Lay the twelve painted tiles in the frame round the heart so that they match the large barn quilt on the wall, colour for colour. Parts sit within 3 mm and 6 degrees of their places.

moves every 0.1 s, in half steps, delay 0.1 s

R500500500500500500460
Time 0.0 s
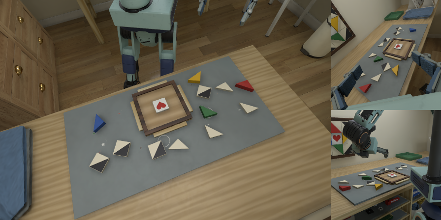C564 R542592380457546423414504551138e513494437

R506502494500498500460
R514502483501494499460
R531506466504488499460
R548510449506480497460
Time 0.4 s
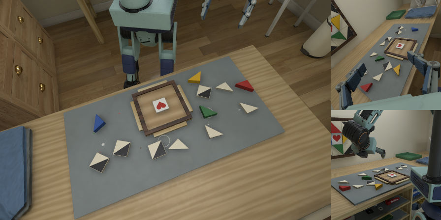C564 R544592377459547422412504548113e513494437

R561514436507474499460
R565514432508470497461
R568514432508468497500
R568514432508468497500
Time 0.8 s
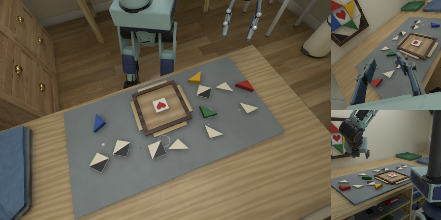C564 R557595363475552418405503531056e514494432

R567516437510466499500
R565516441510464499500
R562516444510464499500
R561518445511464500500
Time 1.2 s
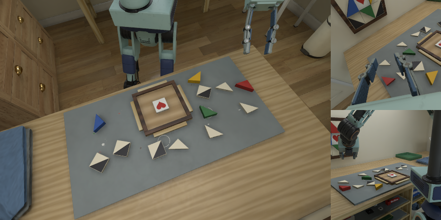C564 R571598350495558418400502507053e515495426

R555518448511464500500
R551518452511464500500e496502473
R545518458513464501500e496502473
R541518459511462503500
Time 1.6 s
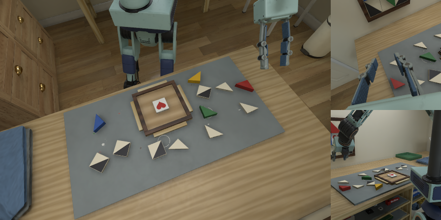C564 R583602338515564425402501482053e515496419

R533518465511464503500
R526520469510462504500
R520522472510462504500
R514524475511464506500
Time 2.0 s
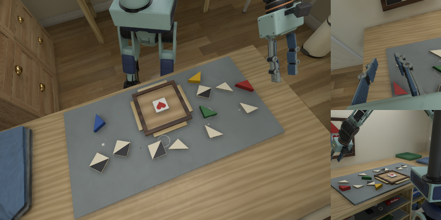C564 R589607331531571437410500456053e513497412

R506524477511464506500
R497522480510464507500
R490524482508464509500
R484526482508464509500
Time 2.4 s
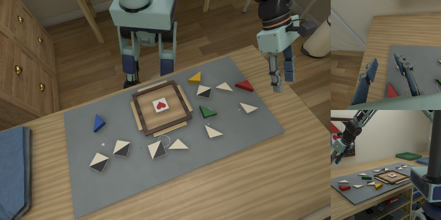C564 R590612326542577452425500434053e508499399

R476530484508464509500
R468530484508464509500
R462536487508464509500
R455544486506464508500
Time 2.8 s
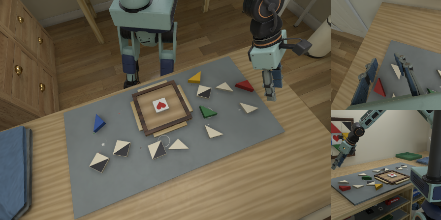C564 R584619322546583469445499417053e491505376

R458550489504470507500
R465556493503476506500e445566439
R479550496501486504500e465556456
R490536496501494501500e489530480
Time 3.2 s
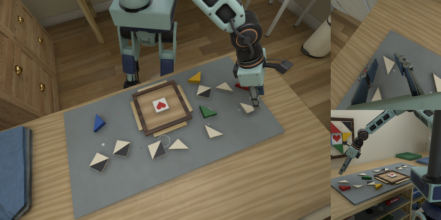C564 R575630320547586481463499407053e476518360

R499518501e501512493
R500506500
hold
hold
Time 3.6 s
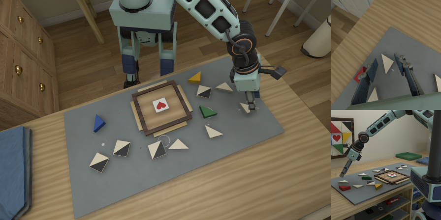C564 R575634320547587482464500407053e474523357

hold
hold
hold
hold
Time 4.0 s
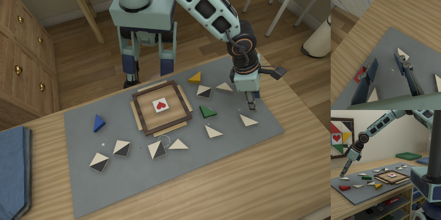C564 R575634320547587482464500407053e474523357

R500518497501502501500
R499536496
R500544497
R500538497500500500500
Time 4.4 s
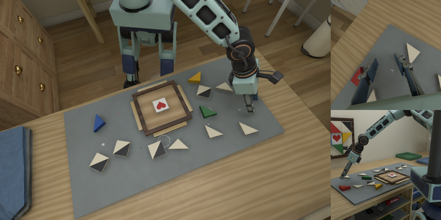C564 R575639319546587482463500407053e476525356

R499530499
R499524499
R500512500
R500506500
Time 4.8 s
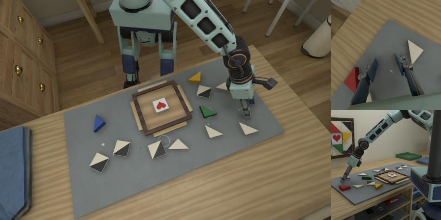C564 R575645319546587482463500407053e478528355

hold
R500500500
R500500500500500500479
hold
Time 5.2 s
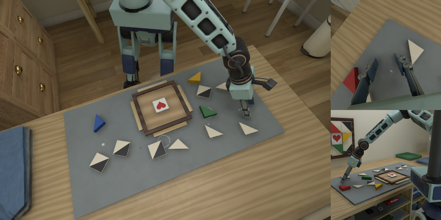C564 R575646319546587482463500407053e479528355

R500500500
hold
hold
hold
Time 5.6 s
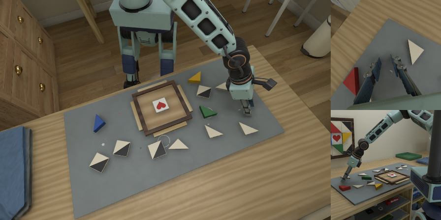C564 R575646319546587482463500407032e479528355

R500498500
R500486500
R497470500
R484446499497500494500
R469430497496500487500e439456515
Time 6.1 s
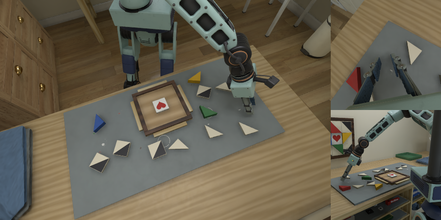C564 R574641319546587482463500407032e477527355

R441436494494502483500e415458517
R417458490493502482500e409460522
R405480487493500479500e435452534
R401496491494500480500e483440545
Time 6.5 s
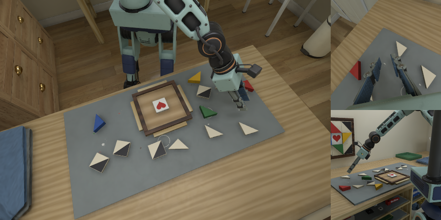C564 R560629317557579477462500407032e462517360

R400502490494502483500e500448542
R398504494497500489500e476474524
R395502486499502493500
R395502486
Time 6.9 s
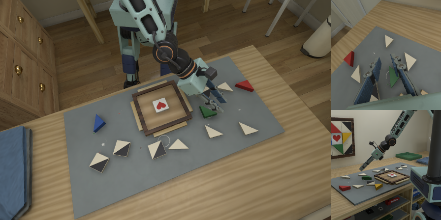C564 R537628315565571473461500408032e458506368

R397502487503502506500
R397500484504502513500
R398500483506502517500
R397502481508500520500
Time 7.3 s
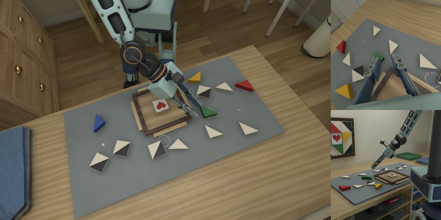C564 R515628312561574473460500408032e449503373

R398504483510500521500
R401510483510502521500
R421526486507502518500
R446536489506500514500
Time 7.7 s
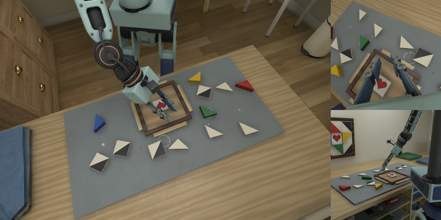C564 R493630309550584478459500409032e453500376

R475536494503500508500
R493528499
hold
hold
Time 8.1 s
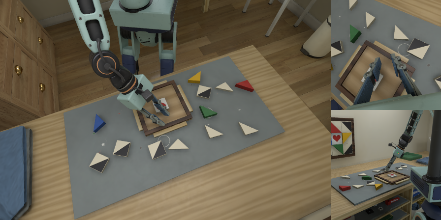C564 R488637308546587480459501409032e453503372

R500500500
hold
R501498499500500500521
R504488499
R511476497
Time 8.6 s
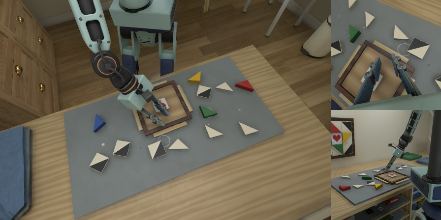C564 R488637308546587480459500409033e453503372

R535470490500504500500
R565470480
R586478476500506500500
R593488475499506501500
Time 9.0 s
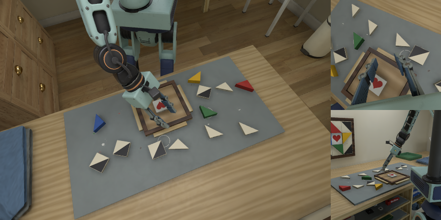C564 R496631306546586479458500409053e459500374

R595496473499506501500
R598500473500508500500
R599506475499508499500
R592512476497506500500
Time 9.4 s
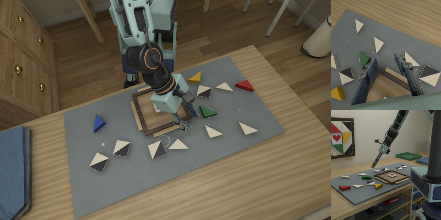C564 R517629300544587477453500412053e472502373

R575524479497504500500
R557532483499504499500
R531530492
R508522497
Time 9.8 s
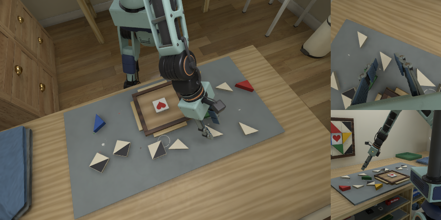C564 R533634295543587475450499413053e483509369

R500512500
hold
hold
hold
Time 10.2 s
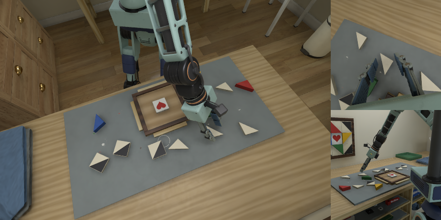C564 R535637295543586474450499414053e483511367

R499512499499502501500
R501524499
R501528499
R499524499
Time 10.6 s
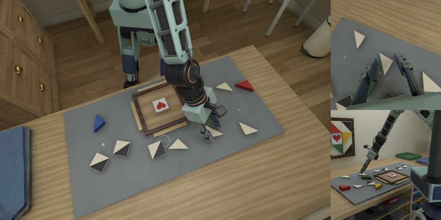C564 R535641295542587473449499414053e483512366

R500520500
R501516501
hold
R499504499
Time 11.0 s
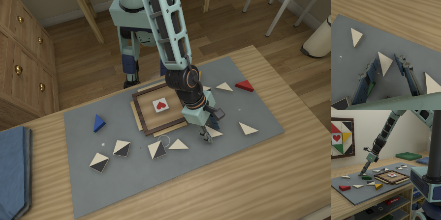C564 R535645295542587473449498414053e482515364

hold
R500500500501500501479
hold
R500500500500500500500
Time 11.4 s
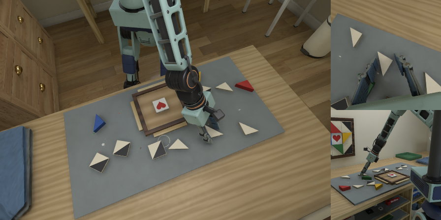C564 R535645295542587474449499414051e482516364

hold
hold
hold
R500494500
R500482500
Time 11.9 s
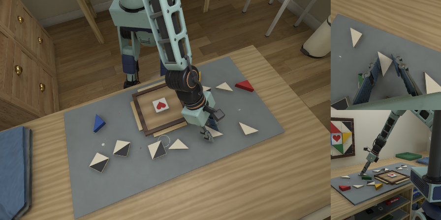C564 R535645295542587474449499414038e482516364

R494462503
R483440506500498500500
R460438511500496500500
R435452520500494500500
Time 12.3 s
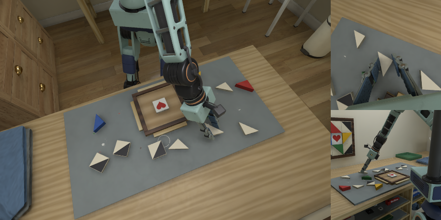C564 R533637295542587473449498414038e482510368

R418472522500494500500
R411484524503494500500
R411494527503492500500
R408500527500492500500
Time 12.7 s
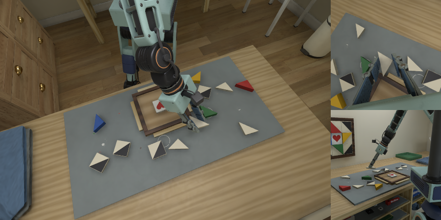C564 R517629300544587475453498412038e472502373

R408504527501494499500
R411508527503494500500
R424518522
R439528518500496500500
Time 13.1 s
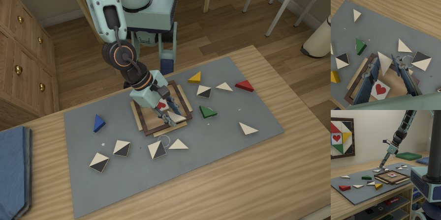C564 R497630306545586478457499410038e460500375

R463532511
R483528503
R497518500
hold
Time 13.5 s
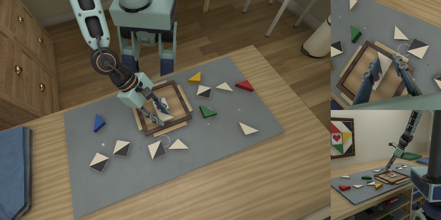C564 R488636309546586479459499409038e453502373

R501502501
hold
hold
R501504499
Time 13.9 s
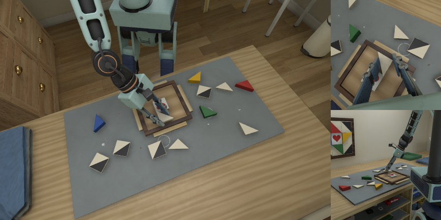C564 R488637309545586479459499409038e453503372

R501508499
R501512499
R500510500
R499508501
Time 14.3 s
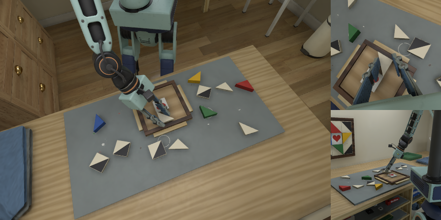C564 R488639308545587479459499409038e453504371

R497506503
R499506501
R500506500
R501506499
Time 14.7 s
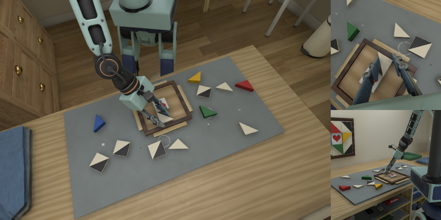C564 R488640309545586479459499409038e452505370

R501504499
R500504497
hold
R500502500
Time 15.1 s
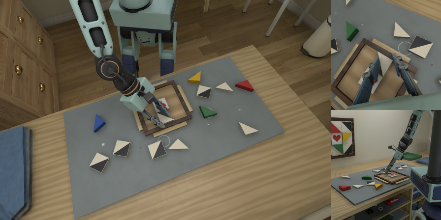C564 R488641308545586479459499409038e452506370

R500502500500502500510
R500502500500502500506
hold
hold
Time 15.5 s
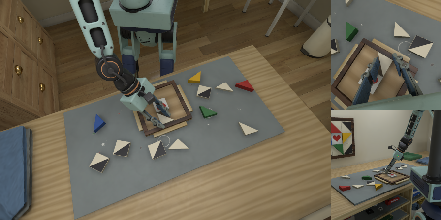C564 R488641308545586478458499409044e452506369

R500500500
R500488500
R500472497500498500509
R509452486500490503500
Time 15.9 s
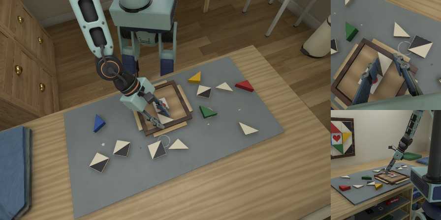C564 R488641308545586478458499409044e452505370

R518442470501480504500
R531456452501472504500
R538476436501468504500
R543498432503468506500
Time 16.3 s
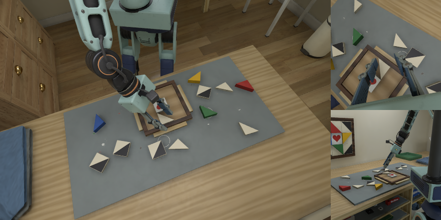C564 R492630302546588484471498404053e459503372

R543510432501468504500
R534526446500472503500
R523536460499478504500e526558460
R514532477499488501500e521540476
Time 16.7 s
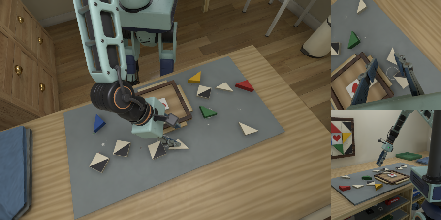C564 R500632288545589498494500400053e466516361

R507524493497496500500
R499514499
hold
R500500500500500500500
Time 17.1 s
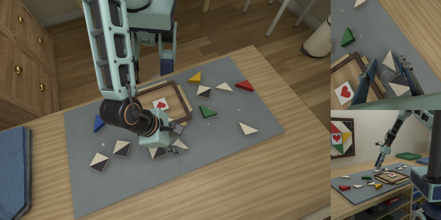C564 R502637286544590499501499400053e469522357

hold
hold
R500512500
R500522500
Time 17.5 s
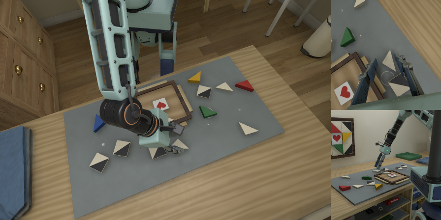C564 R502638286544590499501499400053e469522357

R500526500
R499526499
R499520499
R500514500
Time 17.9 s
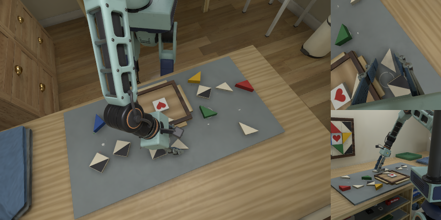C564 R502643286544590500501499400053e469525355

R500508500
R500504500
hold
R500500500500500500479
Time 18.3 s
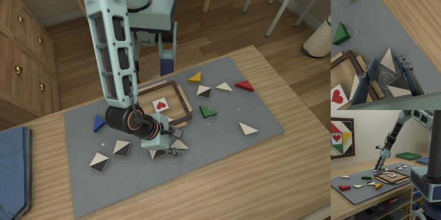C564 R502645285544590499501499400053e469526354

hold
hold
hold
hold
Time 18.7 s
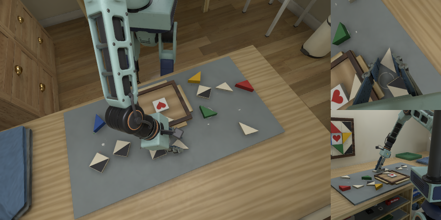C564 R502645285544590499501499400038e469526354

hold
R500498500
R500486500
R500472503
R496450516500504500500
R490436530500508500500
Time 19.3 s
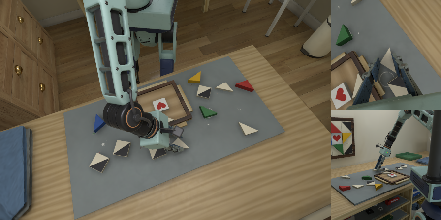C564 R502640286544590499500499400038e469524356

R481442555500512500500
R474460579501516499500
R469478590503518500500
R467490592503518500500
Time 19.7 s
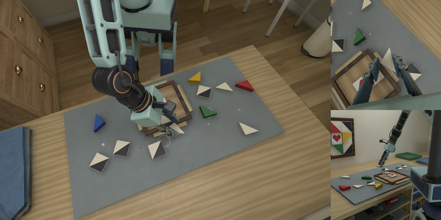C564 R497629300544590493489498401038e467508367

R470498592503518500500
R469500593501520501500
R469500593501520501500
R469502593503518500500
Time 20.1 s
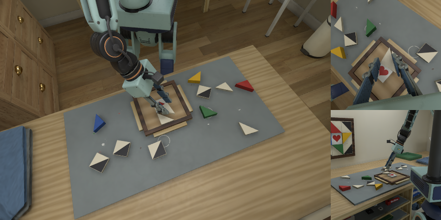C564 R491629320542590487474498404038e462496379

R469506593503516500500
R470512589503516500500
R476524572500512500500
R483532551500508500500
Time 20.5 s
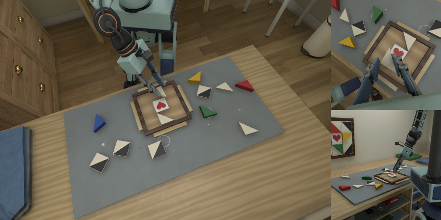C564 R484630339540590482461499408038e457489390

R491532525503504500500
R499526510
R500514500
hold
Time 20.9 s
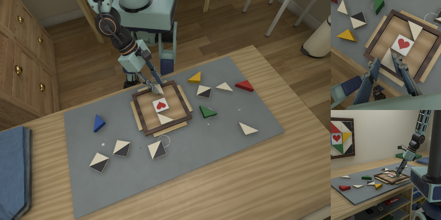C564 R482637344540590482459499409038e452491388

hold
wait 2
R501502499
R500506497
R500508497499500499500
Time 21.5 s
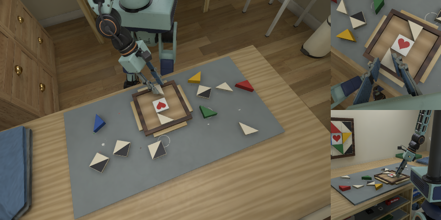C564 R482637344540590481459499409038e452491387

R500506497
R500506500
R500506500
R501506499
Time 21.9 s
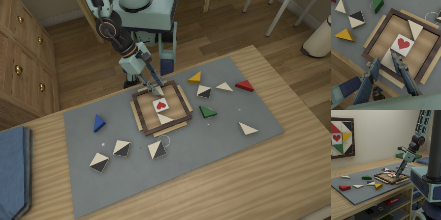C564 R482639344540590481459499409038e451493386

R500506497
R500508497
R500508500500502500500
R500506503
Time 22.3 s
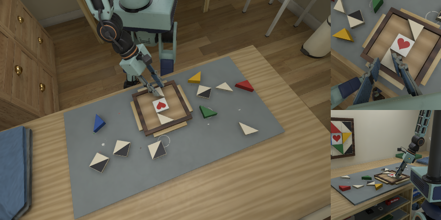C564 R483640343540590481459499409038e450494384

R499504504
hold
R500502500
hold
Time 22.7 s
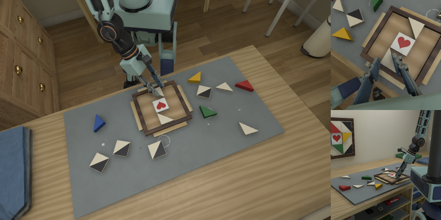C564 R482641344540590481458499409038e449494383

R500502500500500500510
R500502500500500500506
hold
hold
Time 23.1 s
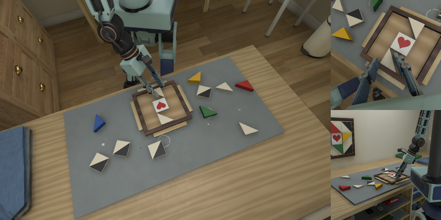C564 R482641344540590481458499409045e449495383

R499498499
R499488499499500501500
R503474500499500501509
R520456503
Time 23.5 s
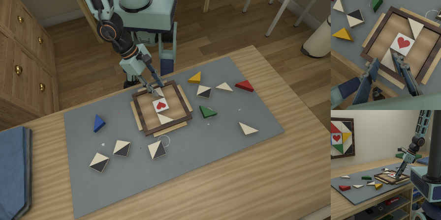C564 R482640344540590480458499409044e450494384

R540444503500498500500
R564456504500496500500
R585474506500496500500
R595490507500494500500
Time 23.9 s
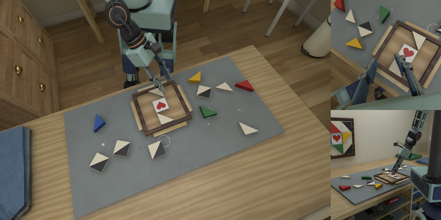C564 R493630345540590481460498408053e457487394

R598494507500494500500
R598498507500494500500
R598498507500494500500
R598498507501494499500
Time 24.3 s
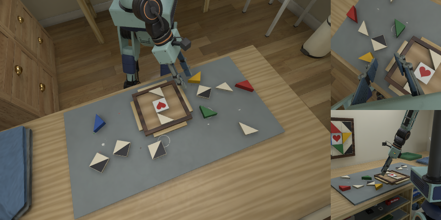C564 R514629346540590483464498407053e465487393

R598498507500494497500
R598500507499496499500
R596500506500496500500
R596504506500494500500
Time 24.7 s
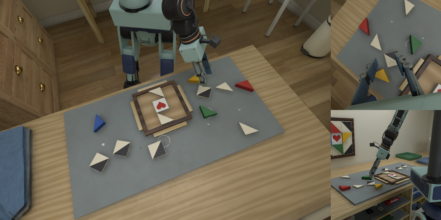C564 R536629348541590485467499406053e476490391

R592512507
R572524504499498499500
R554532503500498497500
R531528500
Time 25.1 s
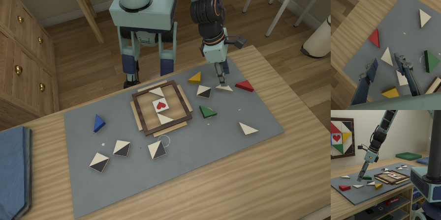C564 R554633349541590486470499405053e489494390

R510520499
R501510499
R499502499500498500500
hold
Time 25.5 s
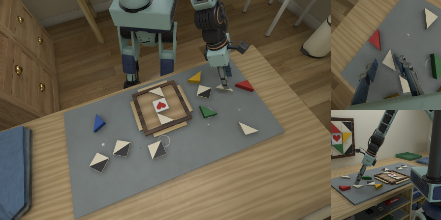C564 R556637349542590486470499405053e489499383

hold
R500512497
R501524499499500501500
R501528499
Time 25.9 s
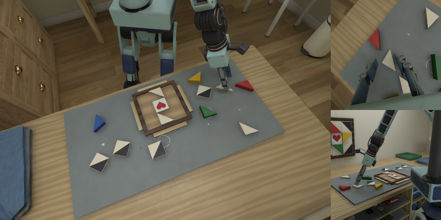C564 R556639349542590486471499404053e489500382

R503524500
R501518499
R501512499
R500506500
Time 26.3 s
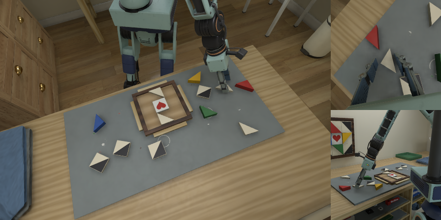C564 R557644349541590486471498404053e485505374

hold
hold
R500502500
R500502500500500500479
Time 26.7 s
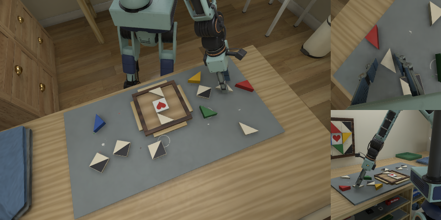C564 R556645349541590486471498404053e484506372

hold
hold
hold
hold
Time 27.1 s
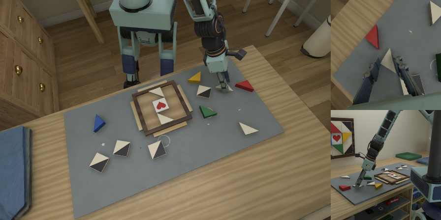C564 R556645349541590486471498404038e484507372

hold
R500492500
R500480500
R496466501500506500500
R489452500500518500500
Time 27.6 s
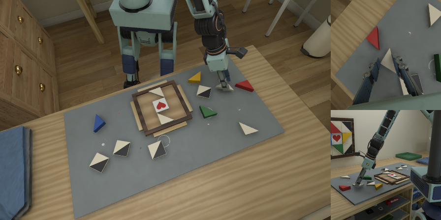C564 R556642348541590486471498404038e485504375

R479448496500528500500
R469456491500534500500
R460474489500536500500
R458484486500536500500
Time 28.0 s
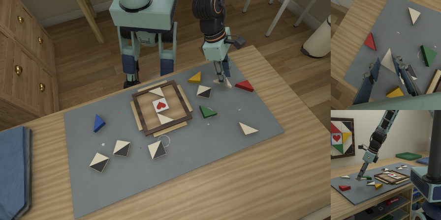C564 R551631347538590477451499413038e487494388

R459488484500534500500
R460492486500536500500
R460496486500536500500
R462498487500536500500
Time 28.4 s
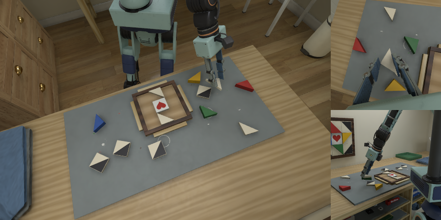C564 R542629344531590468429499430038e480492389

R462498487500536500500
R463500489500536500500
R465500487500536500500
R466502486501536501500
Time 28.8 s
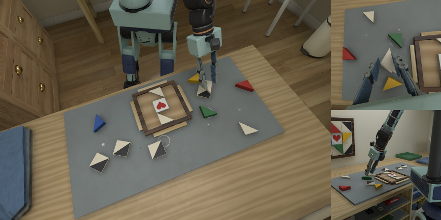C564 R534629341521590461413500451038e478491390

R463502486500536503500
R463500486499536501500
R463500486500536500500
R463500486500536500500
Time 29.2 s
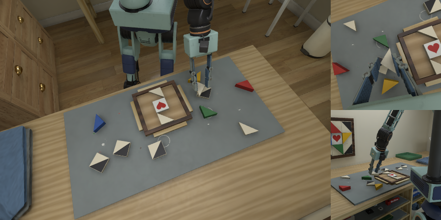C564 R526629339510590457403499477038e479491390

R462500484500536500500
R462500484500534500500
R460502483501536501500
R460504483501536501500
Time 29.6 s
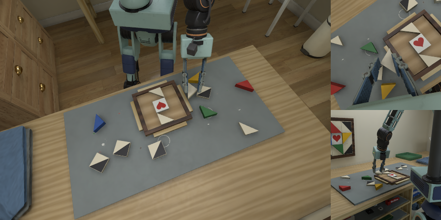C564 R518629335498590456400500504038e479491390

R456506482499536501500
R452510480499536501500
R458516483500532500500
R468524484500526500500
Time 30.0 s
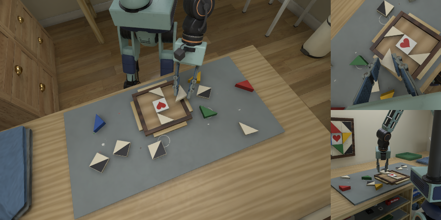C564 R508631331486590458405499531038e479493387

R476528490499518501500
R490526496
R500518500500502500500
hold
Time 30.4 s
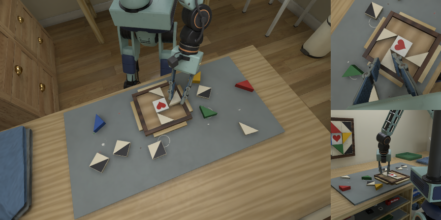C564 R504636329481590460409499541038e481497382

hold
R500500500
hold
R499502499
R500504497500498497500
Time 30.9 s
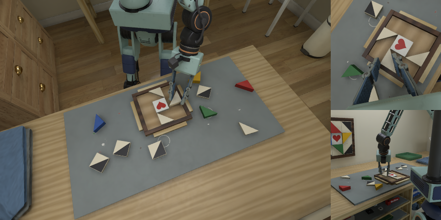C564 R504637329481590460409499541038e481497381

R501506496
R500506497
R501506499
R500506500
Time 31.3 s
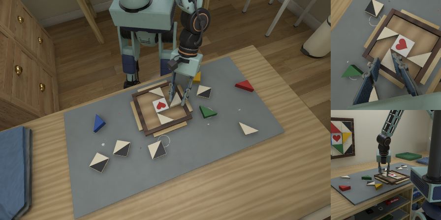C564 R504638329482590460409500540038e481498381

R497506500
R497506500
R497508500
R499508499500502500500
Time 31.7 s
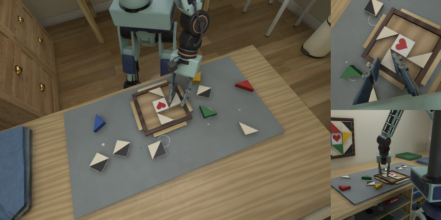C564 R504640329482590460409500540038e482499380

R500506500
R504504501
hold
R503504500
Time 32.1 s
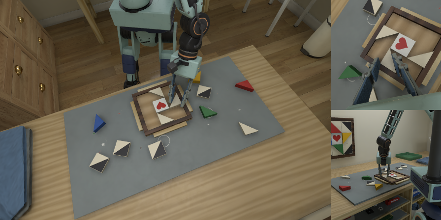C564 R504641329482590460409500541038e483500379

hold
R500502500
R500502500500500500510
R500502500500500500506
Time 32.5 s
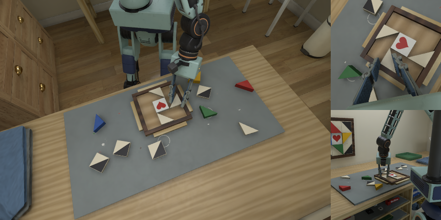C564 R504641329482590460409500541038e483500378

hold
hold
R500494500
R500480500
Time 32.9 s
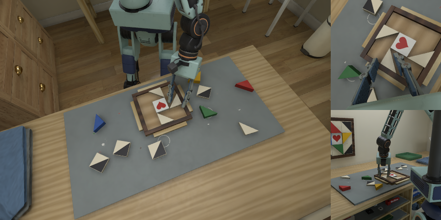C564 R504641329482590460409500541048e483500378

R490460493500500500521
R470444479499500501500
R449448460
R432468446
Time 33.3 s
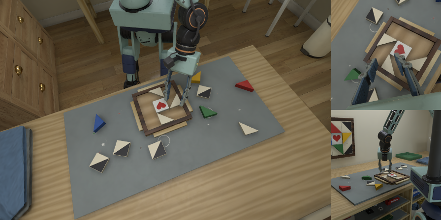C564 R500632326481590459409500541058e479495383

R421486435499498501500
R415496432e455506486
R417498433497500503500e456510482
R415500435496500501500
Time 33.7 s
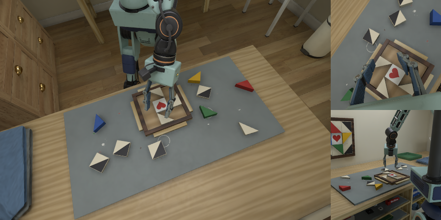C564 R482629312481589459408499540069e469494383

R417500433
R415500432
R415500432496498501500
R415498435
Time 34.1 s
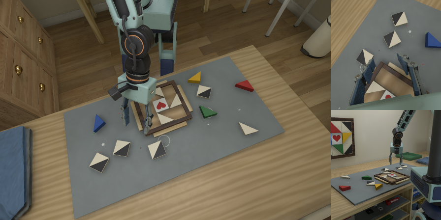C564 R464629297481588457408499540069e459497378

R417498433496500501500
R414498431496500501500
R417502433
R417506433497498503500
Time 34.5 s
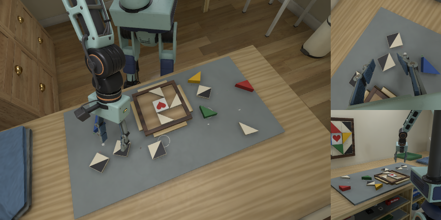C564 R445629283480587455408499539069e449502374

R425516439
R441528452497500500500
R463532469
R483528486
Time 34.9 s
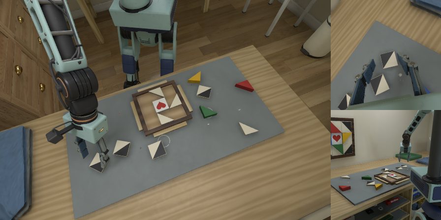C564 R430634271480587455408499539069e438512368

R499518496
R503508500
R501502501499500501500
hold
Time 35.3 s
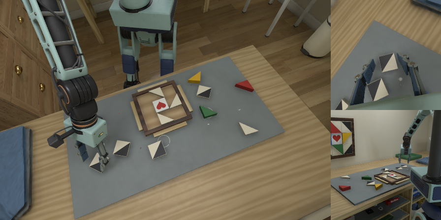C564 R429637270480587454408499539069e438515365

hold
hold
R500512500
R500524500
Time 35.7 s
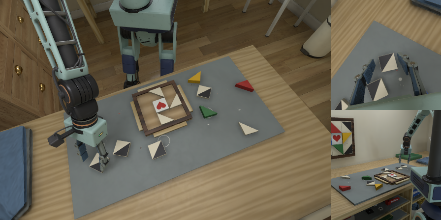C564 R429637270479586454408499539069e438515365

R499528499
R500524500
R500518500
R500514500
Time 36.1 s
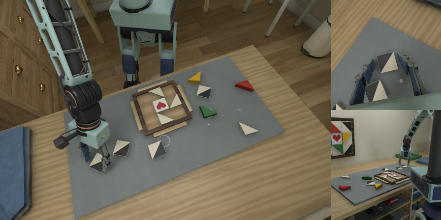C564 R429643270480586454408499539069e440518363

R500510500
hold
hold
R500500500
R500500500500500500479
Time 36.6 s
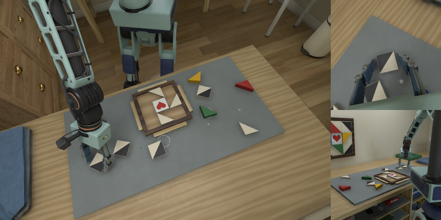C564 R429645270479586454408499539069e441519362

hold
hold
hold
hold
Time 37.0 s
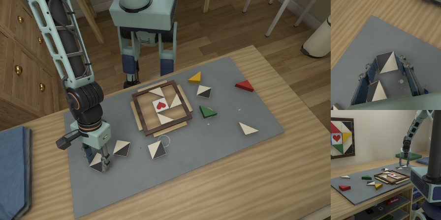C564 R429645270480586454408499539054e441519362

hold
R500492500
R500478500
R507458507500506500500
R523438517500514500500
R542436531500522500500
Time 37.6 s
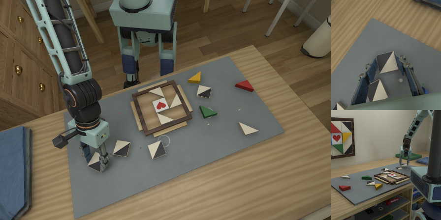C564 R429640271479586454409499540054e440516364

R561454547500528500500
R571474557501534501500e562466517
R572488558501536501500
R572496558503536500500
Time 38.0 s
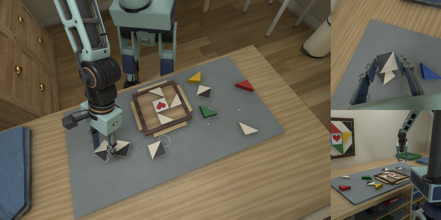C564 R441629280470586458418500558054e452506370

R573500557501536499500
R573502557500538500500
R573502557501538501500
R575504558503536500500
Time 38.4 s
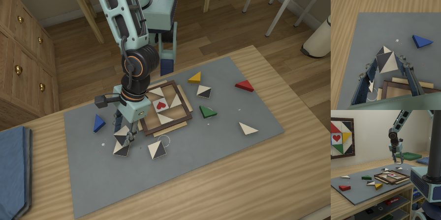C564 R457629292461586468437500578054e464504371

R576506560501534499500
R568516554500528500500
R556528545501524501500
R537534528503516500500
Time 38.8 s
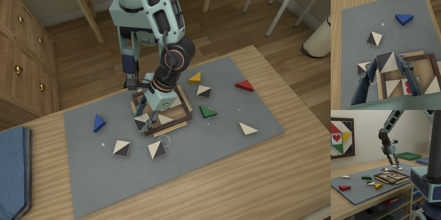C564 R473630305454586479458500591054e474505371

R516530513
R503522503
R500510500
hold
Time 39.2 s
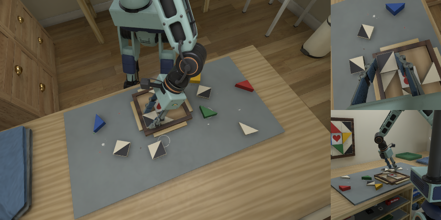C564 R478637308452586483465499594054e479509368

hold
R499502499499500499500
R499506499
R499508499
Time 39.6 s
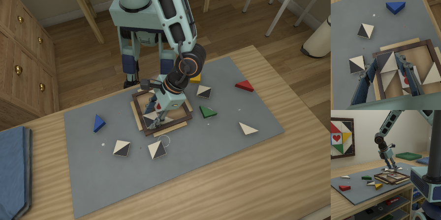C564 R478637308453586483465500594054e478509368

R501510499
R501508499
R500508500
R501506501
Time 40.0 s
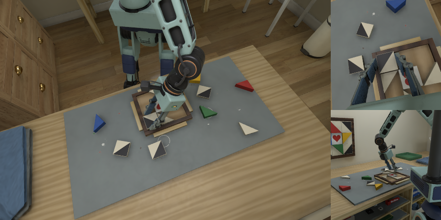C564 R478639308453587483465500594054e479510367

R504506501
R503506500
R500508500
R499506499
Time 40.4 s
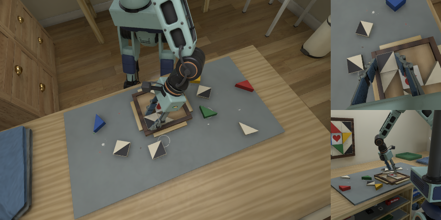C564 R478640308453586482465500594054e479511366

R500504497
R500502497
R500502497
R500502497
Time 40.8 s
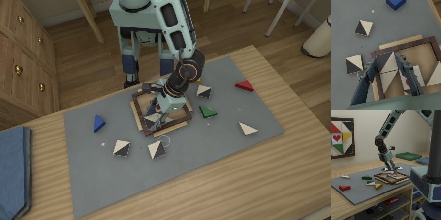C564 R478641308453587483465500594054e480512366

R500502497500500500510
R500502497500500500505
hold
R500502500
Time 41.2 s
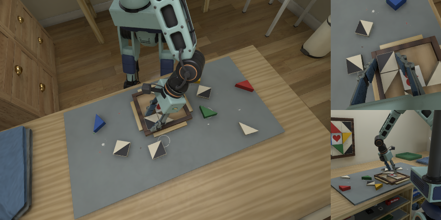C564 R478642308453587483465500594059e480512365

R500500500
R500488500
R499474499500498500510
R492458494500490500500
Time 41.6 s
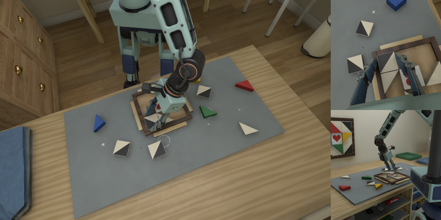C564 R478640307453586482465500594060e479512366

R482450487500478500500
R472458477500470500500
R465476470500466500500
R462488467500464500500
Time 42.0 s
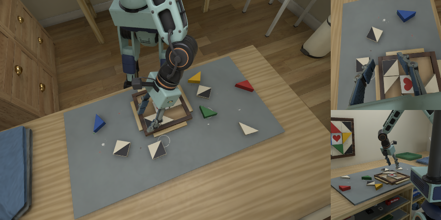C564 R474631304457587474449500586069e475505371

R463492469499464501500
R465496470499464501500
R465498470500464500500
R463500472500464500500
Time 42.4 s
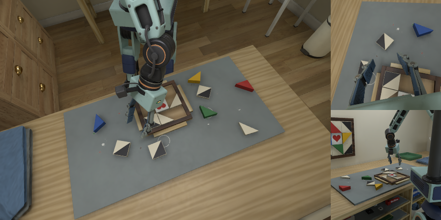C564 R466629297465586463427500569069e468501374

R465500470500464500500
R465502470500464500500
R463504469500464500500
R462508467500464500500
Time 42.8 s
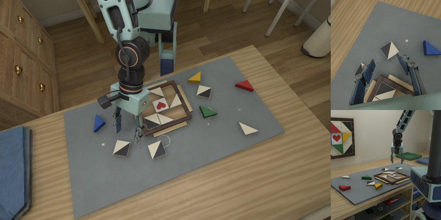C564 R457630291476586456411499546069e461500375

R463514466500464500500
R468522473500468500500
R475526477499476499500
R486526486499486499500
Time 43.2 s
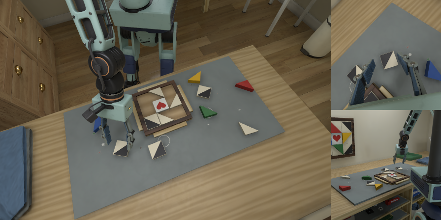C564 R450634284488587451403499523069e452503372

R494520494500492500500
R501510499
hold
hold
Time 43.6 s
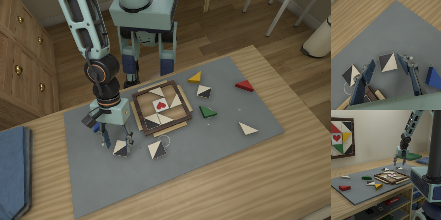C564 R449637283491587451401499517069e451506370

hold
R499512499
R499522499500502500500
R500528497
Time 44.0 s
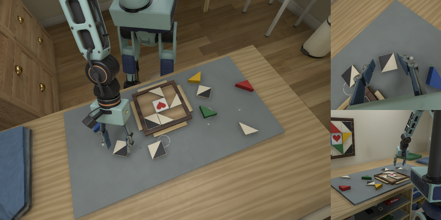C564 R448639283490587451402499518069e451506369

R501524499
R500518500499500501500
R500514500
R500508500
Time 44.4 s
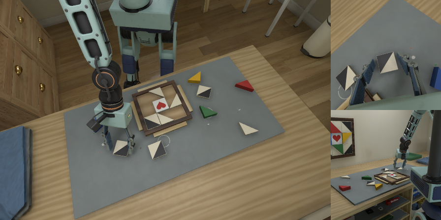C564 R449644283489586451402498518069e449510366

R499504499
hold
hold
R501500501500500500479
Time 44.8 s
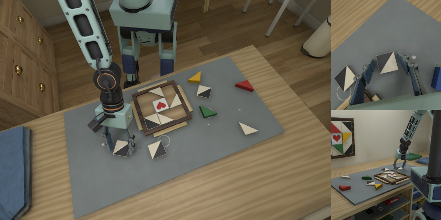C564 R448645283489586451402498518069e448511366

hold
hold
hold
hold
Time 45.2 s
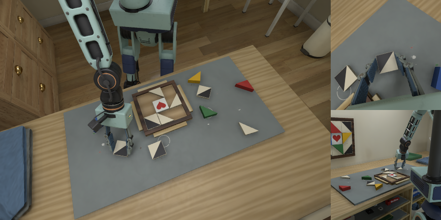C564 R449645283489586450402498518054e448511366

hold
R500498500
R500486500
R501470501
R513448510500496500500e542460531
R528434520500488500500e535450544
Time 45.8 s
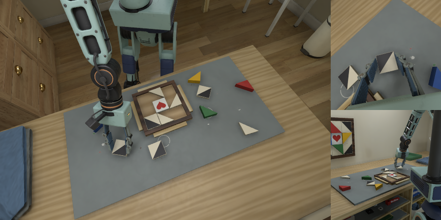C564 R449640283490586450402499518054e450508367

R552442535500482500500e532450550
R573464551501480499500e537460543
R585484557503478500500e517470534
R586494558501476501500e484482524
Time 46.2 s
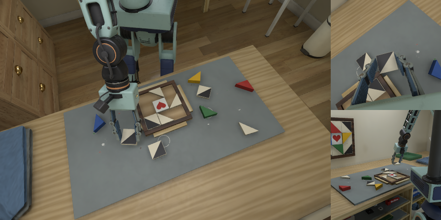C564 R462629291497586449400499504054e459498377

R585500557500474500500e476488518
R585500554500474497500e484492513
R588502557501472499500
R586502555501474499500
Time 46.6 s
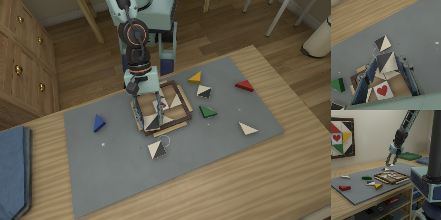C564 R481629304506586450401499485054e455495382

R586506555501476499500
R582510551500478500500
R568522543500482500500
R548532531501488499500
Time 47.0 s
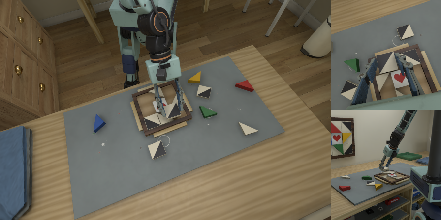C564 R499630315514587452405498468054e457494382

R525532514
R507526504
R501514501
hold
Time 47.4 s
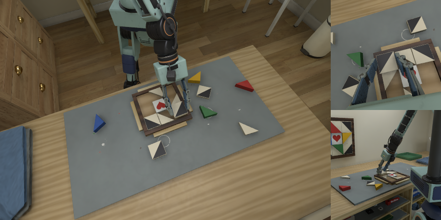C564 R504637318517587453406499465054e456500376

hold
R501504496499500499500
R501506493
R500508494
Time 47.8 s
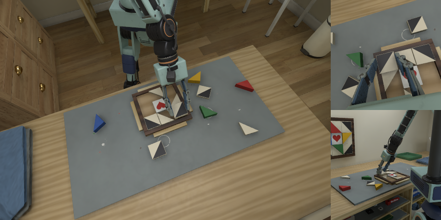C564 R504638318517586453406499465054e455501374

R501506499
R500508500
R500508500
R496506501
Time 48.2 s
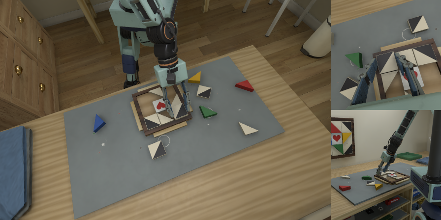C564 R504639317517586453406499465054e454502373

R494504503
R497506503
R499508501
R503506500
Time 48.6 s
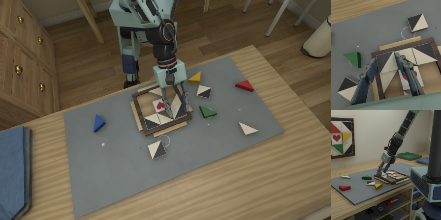C564 R503640318517586452406499465055e453504372

R504506499500502500500
hold
R504504499
R501506499
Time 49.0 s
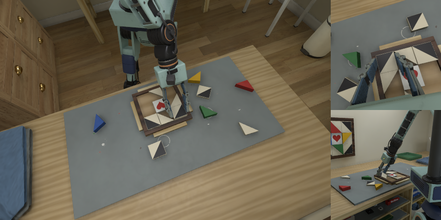C564 R504641318516586452406499466054e453504371

R501506499500498500510
R501506499500498500505
hold
hold
R501500499
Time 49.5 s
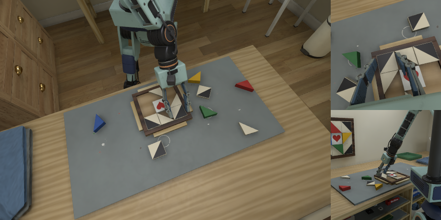C564 R504642318517586452406499465060e453505370

R501488499
R499474496500500500509
R489456486
R479446467
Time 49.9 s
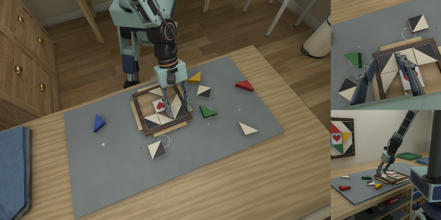C564 R504639317517586452406499465061e454503372

R468454442
R456474425501500501500
R449490415501498501500
R452498415
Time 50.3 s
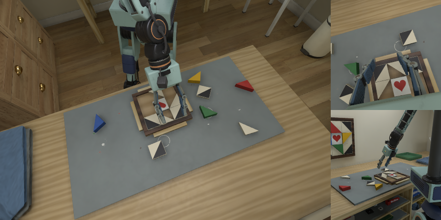C564 R497630306517586453406499465069e458496380

R451506416
R454512419
R458522432
R469532449500500500500
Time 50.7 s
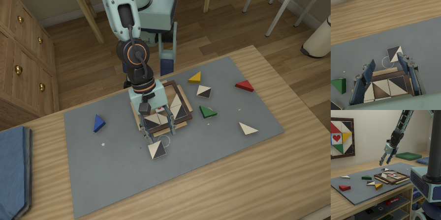C564 R486631288518587453407499464069e467500374

R483532472
R493522490
R499510499
hold
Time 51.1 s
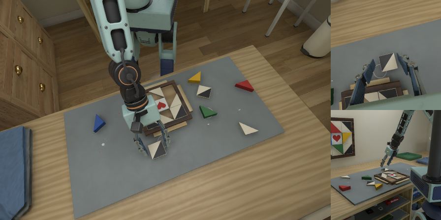C564 R482637281518587454407499463069e465507368

hold
hold
R499512499499500501500
R499522499
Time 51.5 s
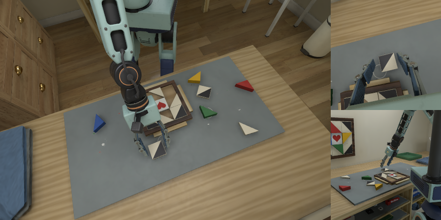C564 R482637281518587453407499464069e465507368

R501526499497500500500
R501522499
R499518499
R501512499
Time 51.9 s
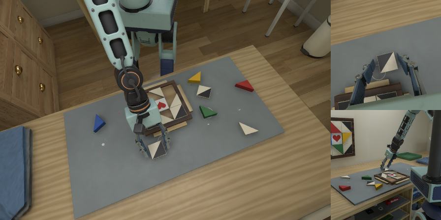C564 R482643281517586452407498464069e456511364

R500508500
hold
hold
hold
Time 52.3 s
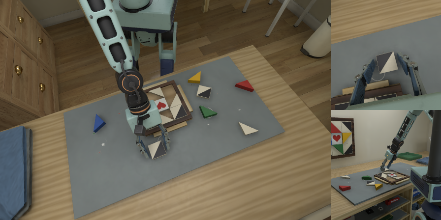C564 R482645281517586452407498464069e454513363

R500500500500500500480
hold
hold
hold
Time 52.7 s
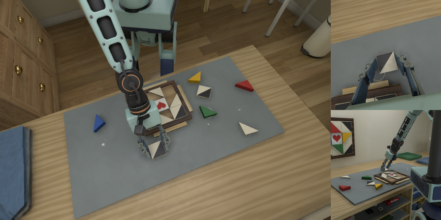C564 R482645281517586452407498464055e454513363

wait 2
R500494500
R500480500
R501462507500494500500
R503446517501482499500
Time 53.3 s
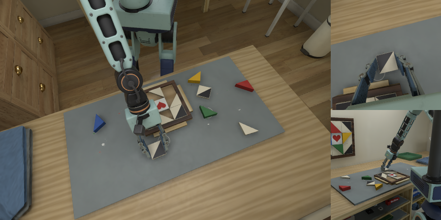C564 R482643281517586452407498464054e456511364

R503444531503472500500
R506456545501468501500
R508472554500466500500
R507484555501464499500
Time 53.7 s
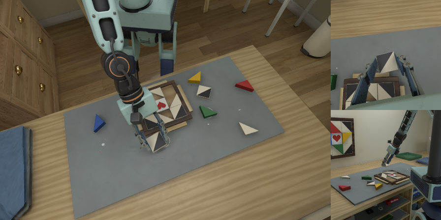C564 R483632287525586456415498447054e459502372

R507490552501462499500
R510496552501462499500
R508498551501464501500
R508500551501464501500
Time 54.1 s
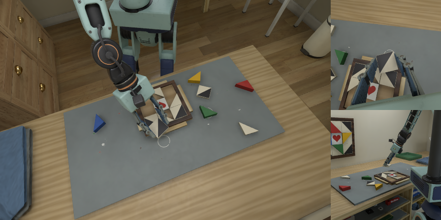C564 R485629298537586465432499426054e453499377

R507500547501464499500
R507500547501464499500
R507500547501464499500
R508500545501464501500
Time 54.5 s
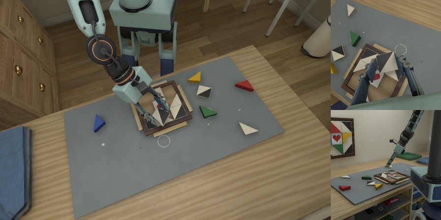C564 R486629309545586476455499411054e450498379

R508500545501464501500
R511500548500464500500
R510500550501464499500
R510502550501464499500
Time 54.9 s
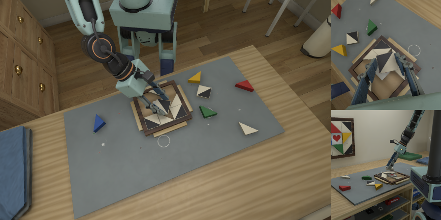C564 R488629319549587489481498402054e449497379

R511502551500464500500e494502500
R511502554501464501500
R511504557501464501500
R513510558500464500500
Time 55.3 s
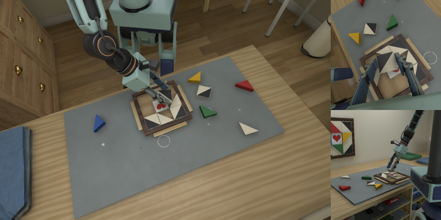C564 R491629331550587503508499400054e449497380

R513518555501468499500
R508526545501474499500
R507530530500482500500e510514482
R504528513e514514483
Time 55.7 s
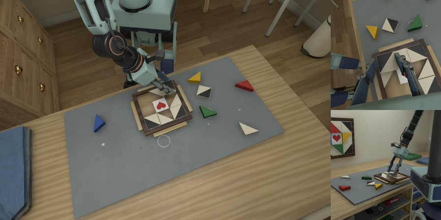C564 R493633342548586515532499405054e449498378

R501520504e510510487
hold
R499500499
hold
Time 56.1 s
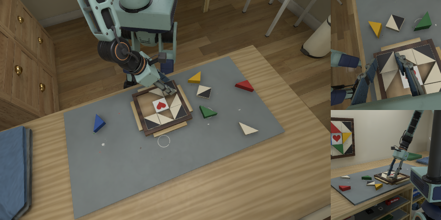C564 R494637344547587517535499406054e451500376

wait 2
R501502499500498500500
R503506500
R503506500
R500506500
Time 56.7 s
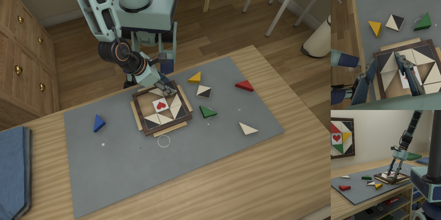C564 R494638344547587517536499407054e451501375

R500506500
R500508500
R499506499
R496506496
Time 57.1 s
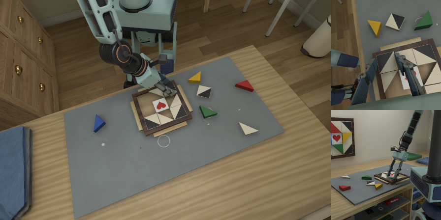C564 R494639344547587517536499407054e451502374

R496506496
R499508499
R501506501
R500504503500502500500
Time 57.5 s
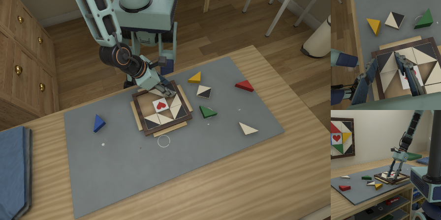C564 R494641343547587517536499407054e451503373

R500504503
R500504503
hold
R500502500501500499510
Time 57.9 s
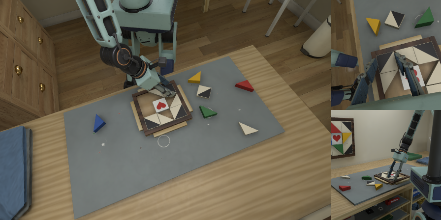C564 R494641344547587517535499406054e450503372

R500502500501500499505
hold
hold
R500500500
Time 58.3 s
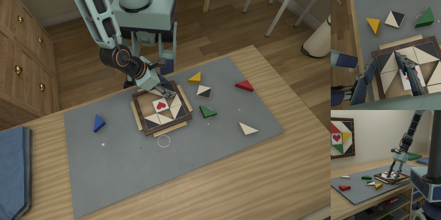C564 R494642344548586517535500406060e450504372

R500488500
R503472500499500501493
R520454503499504501500
R541446504500510500500
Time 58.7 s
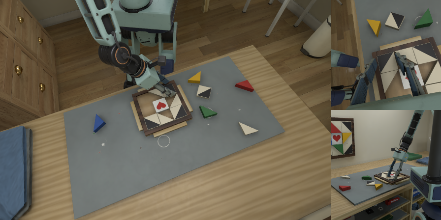C564 R494639344547586517535499406054e451501374

R565458506500518500500
R586476507500522500500
R598488507500524500500
R598494507501526499500
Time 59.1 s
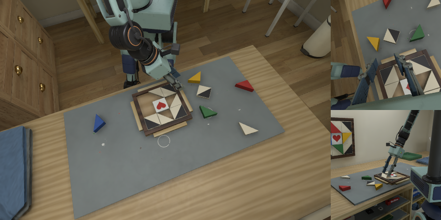C564 R507630345549587511523499403053e457495382

R592498507500528500500
R592500507500528500500
R592500507499528499500
R592500507499528499500
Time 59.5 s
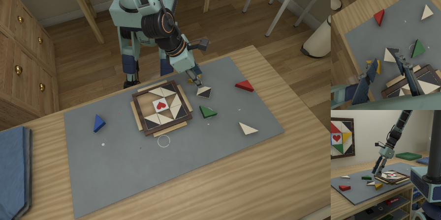C564 R528629346550587501503500400053e466494383

R592498507500528500500
R595498507500528500500
R593500506499528499500
R593500506499528499500
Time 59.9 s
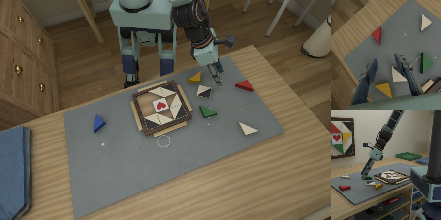C564 R549629348549587491482500402053e476495384

R595502507499526499500
R595506507499522499500
R582516503500518500500
R562522503500514500500
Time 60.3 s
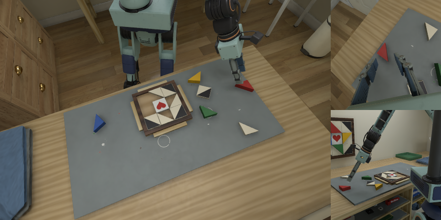C564 R569630350546587481463500407053e491498386

R535522501499508501500
R513516496499504499500
R503508497
hold
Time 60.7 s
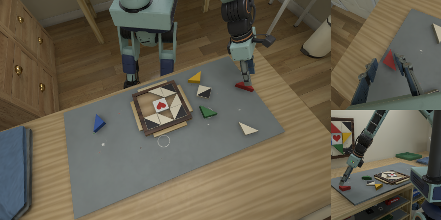C564 R578636350544587478457499410053e499503384

hold
hold
R500512497
R503522497
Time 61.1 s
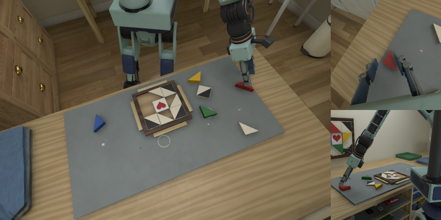C564 R578636350545586478457499410053e497504382

R504526499
R503522497
R501518499
R501514499
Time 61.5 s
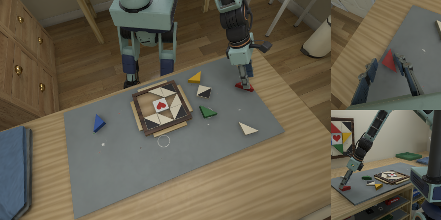C564 R578641350545587478457499410053e497509376

hold
R500502500
hold
R500502500500500500479
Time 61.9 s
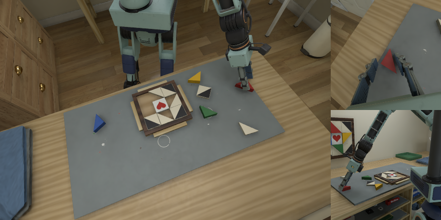C564 R579643349545587478457499410053e496511374

hold
R500500500
hold
hold
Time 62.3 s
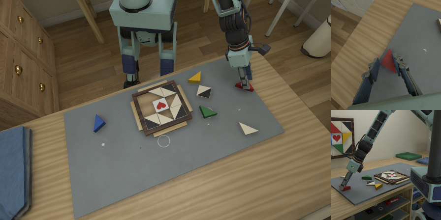C564 R579643349545587478457499410038e496511373

hold
R500492500
R500480500
R489462497
R469446491499498501500
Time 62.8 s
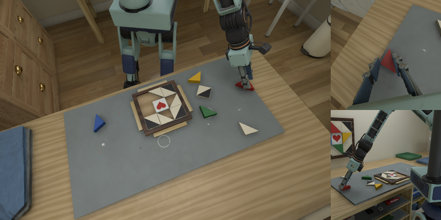C564 R578641349545586478457499410038e496509375

R443446480
R422460470
R407480466
R400494464
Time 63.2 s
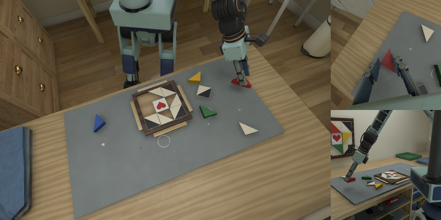C564 R568630345545586477457498410038e491498385

R400500464
R402502464
R404502463
R403502462
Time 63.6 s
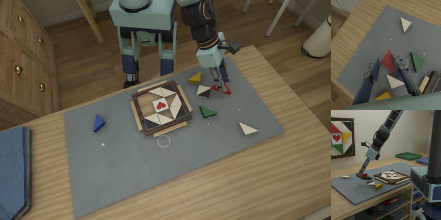C564 R546629338545586477457499410038e472496380

R402502464
R401500463
R401500463
R401502463501498501500
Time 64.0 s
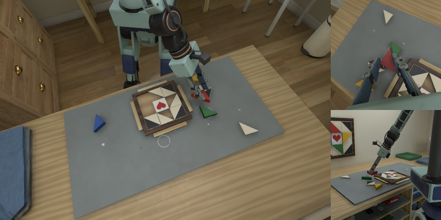C564 R524629330545586478458499409038e459495381

R401504463
R404504463500500500500
R412510466
R429518474
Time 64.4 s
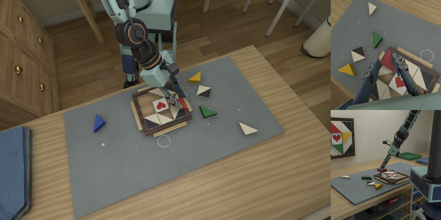C564 R503629322545586478458499409038e451495382

R453522482
R480522491
R496518499
hold
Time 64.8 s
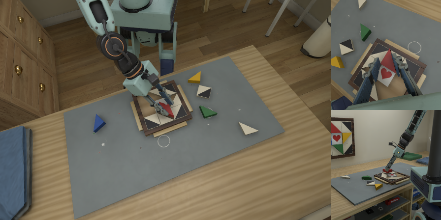C564 R492634318546586478458499409038e446499378

hold
hold
R503502497
R504506496
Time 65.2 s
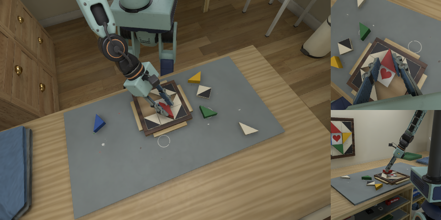C564 R492635318545587478458499409038e445500378

R503508497
R500506500
R500508500
R500510500
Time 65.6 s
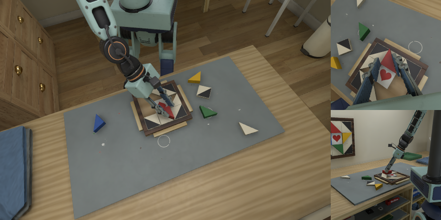C564 R492636317545587478458499409038e445501376

R500512500
R500510500
R500510500
R501508499
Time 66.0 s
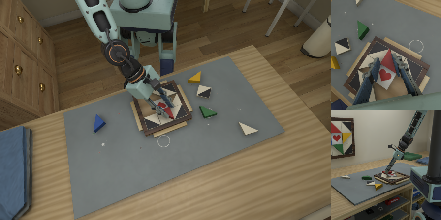C564 R492638317545587478458499409038e443502375

R501506499
R500502500500502500510
R500502500500502500506
R500502500500500500500
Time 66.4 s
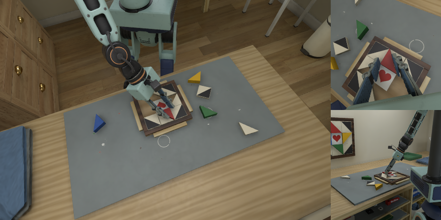C564 R492640317545587478458499409038e443503374

hold
R500496500
R500486500
R503474500500500500509
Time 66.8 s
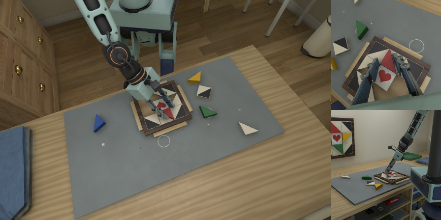C564 R492640317545587478458499409044e443503374

R524460496
R548454489
R574464480500502500500
R588482478
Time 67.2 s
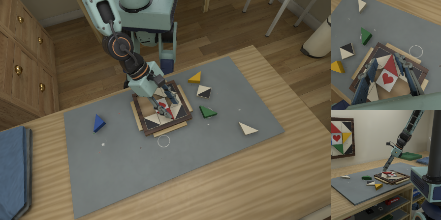C564 R498632316545586478458499409053e450498378

R598494473500502500500
R599498475500504500500
R598500476
R595500476
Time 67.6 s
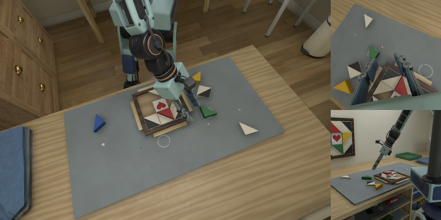C564 R518629310545587477456499410053e465499376

R596500475499504499500
R599500475
R599500475499504501500
R599502475499504501500
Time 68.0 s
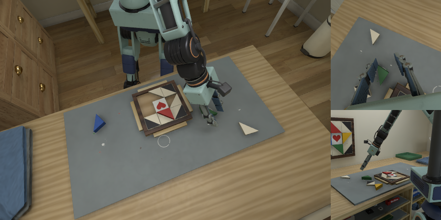C564 R539629305545586476454500411053e480504374

R598504476
R593512475499502499500
R578522479499504499500
R555530485
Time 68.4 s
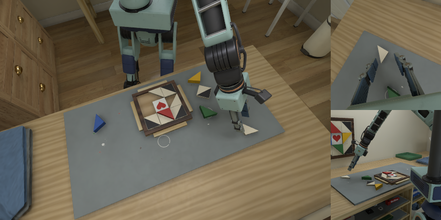C564 R561631299544587476453499412053e498511374

R531530492
R510524496
R501512499
hold
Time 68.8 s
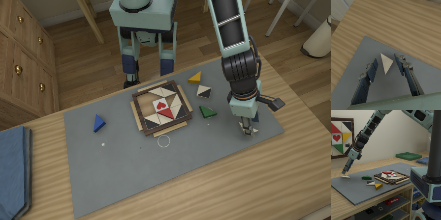C564 R569637297543587475451499413053e505518372

hold
R497500500
R497502500
R499512499
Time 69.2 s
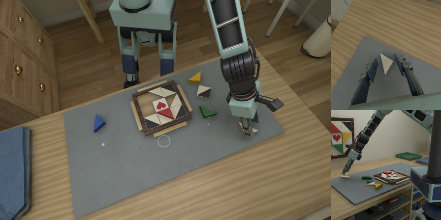C564 R569637297544586474451499413053e504518372

R499522499
R501528499
R501526499
R500520500
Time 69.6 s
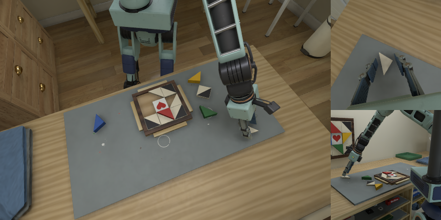C564 R569641297544586475451499413053e504521370

R499514499
R500508500
hold
R499502501
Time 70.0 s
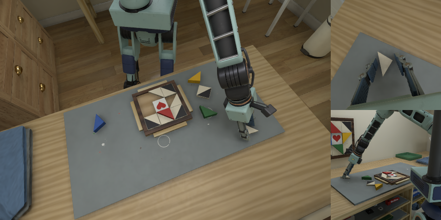C564 R569645297544586475451499413053e504523369

R499502501500500500479
R500500500
hold
hold
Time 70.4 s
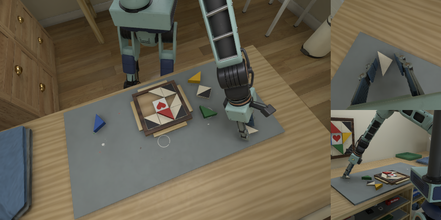C564 R568645297544586475451499413053e504523368

hold
hold
hold
hold
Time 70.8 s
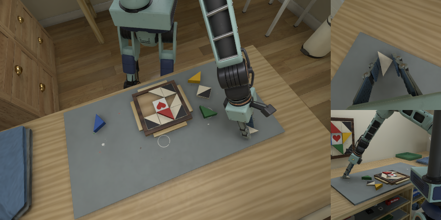C564 R569645297544586475451499413038e504523368

R500498500
R500486500
R497470500500502500500
R483448506500510500500e491458525
R466434511500518500500
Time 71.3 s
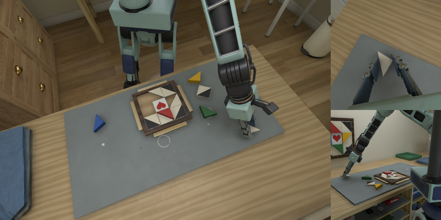C564 R568640297543586474450499413038e504521370

R441442517500526500500
R422464521501530501500
R414482524501532501500
R412492525501534501500
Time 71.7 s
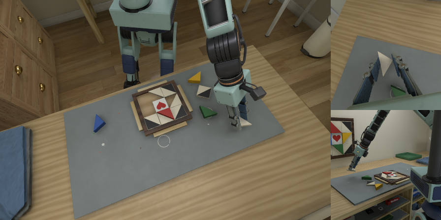C564 R554629301537586465434499425038e499507378

R415500525501536501500
R418502522501536501500
R419502521501536501500
R421502520501536501500
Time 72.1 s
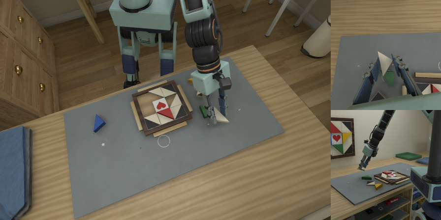C564 R536629306527586457416499445038e492499384

R422502521501536501500
R422504521500536500500
R425504521500536500500
R422504521501538501500
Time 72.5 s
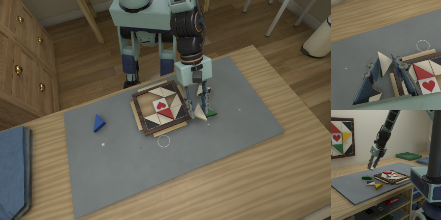C564 R519629311515586451404500470038e488495388

R422502521501538501500e513488527
R424502522501536501500
R421502520500536503500
R418502520500536503500
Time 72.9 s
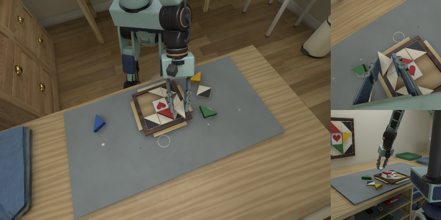C564 R502629316501586450400500498038e487492392

R415502522501536501500
R412504522500536500500
R409508522500534500500
R409512522501530501500
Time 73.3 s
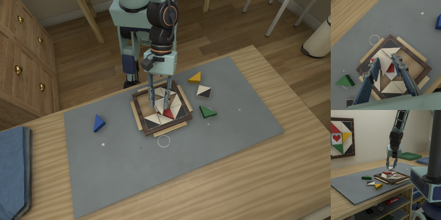C564 R483629320487586451403500525038e485490394

R425522518501524501500
R445532513499520501500
R470532507499512501500
R490526504
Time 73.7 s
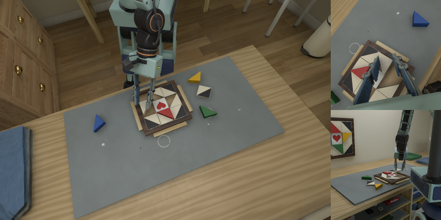C564 R469634324479586454409499541038e480492390

R499514501
hold
hold
R501504499
R501506496500500497500
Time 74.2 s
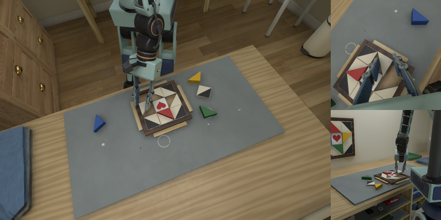C564 R468637324478586454409499541038e480494386

R501506496
R501506499
R500508500
R500508500
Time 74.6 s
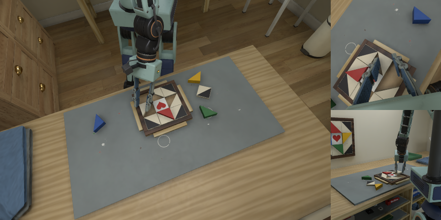C564 R468638324479586454409500542038e479494385

R501506499
R503504500
R503506500
R500508500
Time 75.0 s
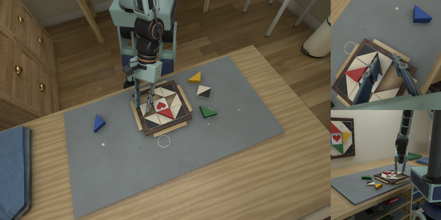C564 R469640324479586454409500541038e479495383

R499506499
R497504497
hold
R499502499
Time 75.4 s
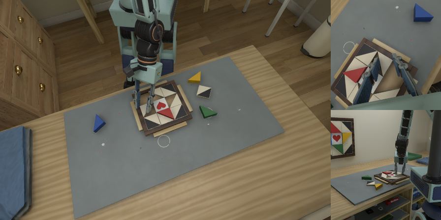C564 R468641323479586454409500541038e479496382

R500502500
R500502500500500500510
R500502500500500500506
hold
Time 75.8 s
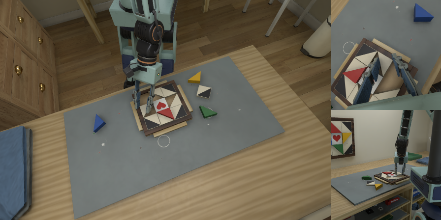C564 R468641323479586454409500541040e479497381

hold
R500500500
R500488500
R496472499500500500509
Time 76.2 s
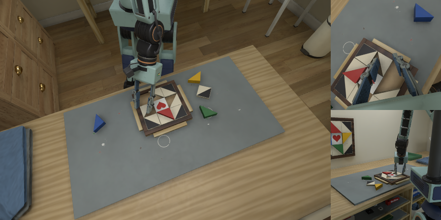C564 R468641323479586454409500541044e479497382

R479456496507494499500
R459448490514488497500
R453462484516486493500
R456480482513486493500
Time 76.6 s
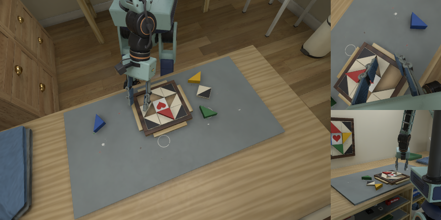C564 R463633322482589458407499537053e479491390

R453490482513486496500
R442492481518484496500
R431494479524480496500
R422498476525478497500
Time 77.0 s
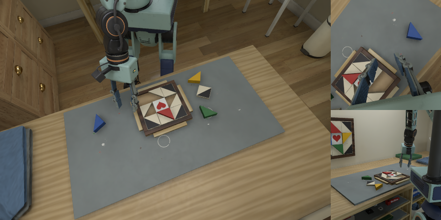C564 R453629318491594467403500526053e486494389

R422500476525476497500
R424504474525476497500
R419508473525478497500
R429518477521482499500
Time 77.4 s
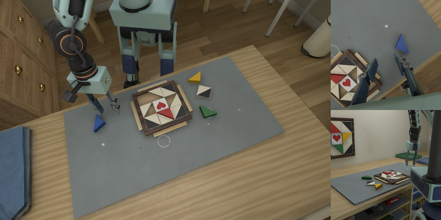C564 R436629313498599485400499508053e482503375

R439526481517484500500
R462528487510488501500
R483526494504494501500
R499516499
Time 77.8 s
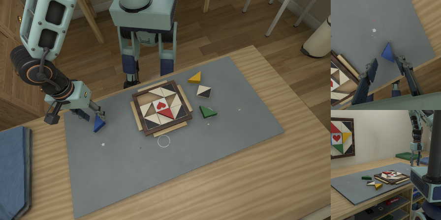C564 R423634309499600499400499496053e474514363

hold
hold
hold
R501510499
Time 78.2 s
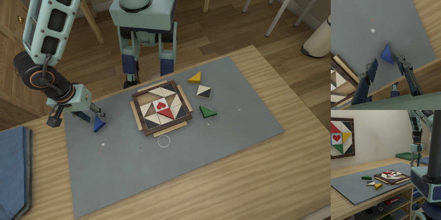C564 R423636309499600499400499495053e474516362

R501522499
R500526500
R500524500
R500518500
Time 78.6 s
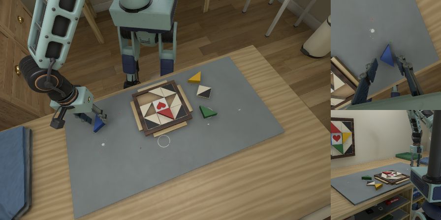C564 R423639309499600499400499495053e474518360

R500514500
R500508500
R500504500
hold
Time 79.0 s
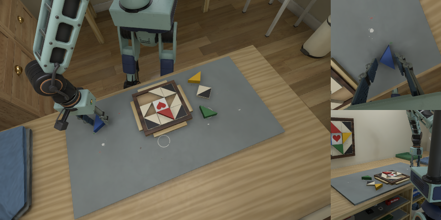C564 R423643309499600499400499495053e473519359

R500500500500500500479
hold
hold
hold
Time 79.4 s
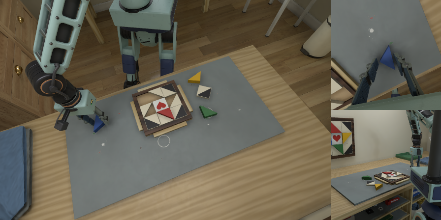C564 R423643308499600499400499495045e473519359

hold
hold
R500498500
R500486500
R501472501
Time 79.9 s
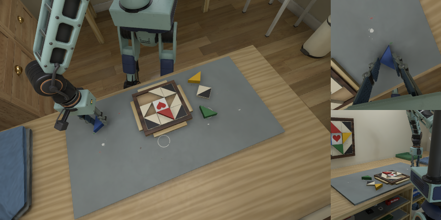C564 R423642308499600499400499495038e473519359

R506458503500488500500
R513452504500474500500
R523458509501466499500
R534468511501464499500
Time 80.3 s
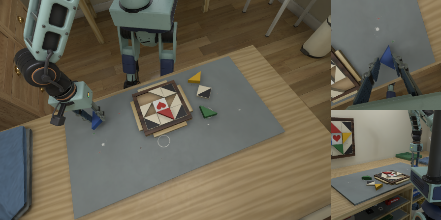C564 R425633309499600498402499482038e474514363

R538478513500462500500
R540486514500462500500
R538490513501462499500
R537492511501462499500
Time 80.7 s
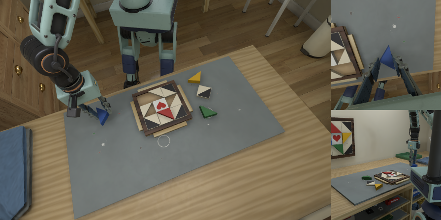C564 R433629312499600499411499455038e477507369

R537494511501462499500
R535496513500462500500
R534498511500462500500
R535500513501462499500e518492513
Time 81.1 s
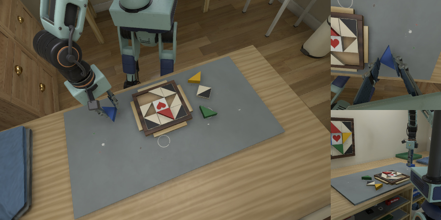C564 R441628315500600499427499432038e478503373

R534500511501462499500e527498510
R532500513501462501500
R531500511500462500500
R531500511500464500500e510492513
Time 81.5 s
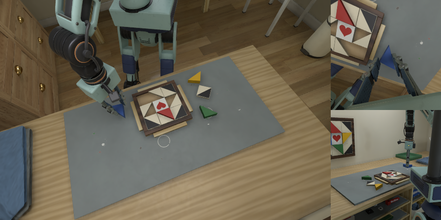C564 R449628317500600500450500413038e482502376

R530500510500464500500e518496513
R533500510500462500500e516494513
R531500511501462499500e511494511
R531500511501462499500e518496513
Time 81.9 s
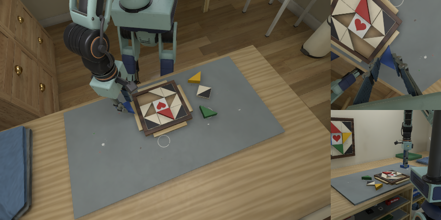C564 R455628320500600500477500403038e484500379

R531500511500464500500e516496513
R534500511500462500500e510492513
R531500511500462500500e516496513
R530500510500462500500e517498514
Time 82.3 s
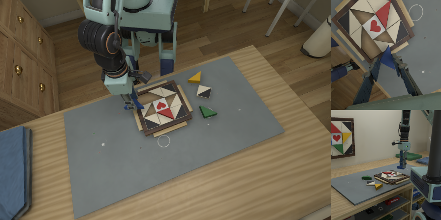C564 R462628322500600500505500400038e487499382

R534500511500462500500e510494513
R534498511501464499500e501490513
R534500511501462499500e501490513
R531500511500462500500
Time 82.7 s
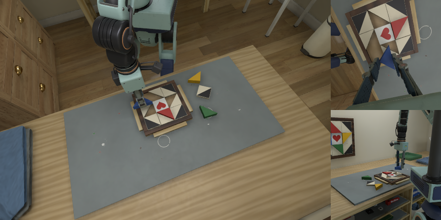C564 R470628324500600500533500406038e490497385

R534500511499462499500
R535500513499462499500
R537500514500464500500
R538500513500462500500
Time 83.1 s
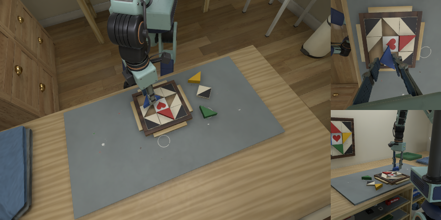C564 R477628327500600500559499419038e490496388

R538500513500462500500
R541502513500462500500
R544502516500462500500
R545504517500464500500
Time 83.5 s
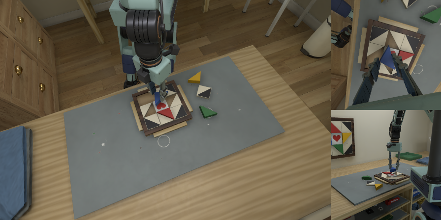C564 R486628330500600500580500439038e490494390

R541508516501468499500
R534512511501476499500
R520518506499486499500
R507520501
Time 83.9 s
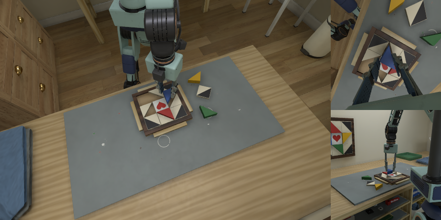C564 R494630333500600500591500458038e492494392

R500514500
hold
hold
hold
R500504500
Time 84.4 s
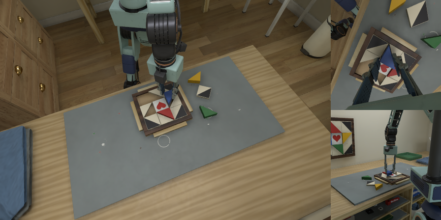C564 R495633333501600499591499459038e492495390

R500508500501500501500
R501514499
R501516499
R500516500
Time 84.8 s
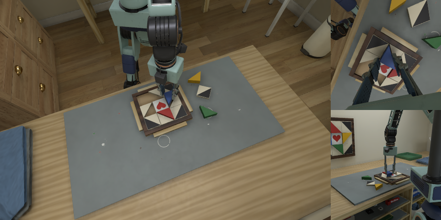C564 R495634333500600500591500459038e493496389

R499514501
R500512500
R499508499
R499508499
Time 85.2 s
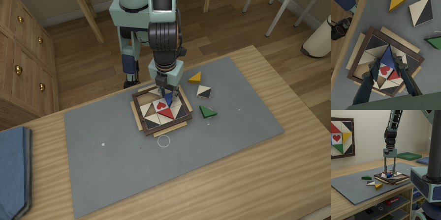C564 R495637333500600500591500459038e494498387

R499508499
R500510500
R500508500
R499506501
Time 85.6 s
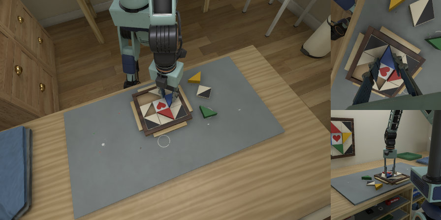C564 R495639333500600500591500459038e494499386

R499502501500500500510
R500502500500500500506
hold
hold
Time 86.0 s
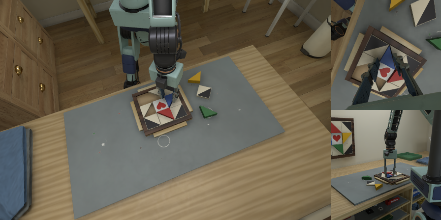C564 R494640333500600500591500459047e494499385

R500496500
R500486500
R503474503500500500525
R517458506
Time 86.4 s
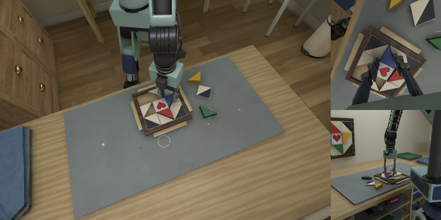C564 R495639333500600500591500459044e494499386

R537446509500496500500
R562458514500494500500
R581476519500494500500
R590492523500492500500e541506527
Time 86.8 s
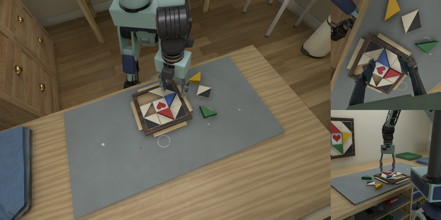C564 R502629335501600500592499461069e495494394

R593500523500492500500e555514530
R589510521500492500500e554520523
R583518521500492500500
R568530517
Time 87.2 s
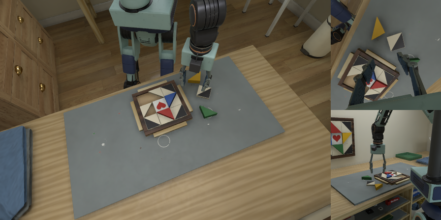C564 R522629339500600500594500466069e505497400

R545540511500496497500
R523536506
R507524501
R501510501
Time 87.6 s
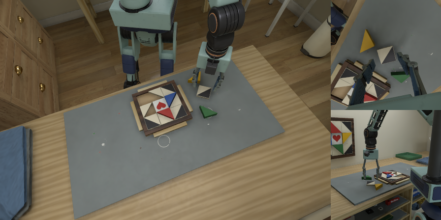C564 R533636342500600500595500470069e512502399

R500504500500500500500
hold
hold
R500512500
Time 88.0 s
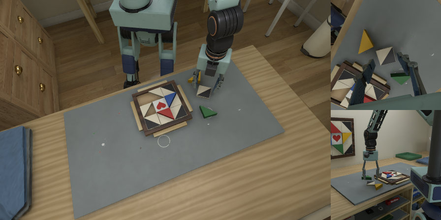C564 R533638342501600500595499469069e512503398

R500522497
R500528497
R501524499
R500520500
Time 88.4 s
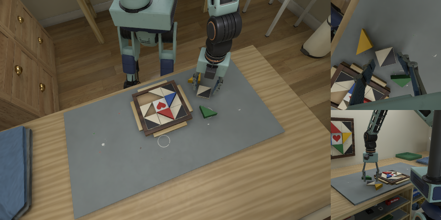C564 R533642342501600500595499470069e514505396

R501514499
hold
R500502500
R499502501500500500479
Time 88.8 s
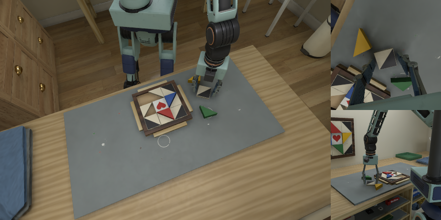C564 R534645342501600500595499469069e515507394

hold
R500500500
hold
R500498500
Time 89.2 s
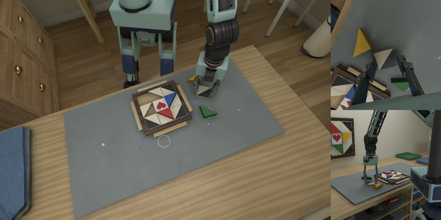C564 R533645342501600500595499469055e515507394

R500486500
R500472500500502500500
R496458499500512500500e500482528
R490452499501524501500e506482537
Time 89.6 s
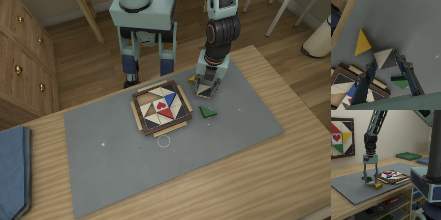C564 R533642342501600500595499469054e514505396

R482456499500532503500e500482531
R472464497500536503500e491482523
R466474497501536501500e489486514
R463480494500538500500e499492516
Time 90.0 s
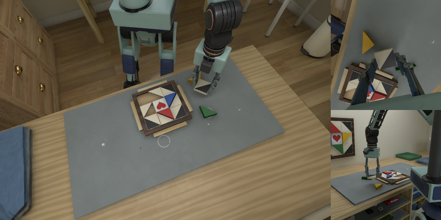C564 R530633341500600500586500449054e513501402

R465486496500538500500e508498517
R465490496500536500500e506500511
R463494494501536501500e500498503
R462494496501536501500e497498500
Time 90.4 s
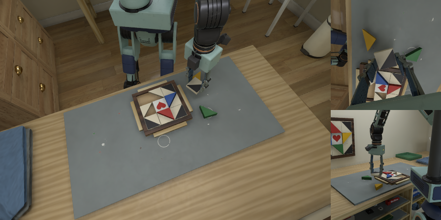C564 R522629340500600499568499427054e513500405

R465496496500536500500
R467498496499536501500
R467500496500538503500
R467500496501536501500
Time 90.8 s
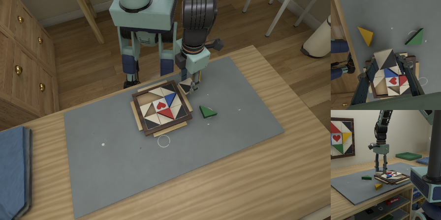C564 R514628339500600500545500411054e512499405

R467500496500536500500
R466500497500536500500
R466500497500538500500
R467500496499538501500
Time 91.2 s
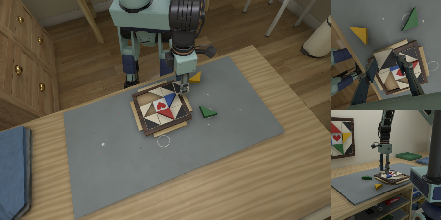C564 R507628339500600500519500402054e512499404

R467500496499536501500
R467500496500536500500
R467500496500536500500
R469500497500536500500
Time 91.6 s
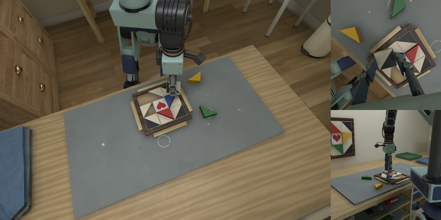C564 R499628338500600499490500400054e512500403

R469500497500536500500e508508494
R467500496500536500500
R467500496499536501500
R465500496500538503500
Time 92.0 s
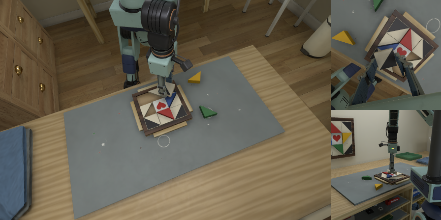C564 R492628337500600499463500407054e513501401

R465502496500536500500
R465502496500536500500
R463502497500536500500
R462502496499536501500
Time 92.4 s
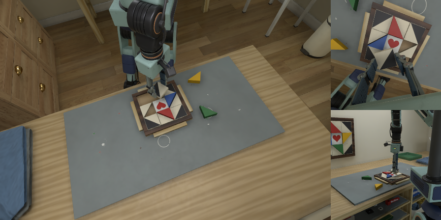C564 R485628336500600499439499421054e513503399

R460504494499536501500
R459506496500538500500
R456510496500538500500
R458514494500536500500
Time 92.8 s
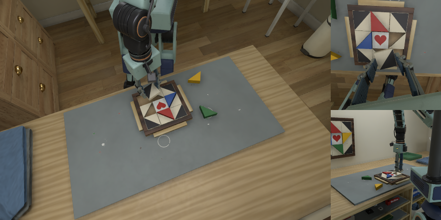C564 R476629335500600499419499441054e513505395

R465522496499530501500
R475528497499524501500
R487528499500514500500
R497524500
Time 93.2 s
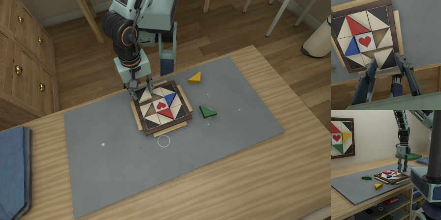C564 R468634334499600499408499462054e512508388

R501512499
R501504501
hold
R500500500
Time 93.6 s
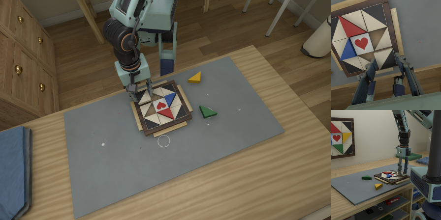C564 R468637334499600499407499463054e512510386

hold
R500504500
R500510500499502501500
R500512500
R500512500
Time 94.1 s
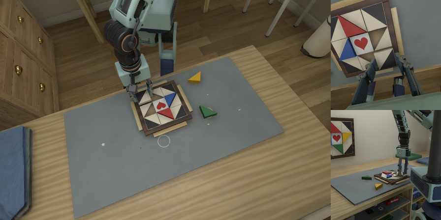C564 R468638334499600499407499464054e512511386

R501508499
R504506499
R504506499
R501506499
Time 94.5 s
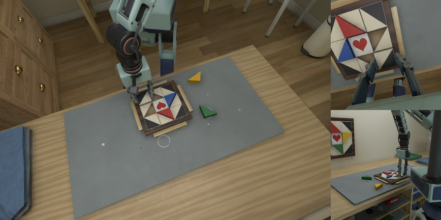C564 R468640334499600498407498464054e512512385

R497506500
R496504501499502499500
hold
R500502500
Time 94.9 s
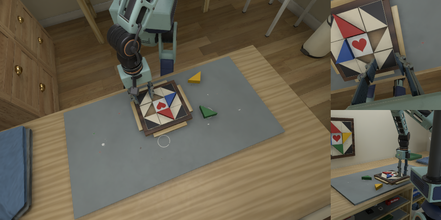C564 R468641334499600498406499465054e512512384

hold
R499502499501500501510
R499502499501500499505
R500502500
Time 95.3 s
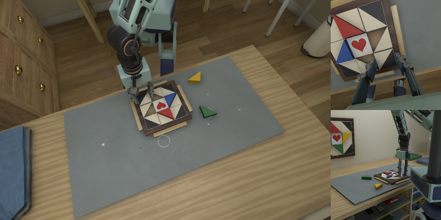C564 R468642334499600498406498465057e512513384

hold
R501500501
R501488501
R503474500500498500493
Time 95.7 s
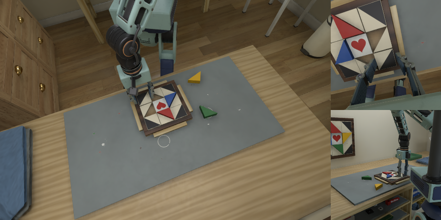C564 R468642334500600498406499465060e512512383

R516452496496494499500
R534440492493488499500
R557450486490482496500
R574472480487478493500
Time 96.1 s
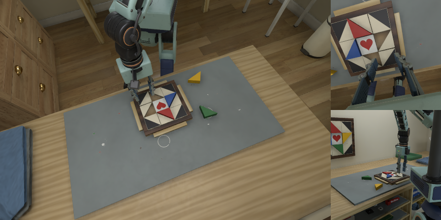C564 R472632333501600495408499460053e511506391

R583486476486476491500
R582494478486474491500
R582498478487472490500e497490514
R579500478486472489500e494492508
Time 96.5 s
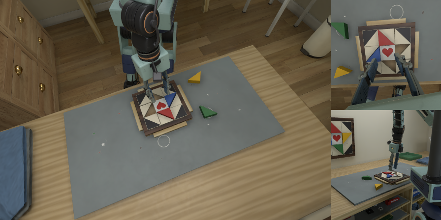C564 R489628328508599486417499445053e511501398

R581500479486472489500
R579500480487472487500
R578500479489474486500
R581502476489474486500
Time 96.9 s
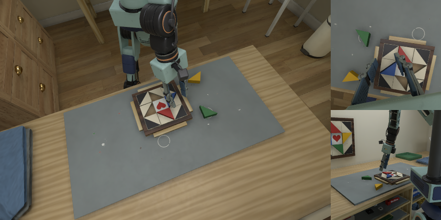C564 R506628324519596479430498428053e509500399

R583504476489474486500
R582508475489476486500e509518477
R572516479493480487500
R557524483496486490500
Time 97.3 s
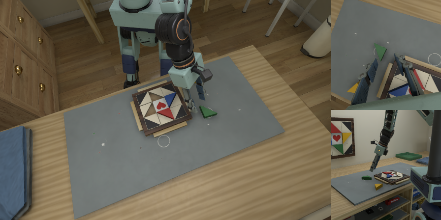C564 R524629318532592477445498416053e509502395

R533524490497492494500
R513520496497496497500
R503512500
hold
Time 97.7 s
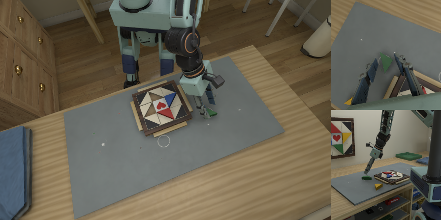C564 R532634316538590477452498412053e512506391

hold
R497500500
R497502500
R499510499
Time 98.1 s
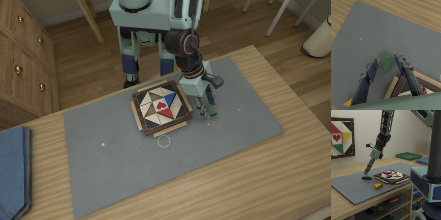C564 R532635316538590477452498413053e512506391

R500520497
R500526497
R500526500501500499500
R500520500
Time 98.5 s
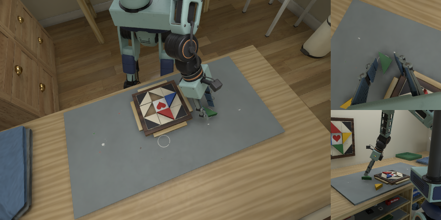C564 R532638315538590477451498413053e512509388

R499512499
R500508500
hold
hold
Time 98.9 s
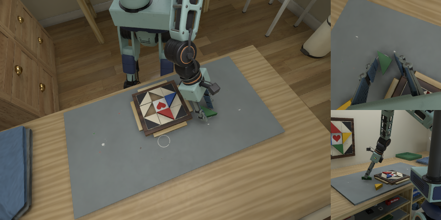C564 R532642315539589478451499413053e513511386

R500500500500500500479
hold
hold
hold
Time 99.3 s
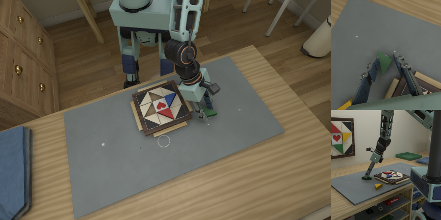C564 R532642315539589478451499413042e513511386

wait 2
R500498500
R500486500
R499470501
R483448506
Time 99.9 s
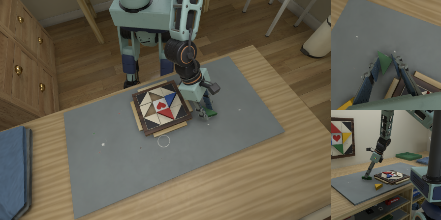C564 R532641315539589478451499413038e512510387

R462436513500498500500e473456532
R435446522500496500500
R415468531501494501500
R404484534
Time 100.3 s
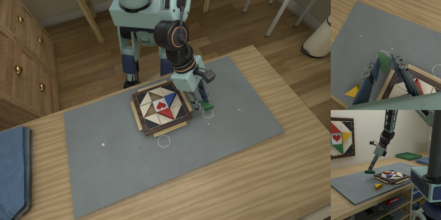C564 R524629318539589477452498412038e507501393

R402494535501496501500
R401500534501494501500e460486491
R402502535500494500500e465490487
R402502535500496500500e465494484
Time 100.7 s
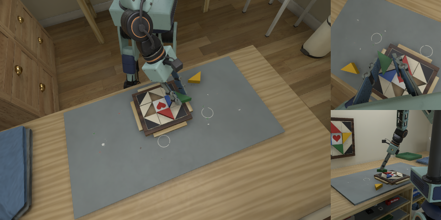C564 R503627326539590479456498410038e496496392

R404504534501496501500
R418510528501496501500
R436516521
R465522513
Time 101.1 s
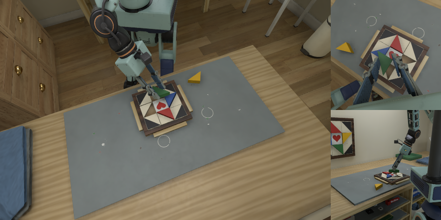C564 R483628333540589480458498409038e488495388

R490522504
R499516501
hold
R500500500
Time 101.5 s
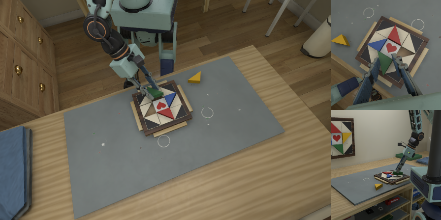C564 R478632335539590480459498409038e487497384

hold
hold
hold
R501502499
R501504499501498499500
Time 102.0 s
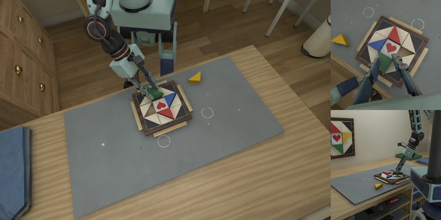C564 R478632335539590480459498409038e487497384

R501506499
R500506500500500500500
R500510500
R500514500
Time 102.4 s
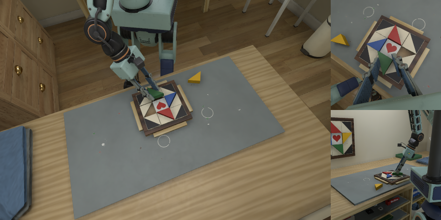C564 R478633335540590481459499409038e487498383

R499516499
R499516499
R500516500
R501512499
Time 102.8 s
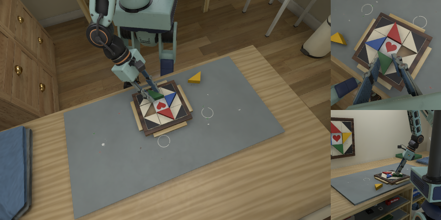C564 R478637334540590481459499409038e487500380

R500510500
R499508501
hold
R500502500500500500510
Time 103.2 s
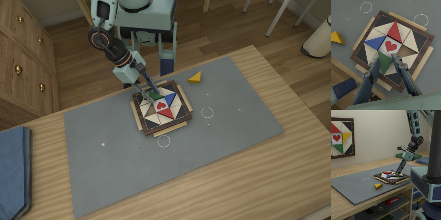C564 R478639334540590481459499409038e487502378

R500502500500500500506
hold
hold
R500496500
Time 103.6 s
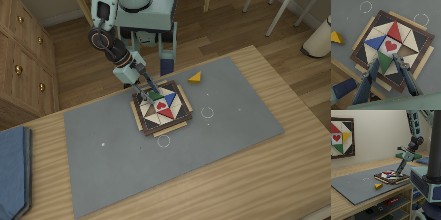C564 R478639334540590481459499409044e487502378

R500486500
R504472501500498500509e504482524
R517460509501490504500
R532456516503480508500
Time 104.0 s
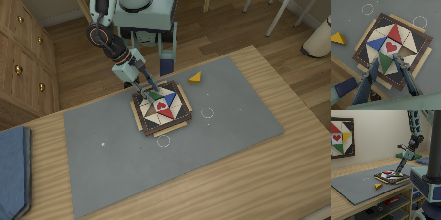C564 R479635335540590481460498408047e488500380

R545466520504474513500
R555480524504468513500
R557490526504466513500
R551496526503466514500
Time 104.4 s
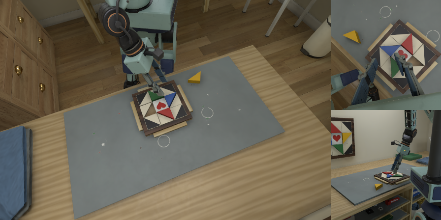C564 R489628340534594492481498402053e492494392

R549498524501466513500e537500531
R549498524501466513500e537502531
R549500524500468514500
R549500524497468514500
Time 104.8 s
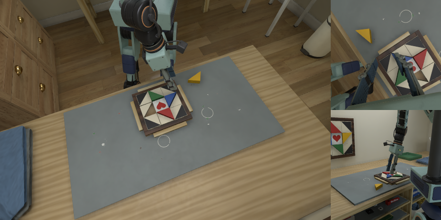C564 R500628345525597500506499400053e499494399

R548500523497468514500
R549500524499466513500
R549502524497466511500
R551504526496468513500
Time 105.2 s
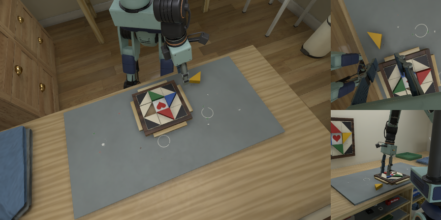C564 R511628350514599503531499405053e505494407

R554506528493468513500
R555510530494468511500
R549518527494472508500
R541526521496478507500
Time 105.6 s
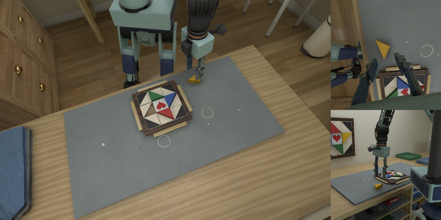C564 R523630356504600501553499415053e512495414

R524526513497486506500e528518511
R511522506499492501500e520514503
R500512500e508504497
Re500500497
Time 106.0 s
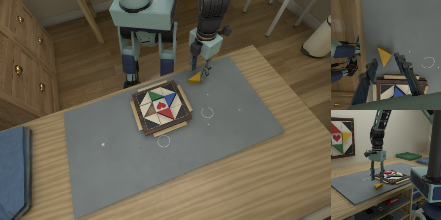C564 R528635359501600499561499421053e517499417

hold
hold
R500510500
R500522500
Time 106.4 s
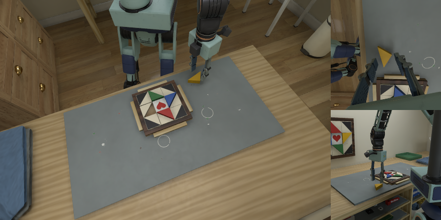C564 R528635358501600499561499421053e518499417

R500528497499500501500
R501526499
R500518500
R500514500
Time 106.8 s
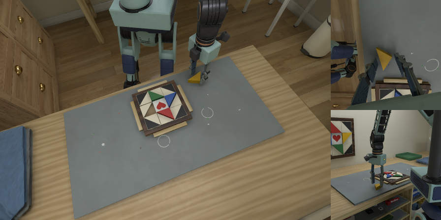C564 R528641358500600499561499421053e520502414

R500508500
hold
hold
R500500500500500500479
hold
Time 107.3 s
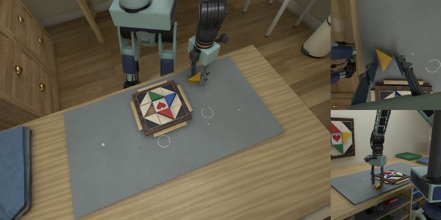C564 R528642358500600499561499421053e521503413

hold
hold
hold
hold
R500498500
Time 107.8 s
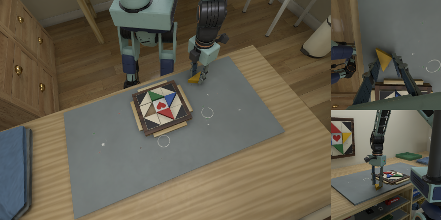C564 R528642358500600499561499421038e521503413

R500488500
R497472500
R489448491500496497500
R475434480500490497500
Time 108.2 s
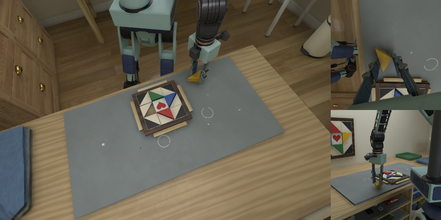C564 R527638358501600499561499421038e519501414

R452444463500484497500
R434464448497482497500
R424480440497480497500
R421490440496478496500
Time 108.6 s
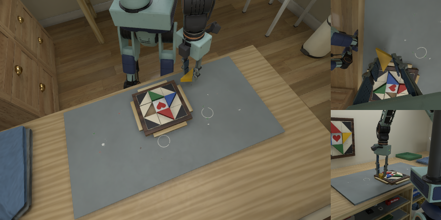C564 R515627349504600498570496429038e509494413

R424498440496476496500
R422500439496476496500e466504446
R422500439496478496500e466506446
R421500440496478496500e458506446
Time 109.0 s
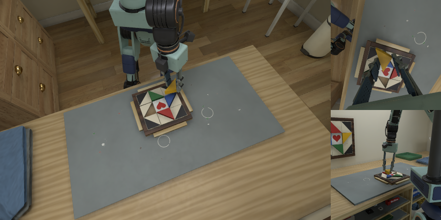C564 R498626336508600496582491443038e500493401

R429502446494480497500e432500446
R434502448494482497500e405494447
R439502450494486497500e401498455
R445510456497490497500e411506459
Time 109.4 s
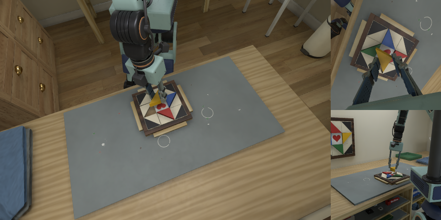C564 R483627324511599495589488456038e486493389

R460518469497494497500e435510466
R483520486e468510479
R497516497e489506489
R501508501499500501500
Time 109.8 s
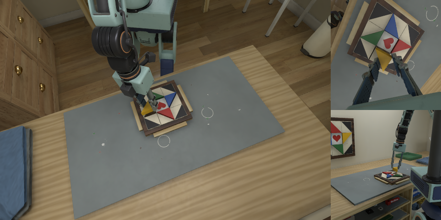C564 R476631319513599494590486459038e472495382

hold
hold
hold
R500506500
R500510500501500501500
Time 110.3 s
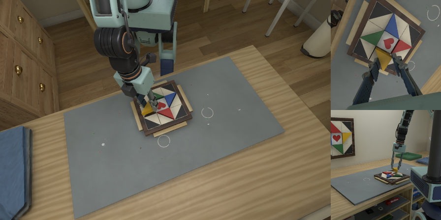C564 R476631319512599494590486459038e472495381

R500514500
R500516500
R500516500
R500514500
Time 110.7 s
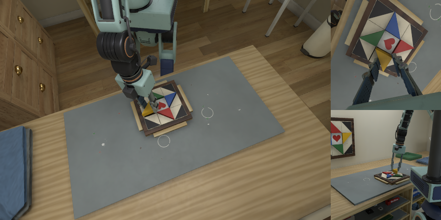C564 R476634319512599494590487459038e472497379

R501512501
R501508501
R500506500
R499508499e489504494
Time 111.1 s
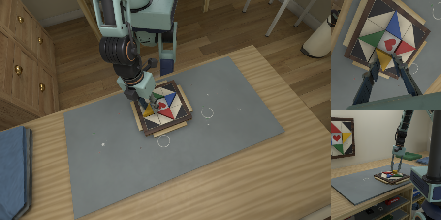C564 R476637319512599494590487459038e472498378

R499508499e489504494
R500506500
R501504501
R500504500501500499510
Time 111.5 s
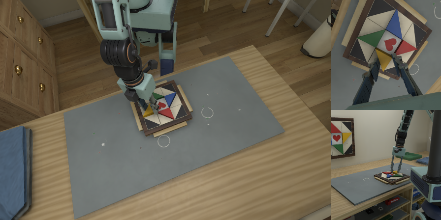C564 R476639319512599494590487459038e471499377

R500502500501500499509
R500500500500500500500
hold
hold
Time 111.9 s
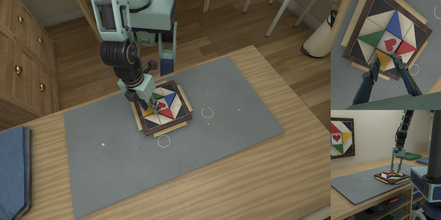C564 R476639319512599495590487459038e470499376

hold
hold
hold
R500498500
R500486500
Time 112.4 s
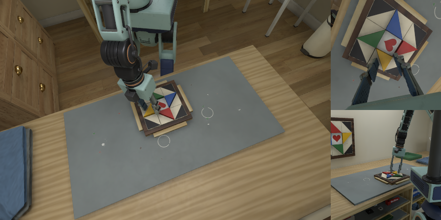C564 R476639319512599495590487459047e470499376

R500470500500502500540
R499452501501510501540
R499442501503520503540
R501448501506530503540
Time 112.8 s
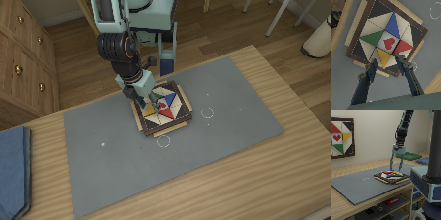C564 R476633319511599495589487456059e471496380

R501460501507536504540
R499472501507536504540
R500476503504536504538e535498516
R500478503504538504500e549502516
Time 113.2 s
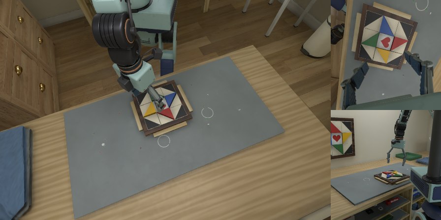C564 R476623320508600496576492435115e475493386

R501480504506538506500e551504514
R499480504506538506500e551506514
R497482506504536504500e549508513
R497482506503532506500e545508514
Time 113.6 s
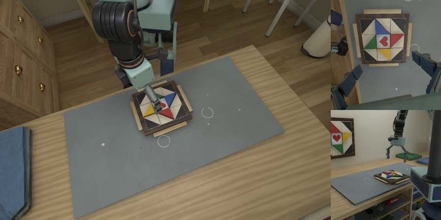C564 R476618321504600498554496416138e486493390

R497484506501526504500e535506513
R499486504501516501500e520502511
R497488506501510501500
hold
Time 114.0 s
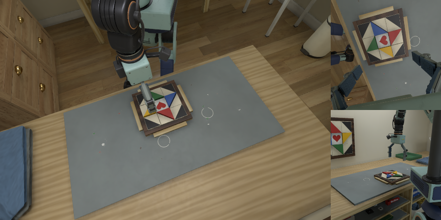C564 R475615322501600499536498407138e493494393

hold
hold
hold
hold
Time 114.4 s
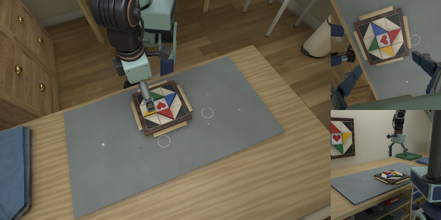C564 R475614322501600499534499406138e493494393

hold
hold
hold
hold
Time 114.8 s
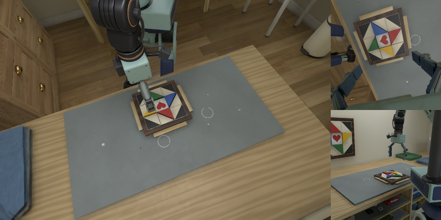C564 R475614322501600499534499406138e493494393

hold
hold
hold
hold
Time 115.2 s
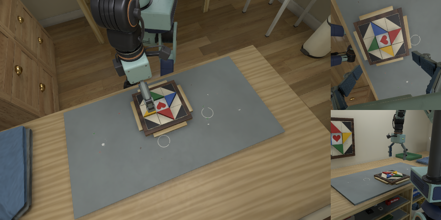C564 R475614322501600499535499406138e493494393

done
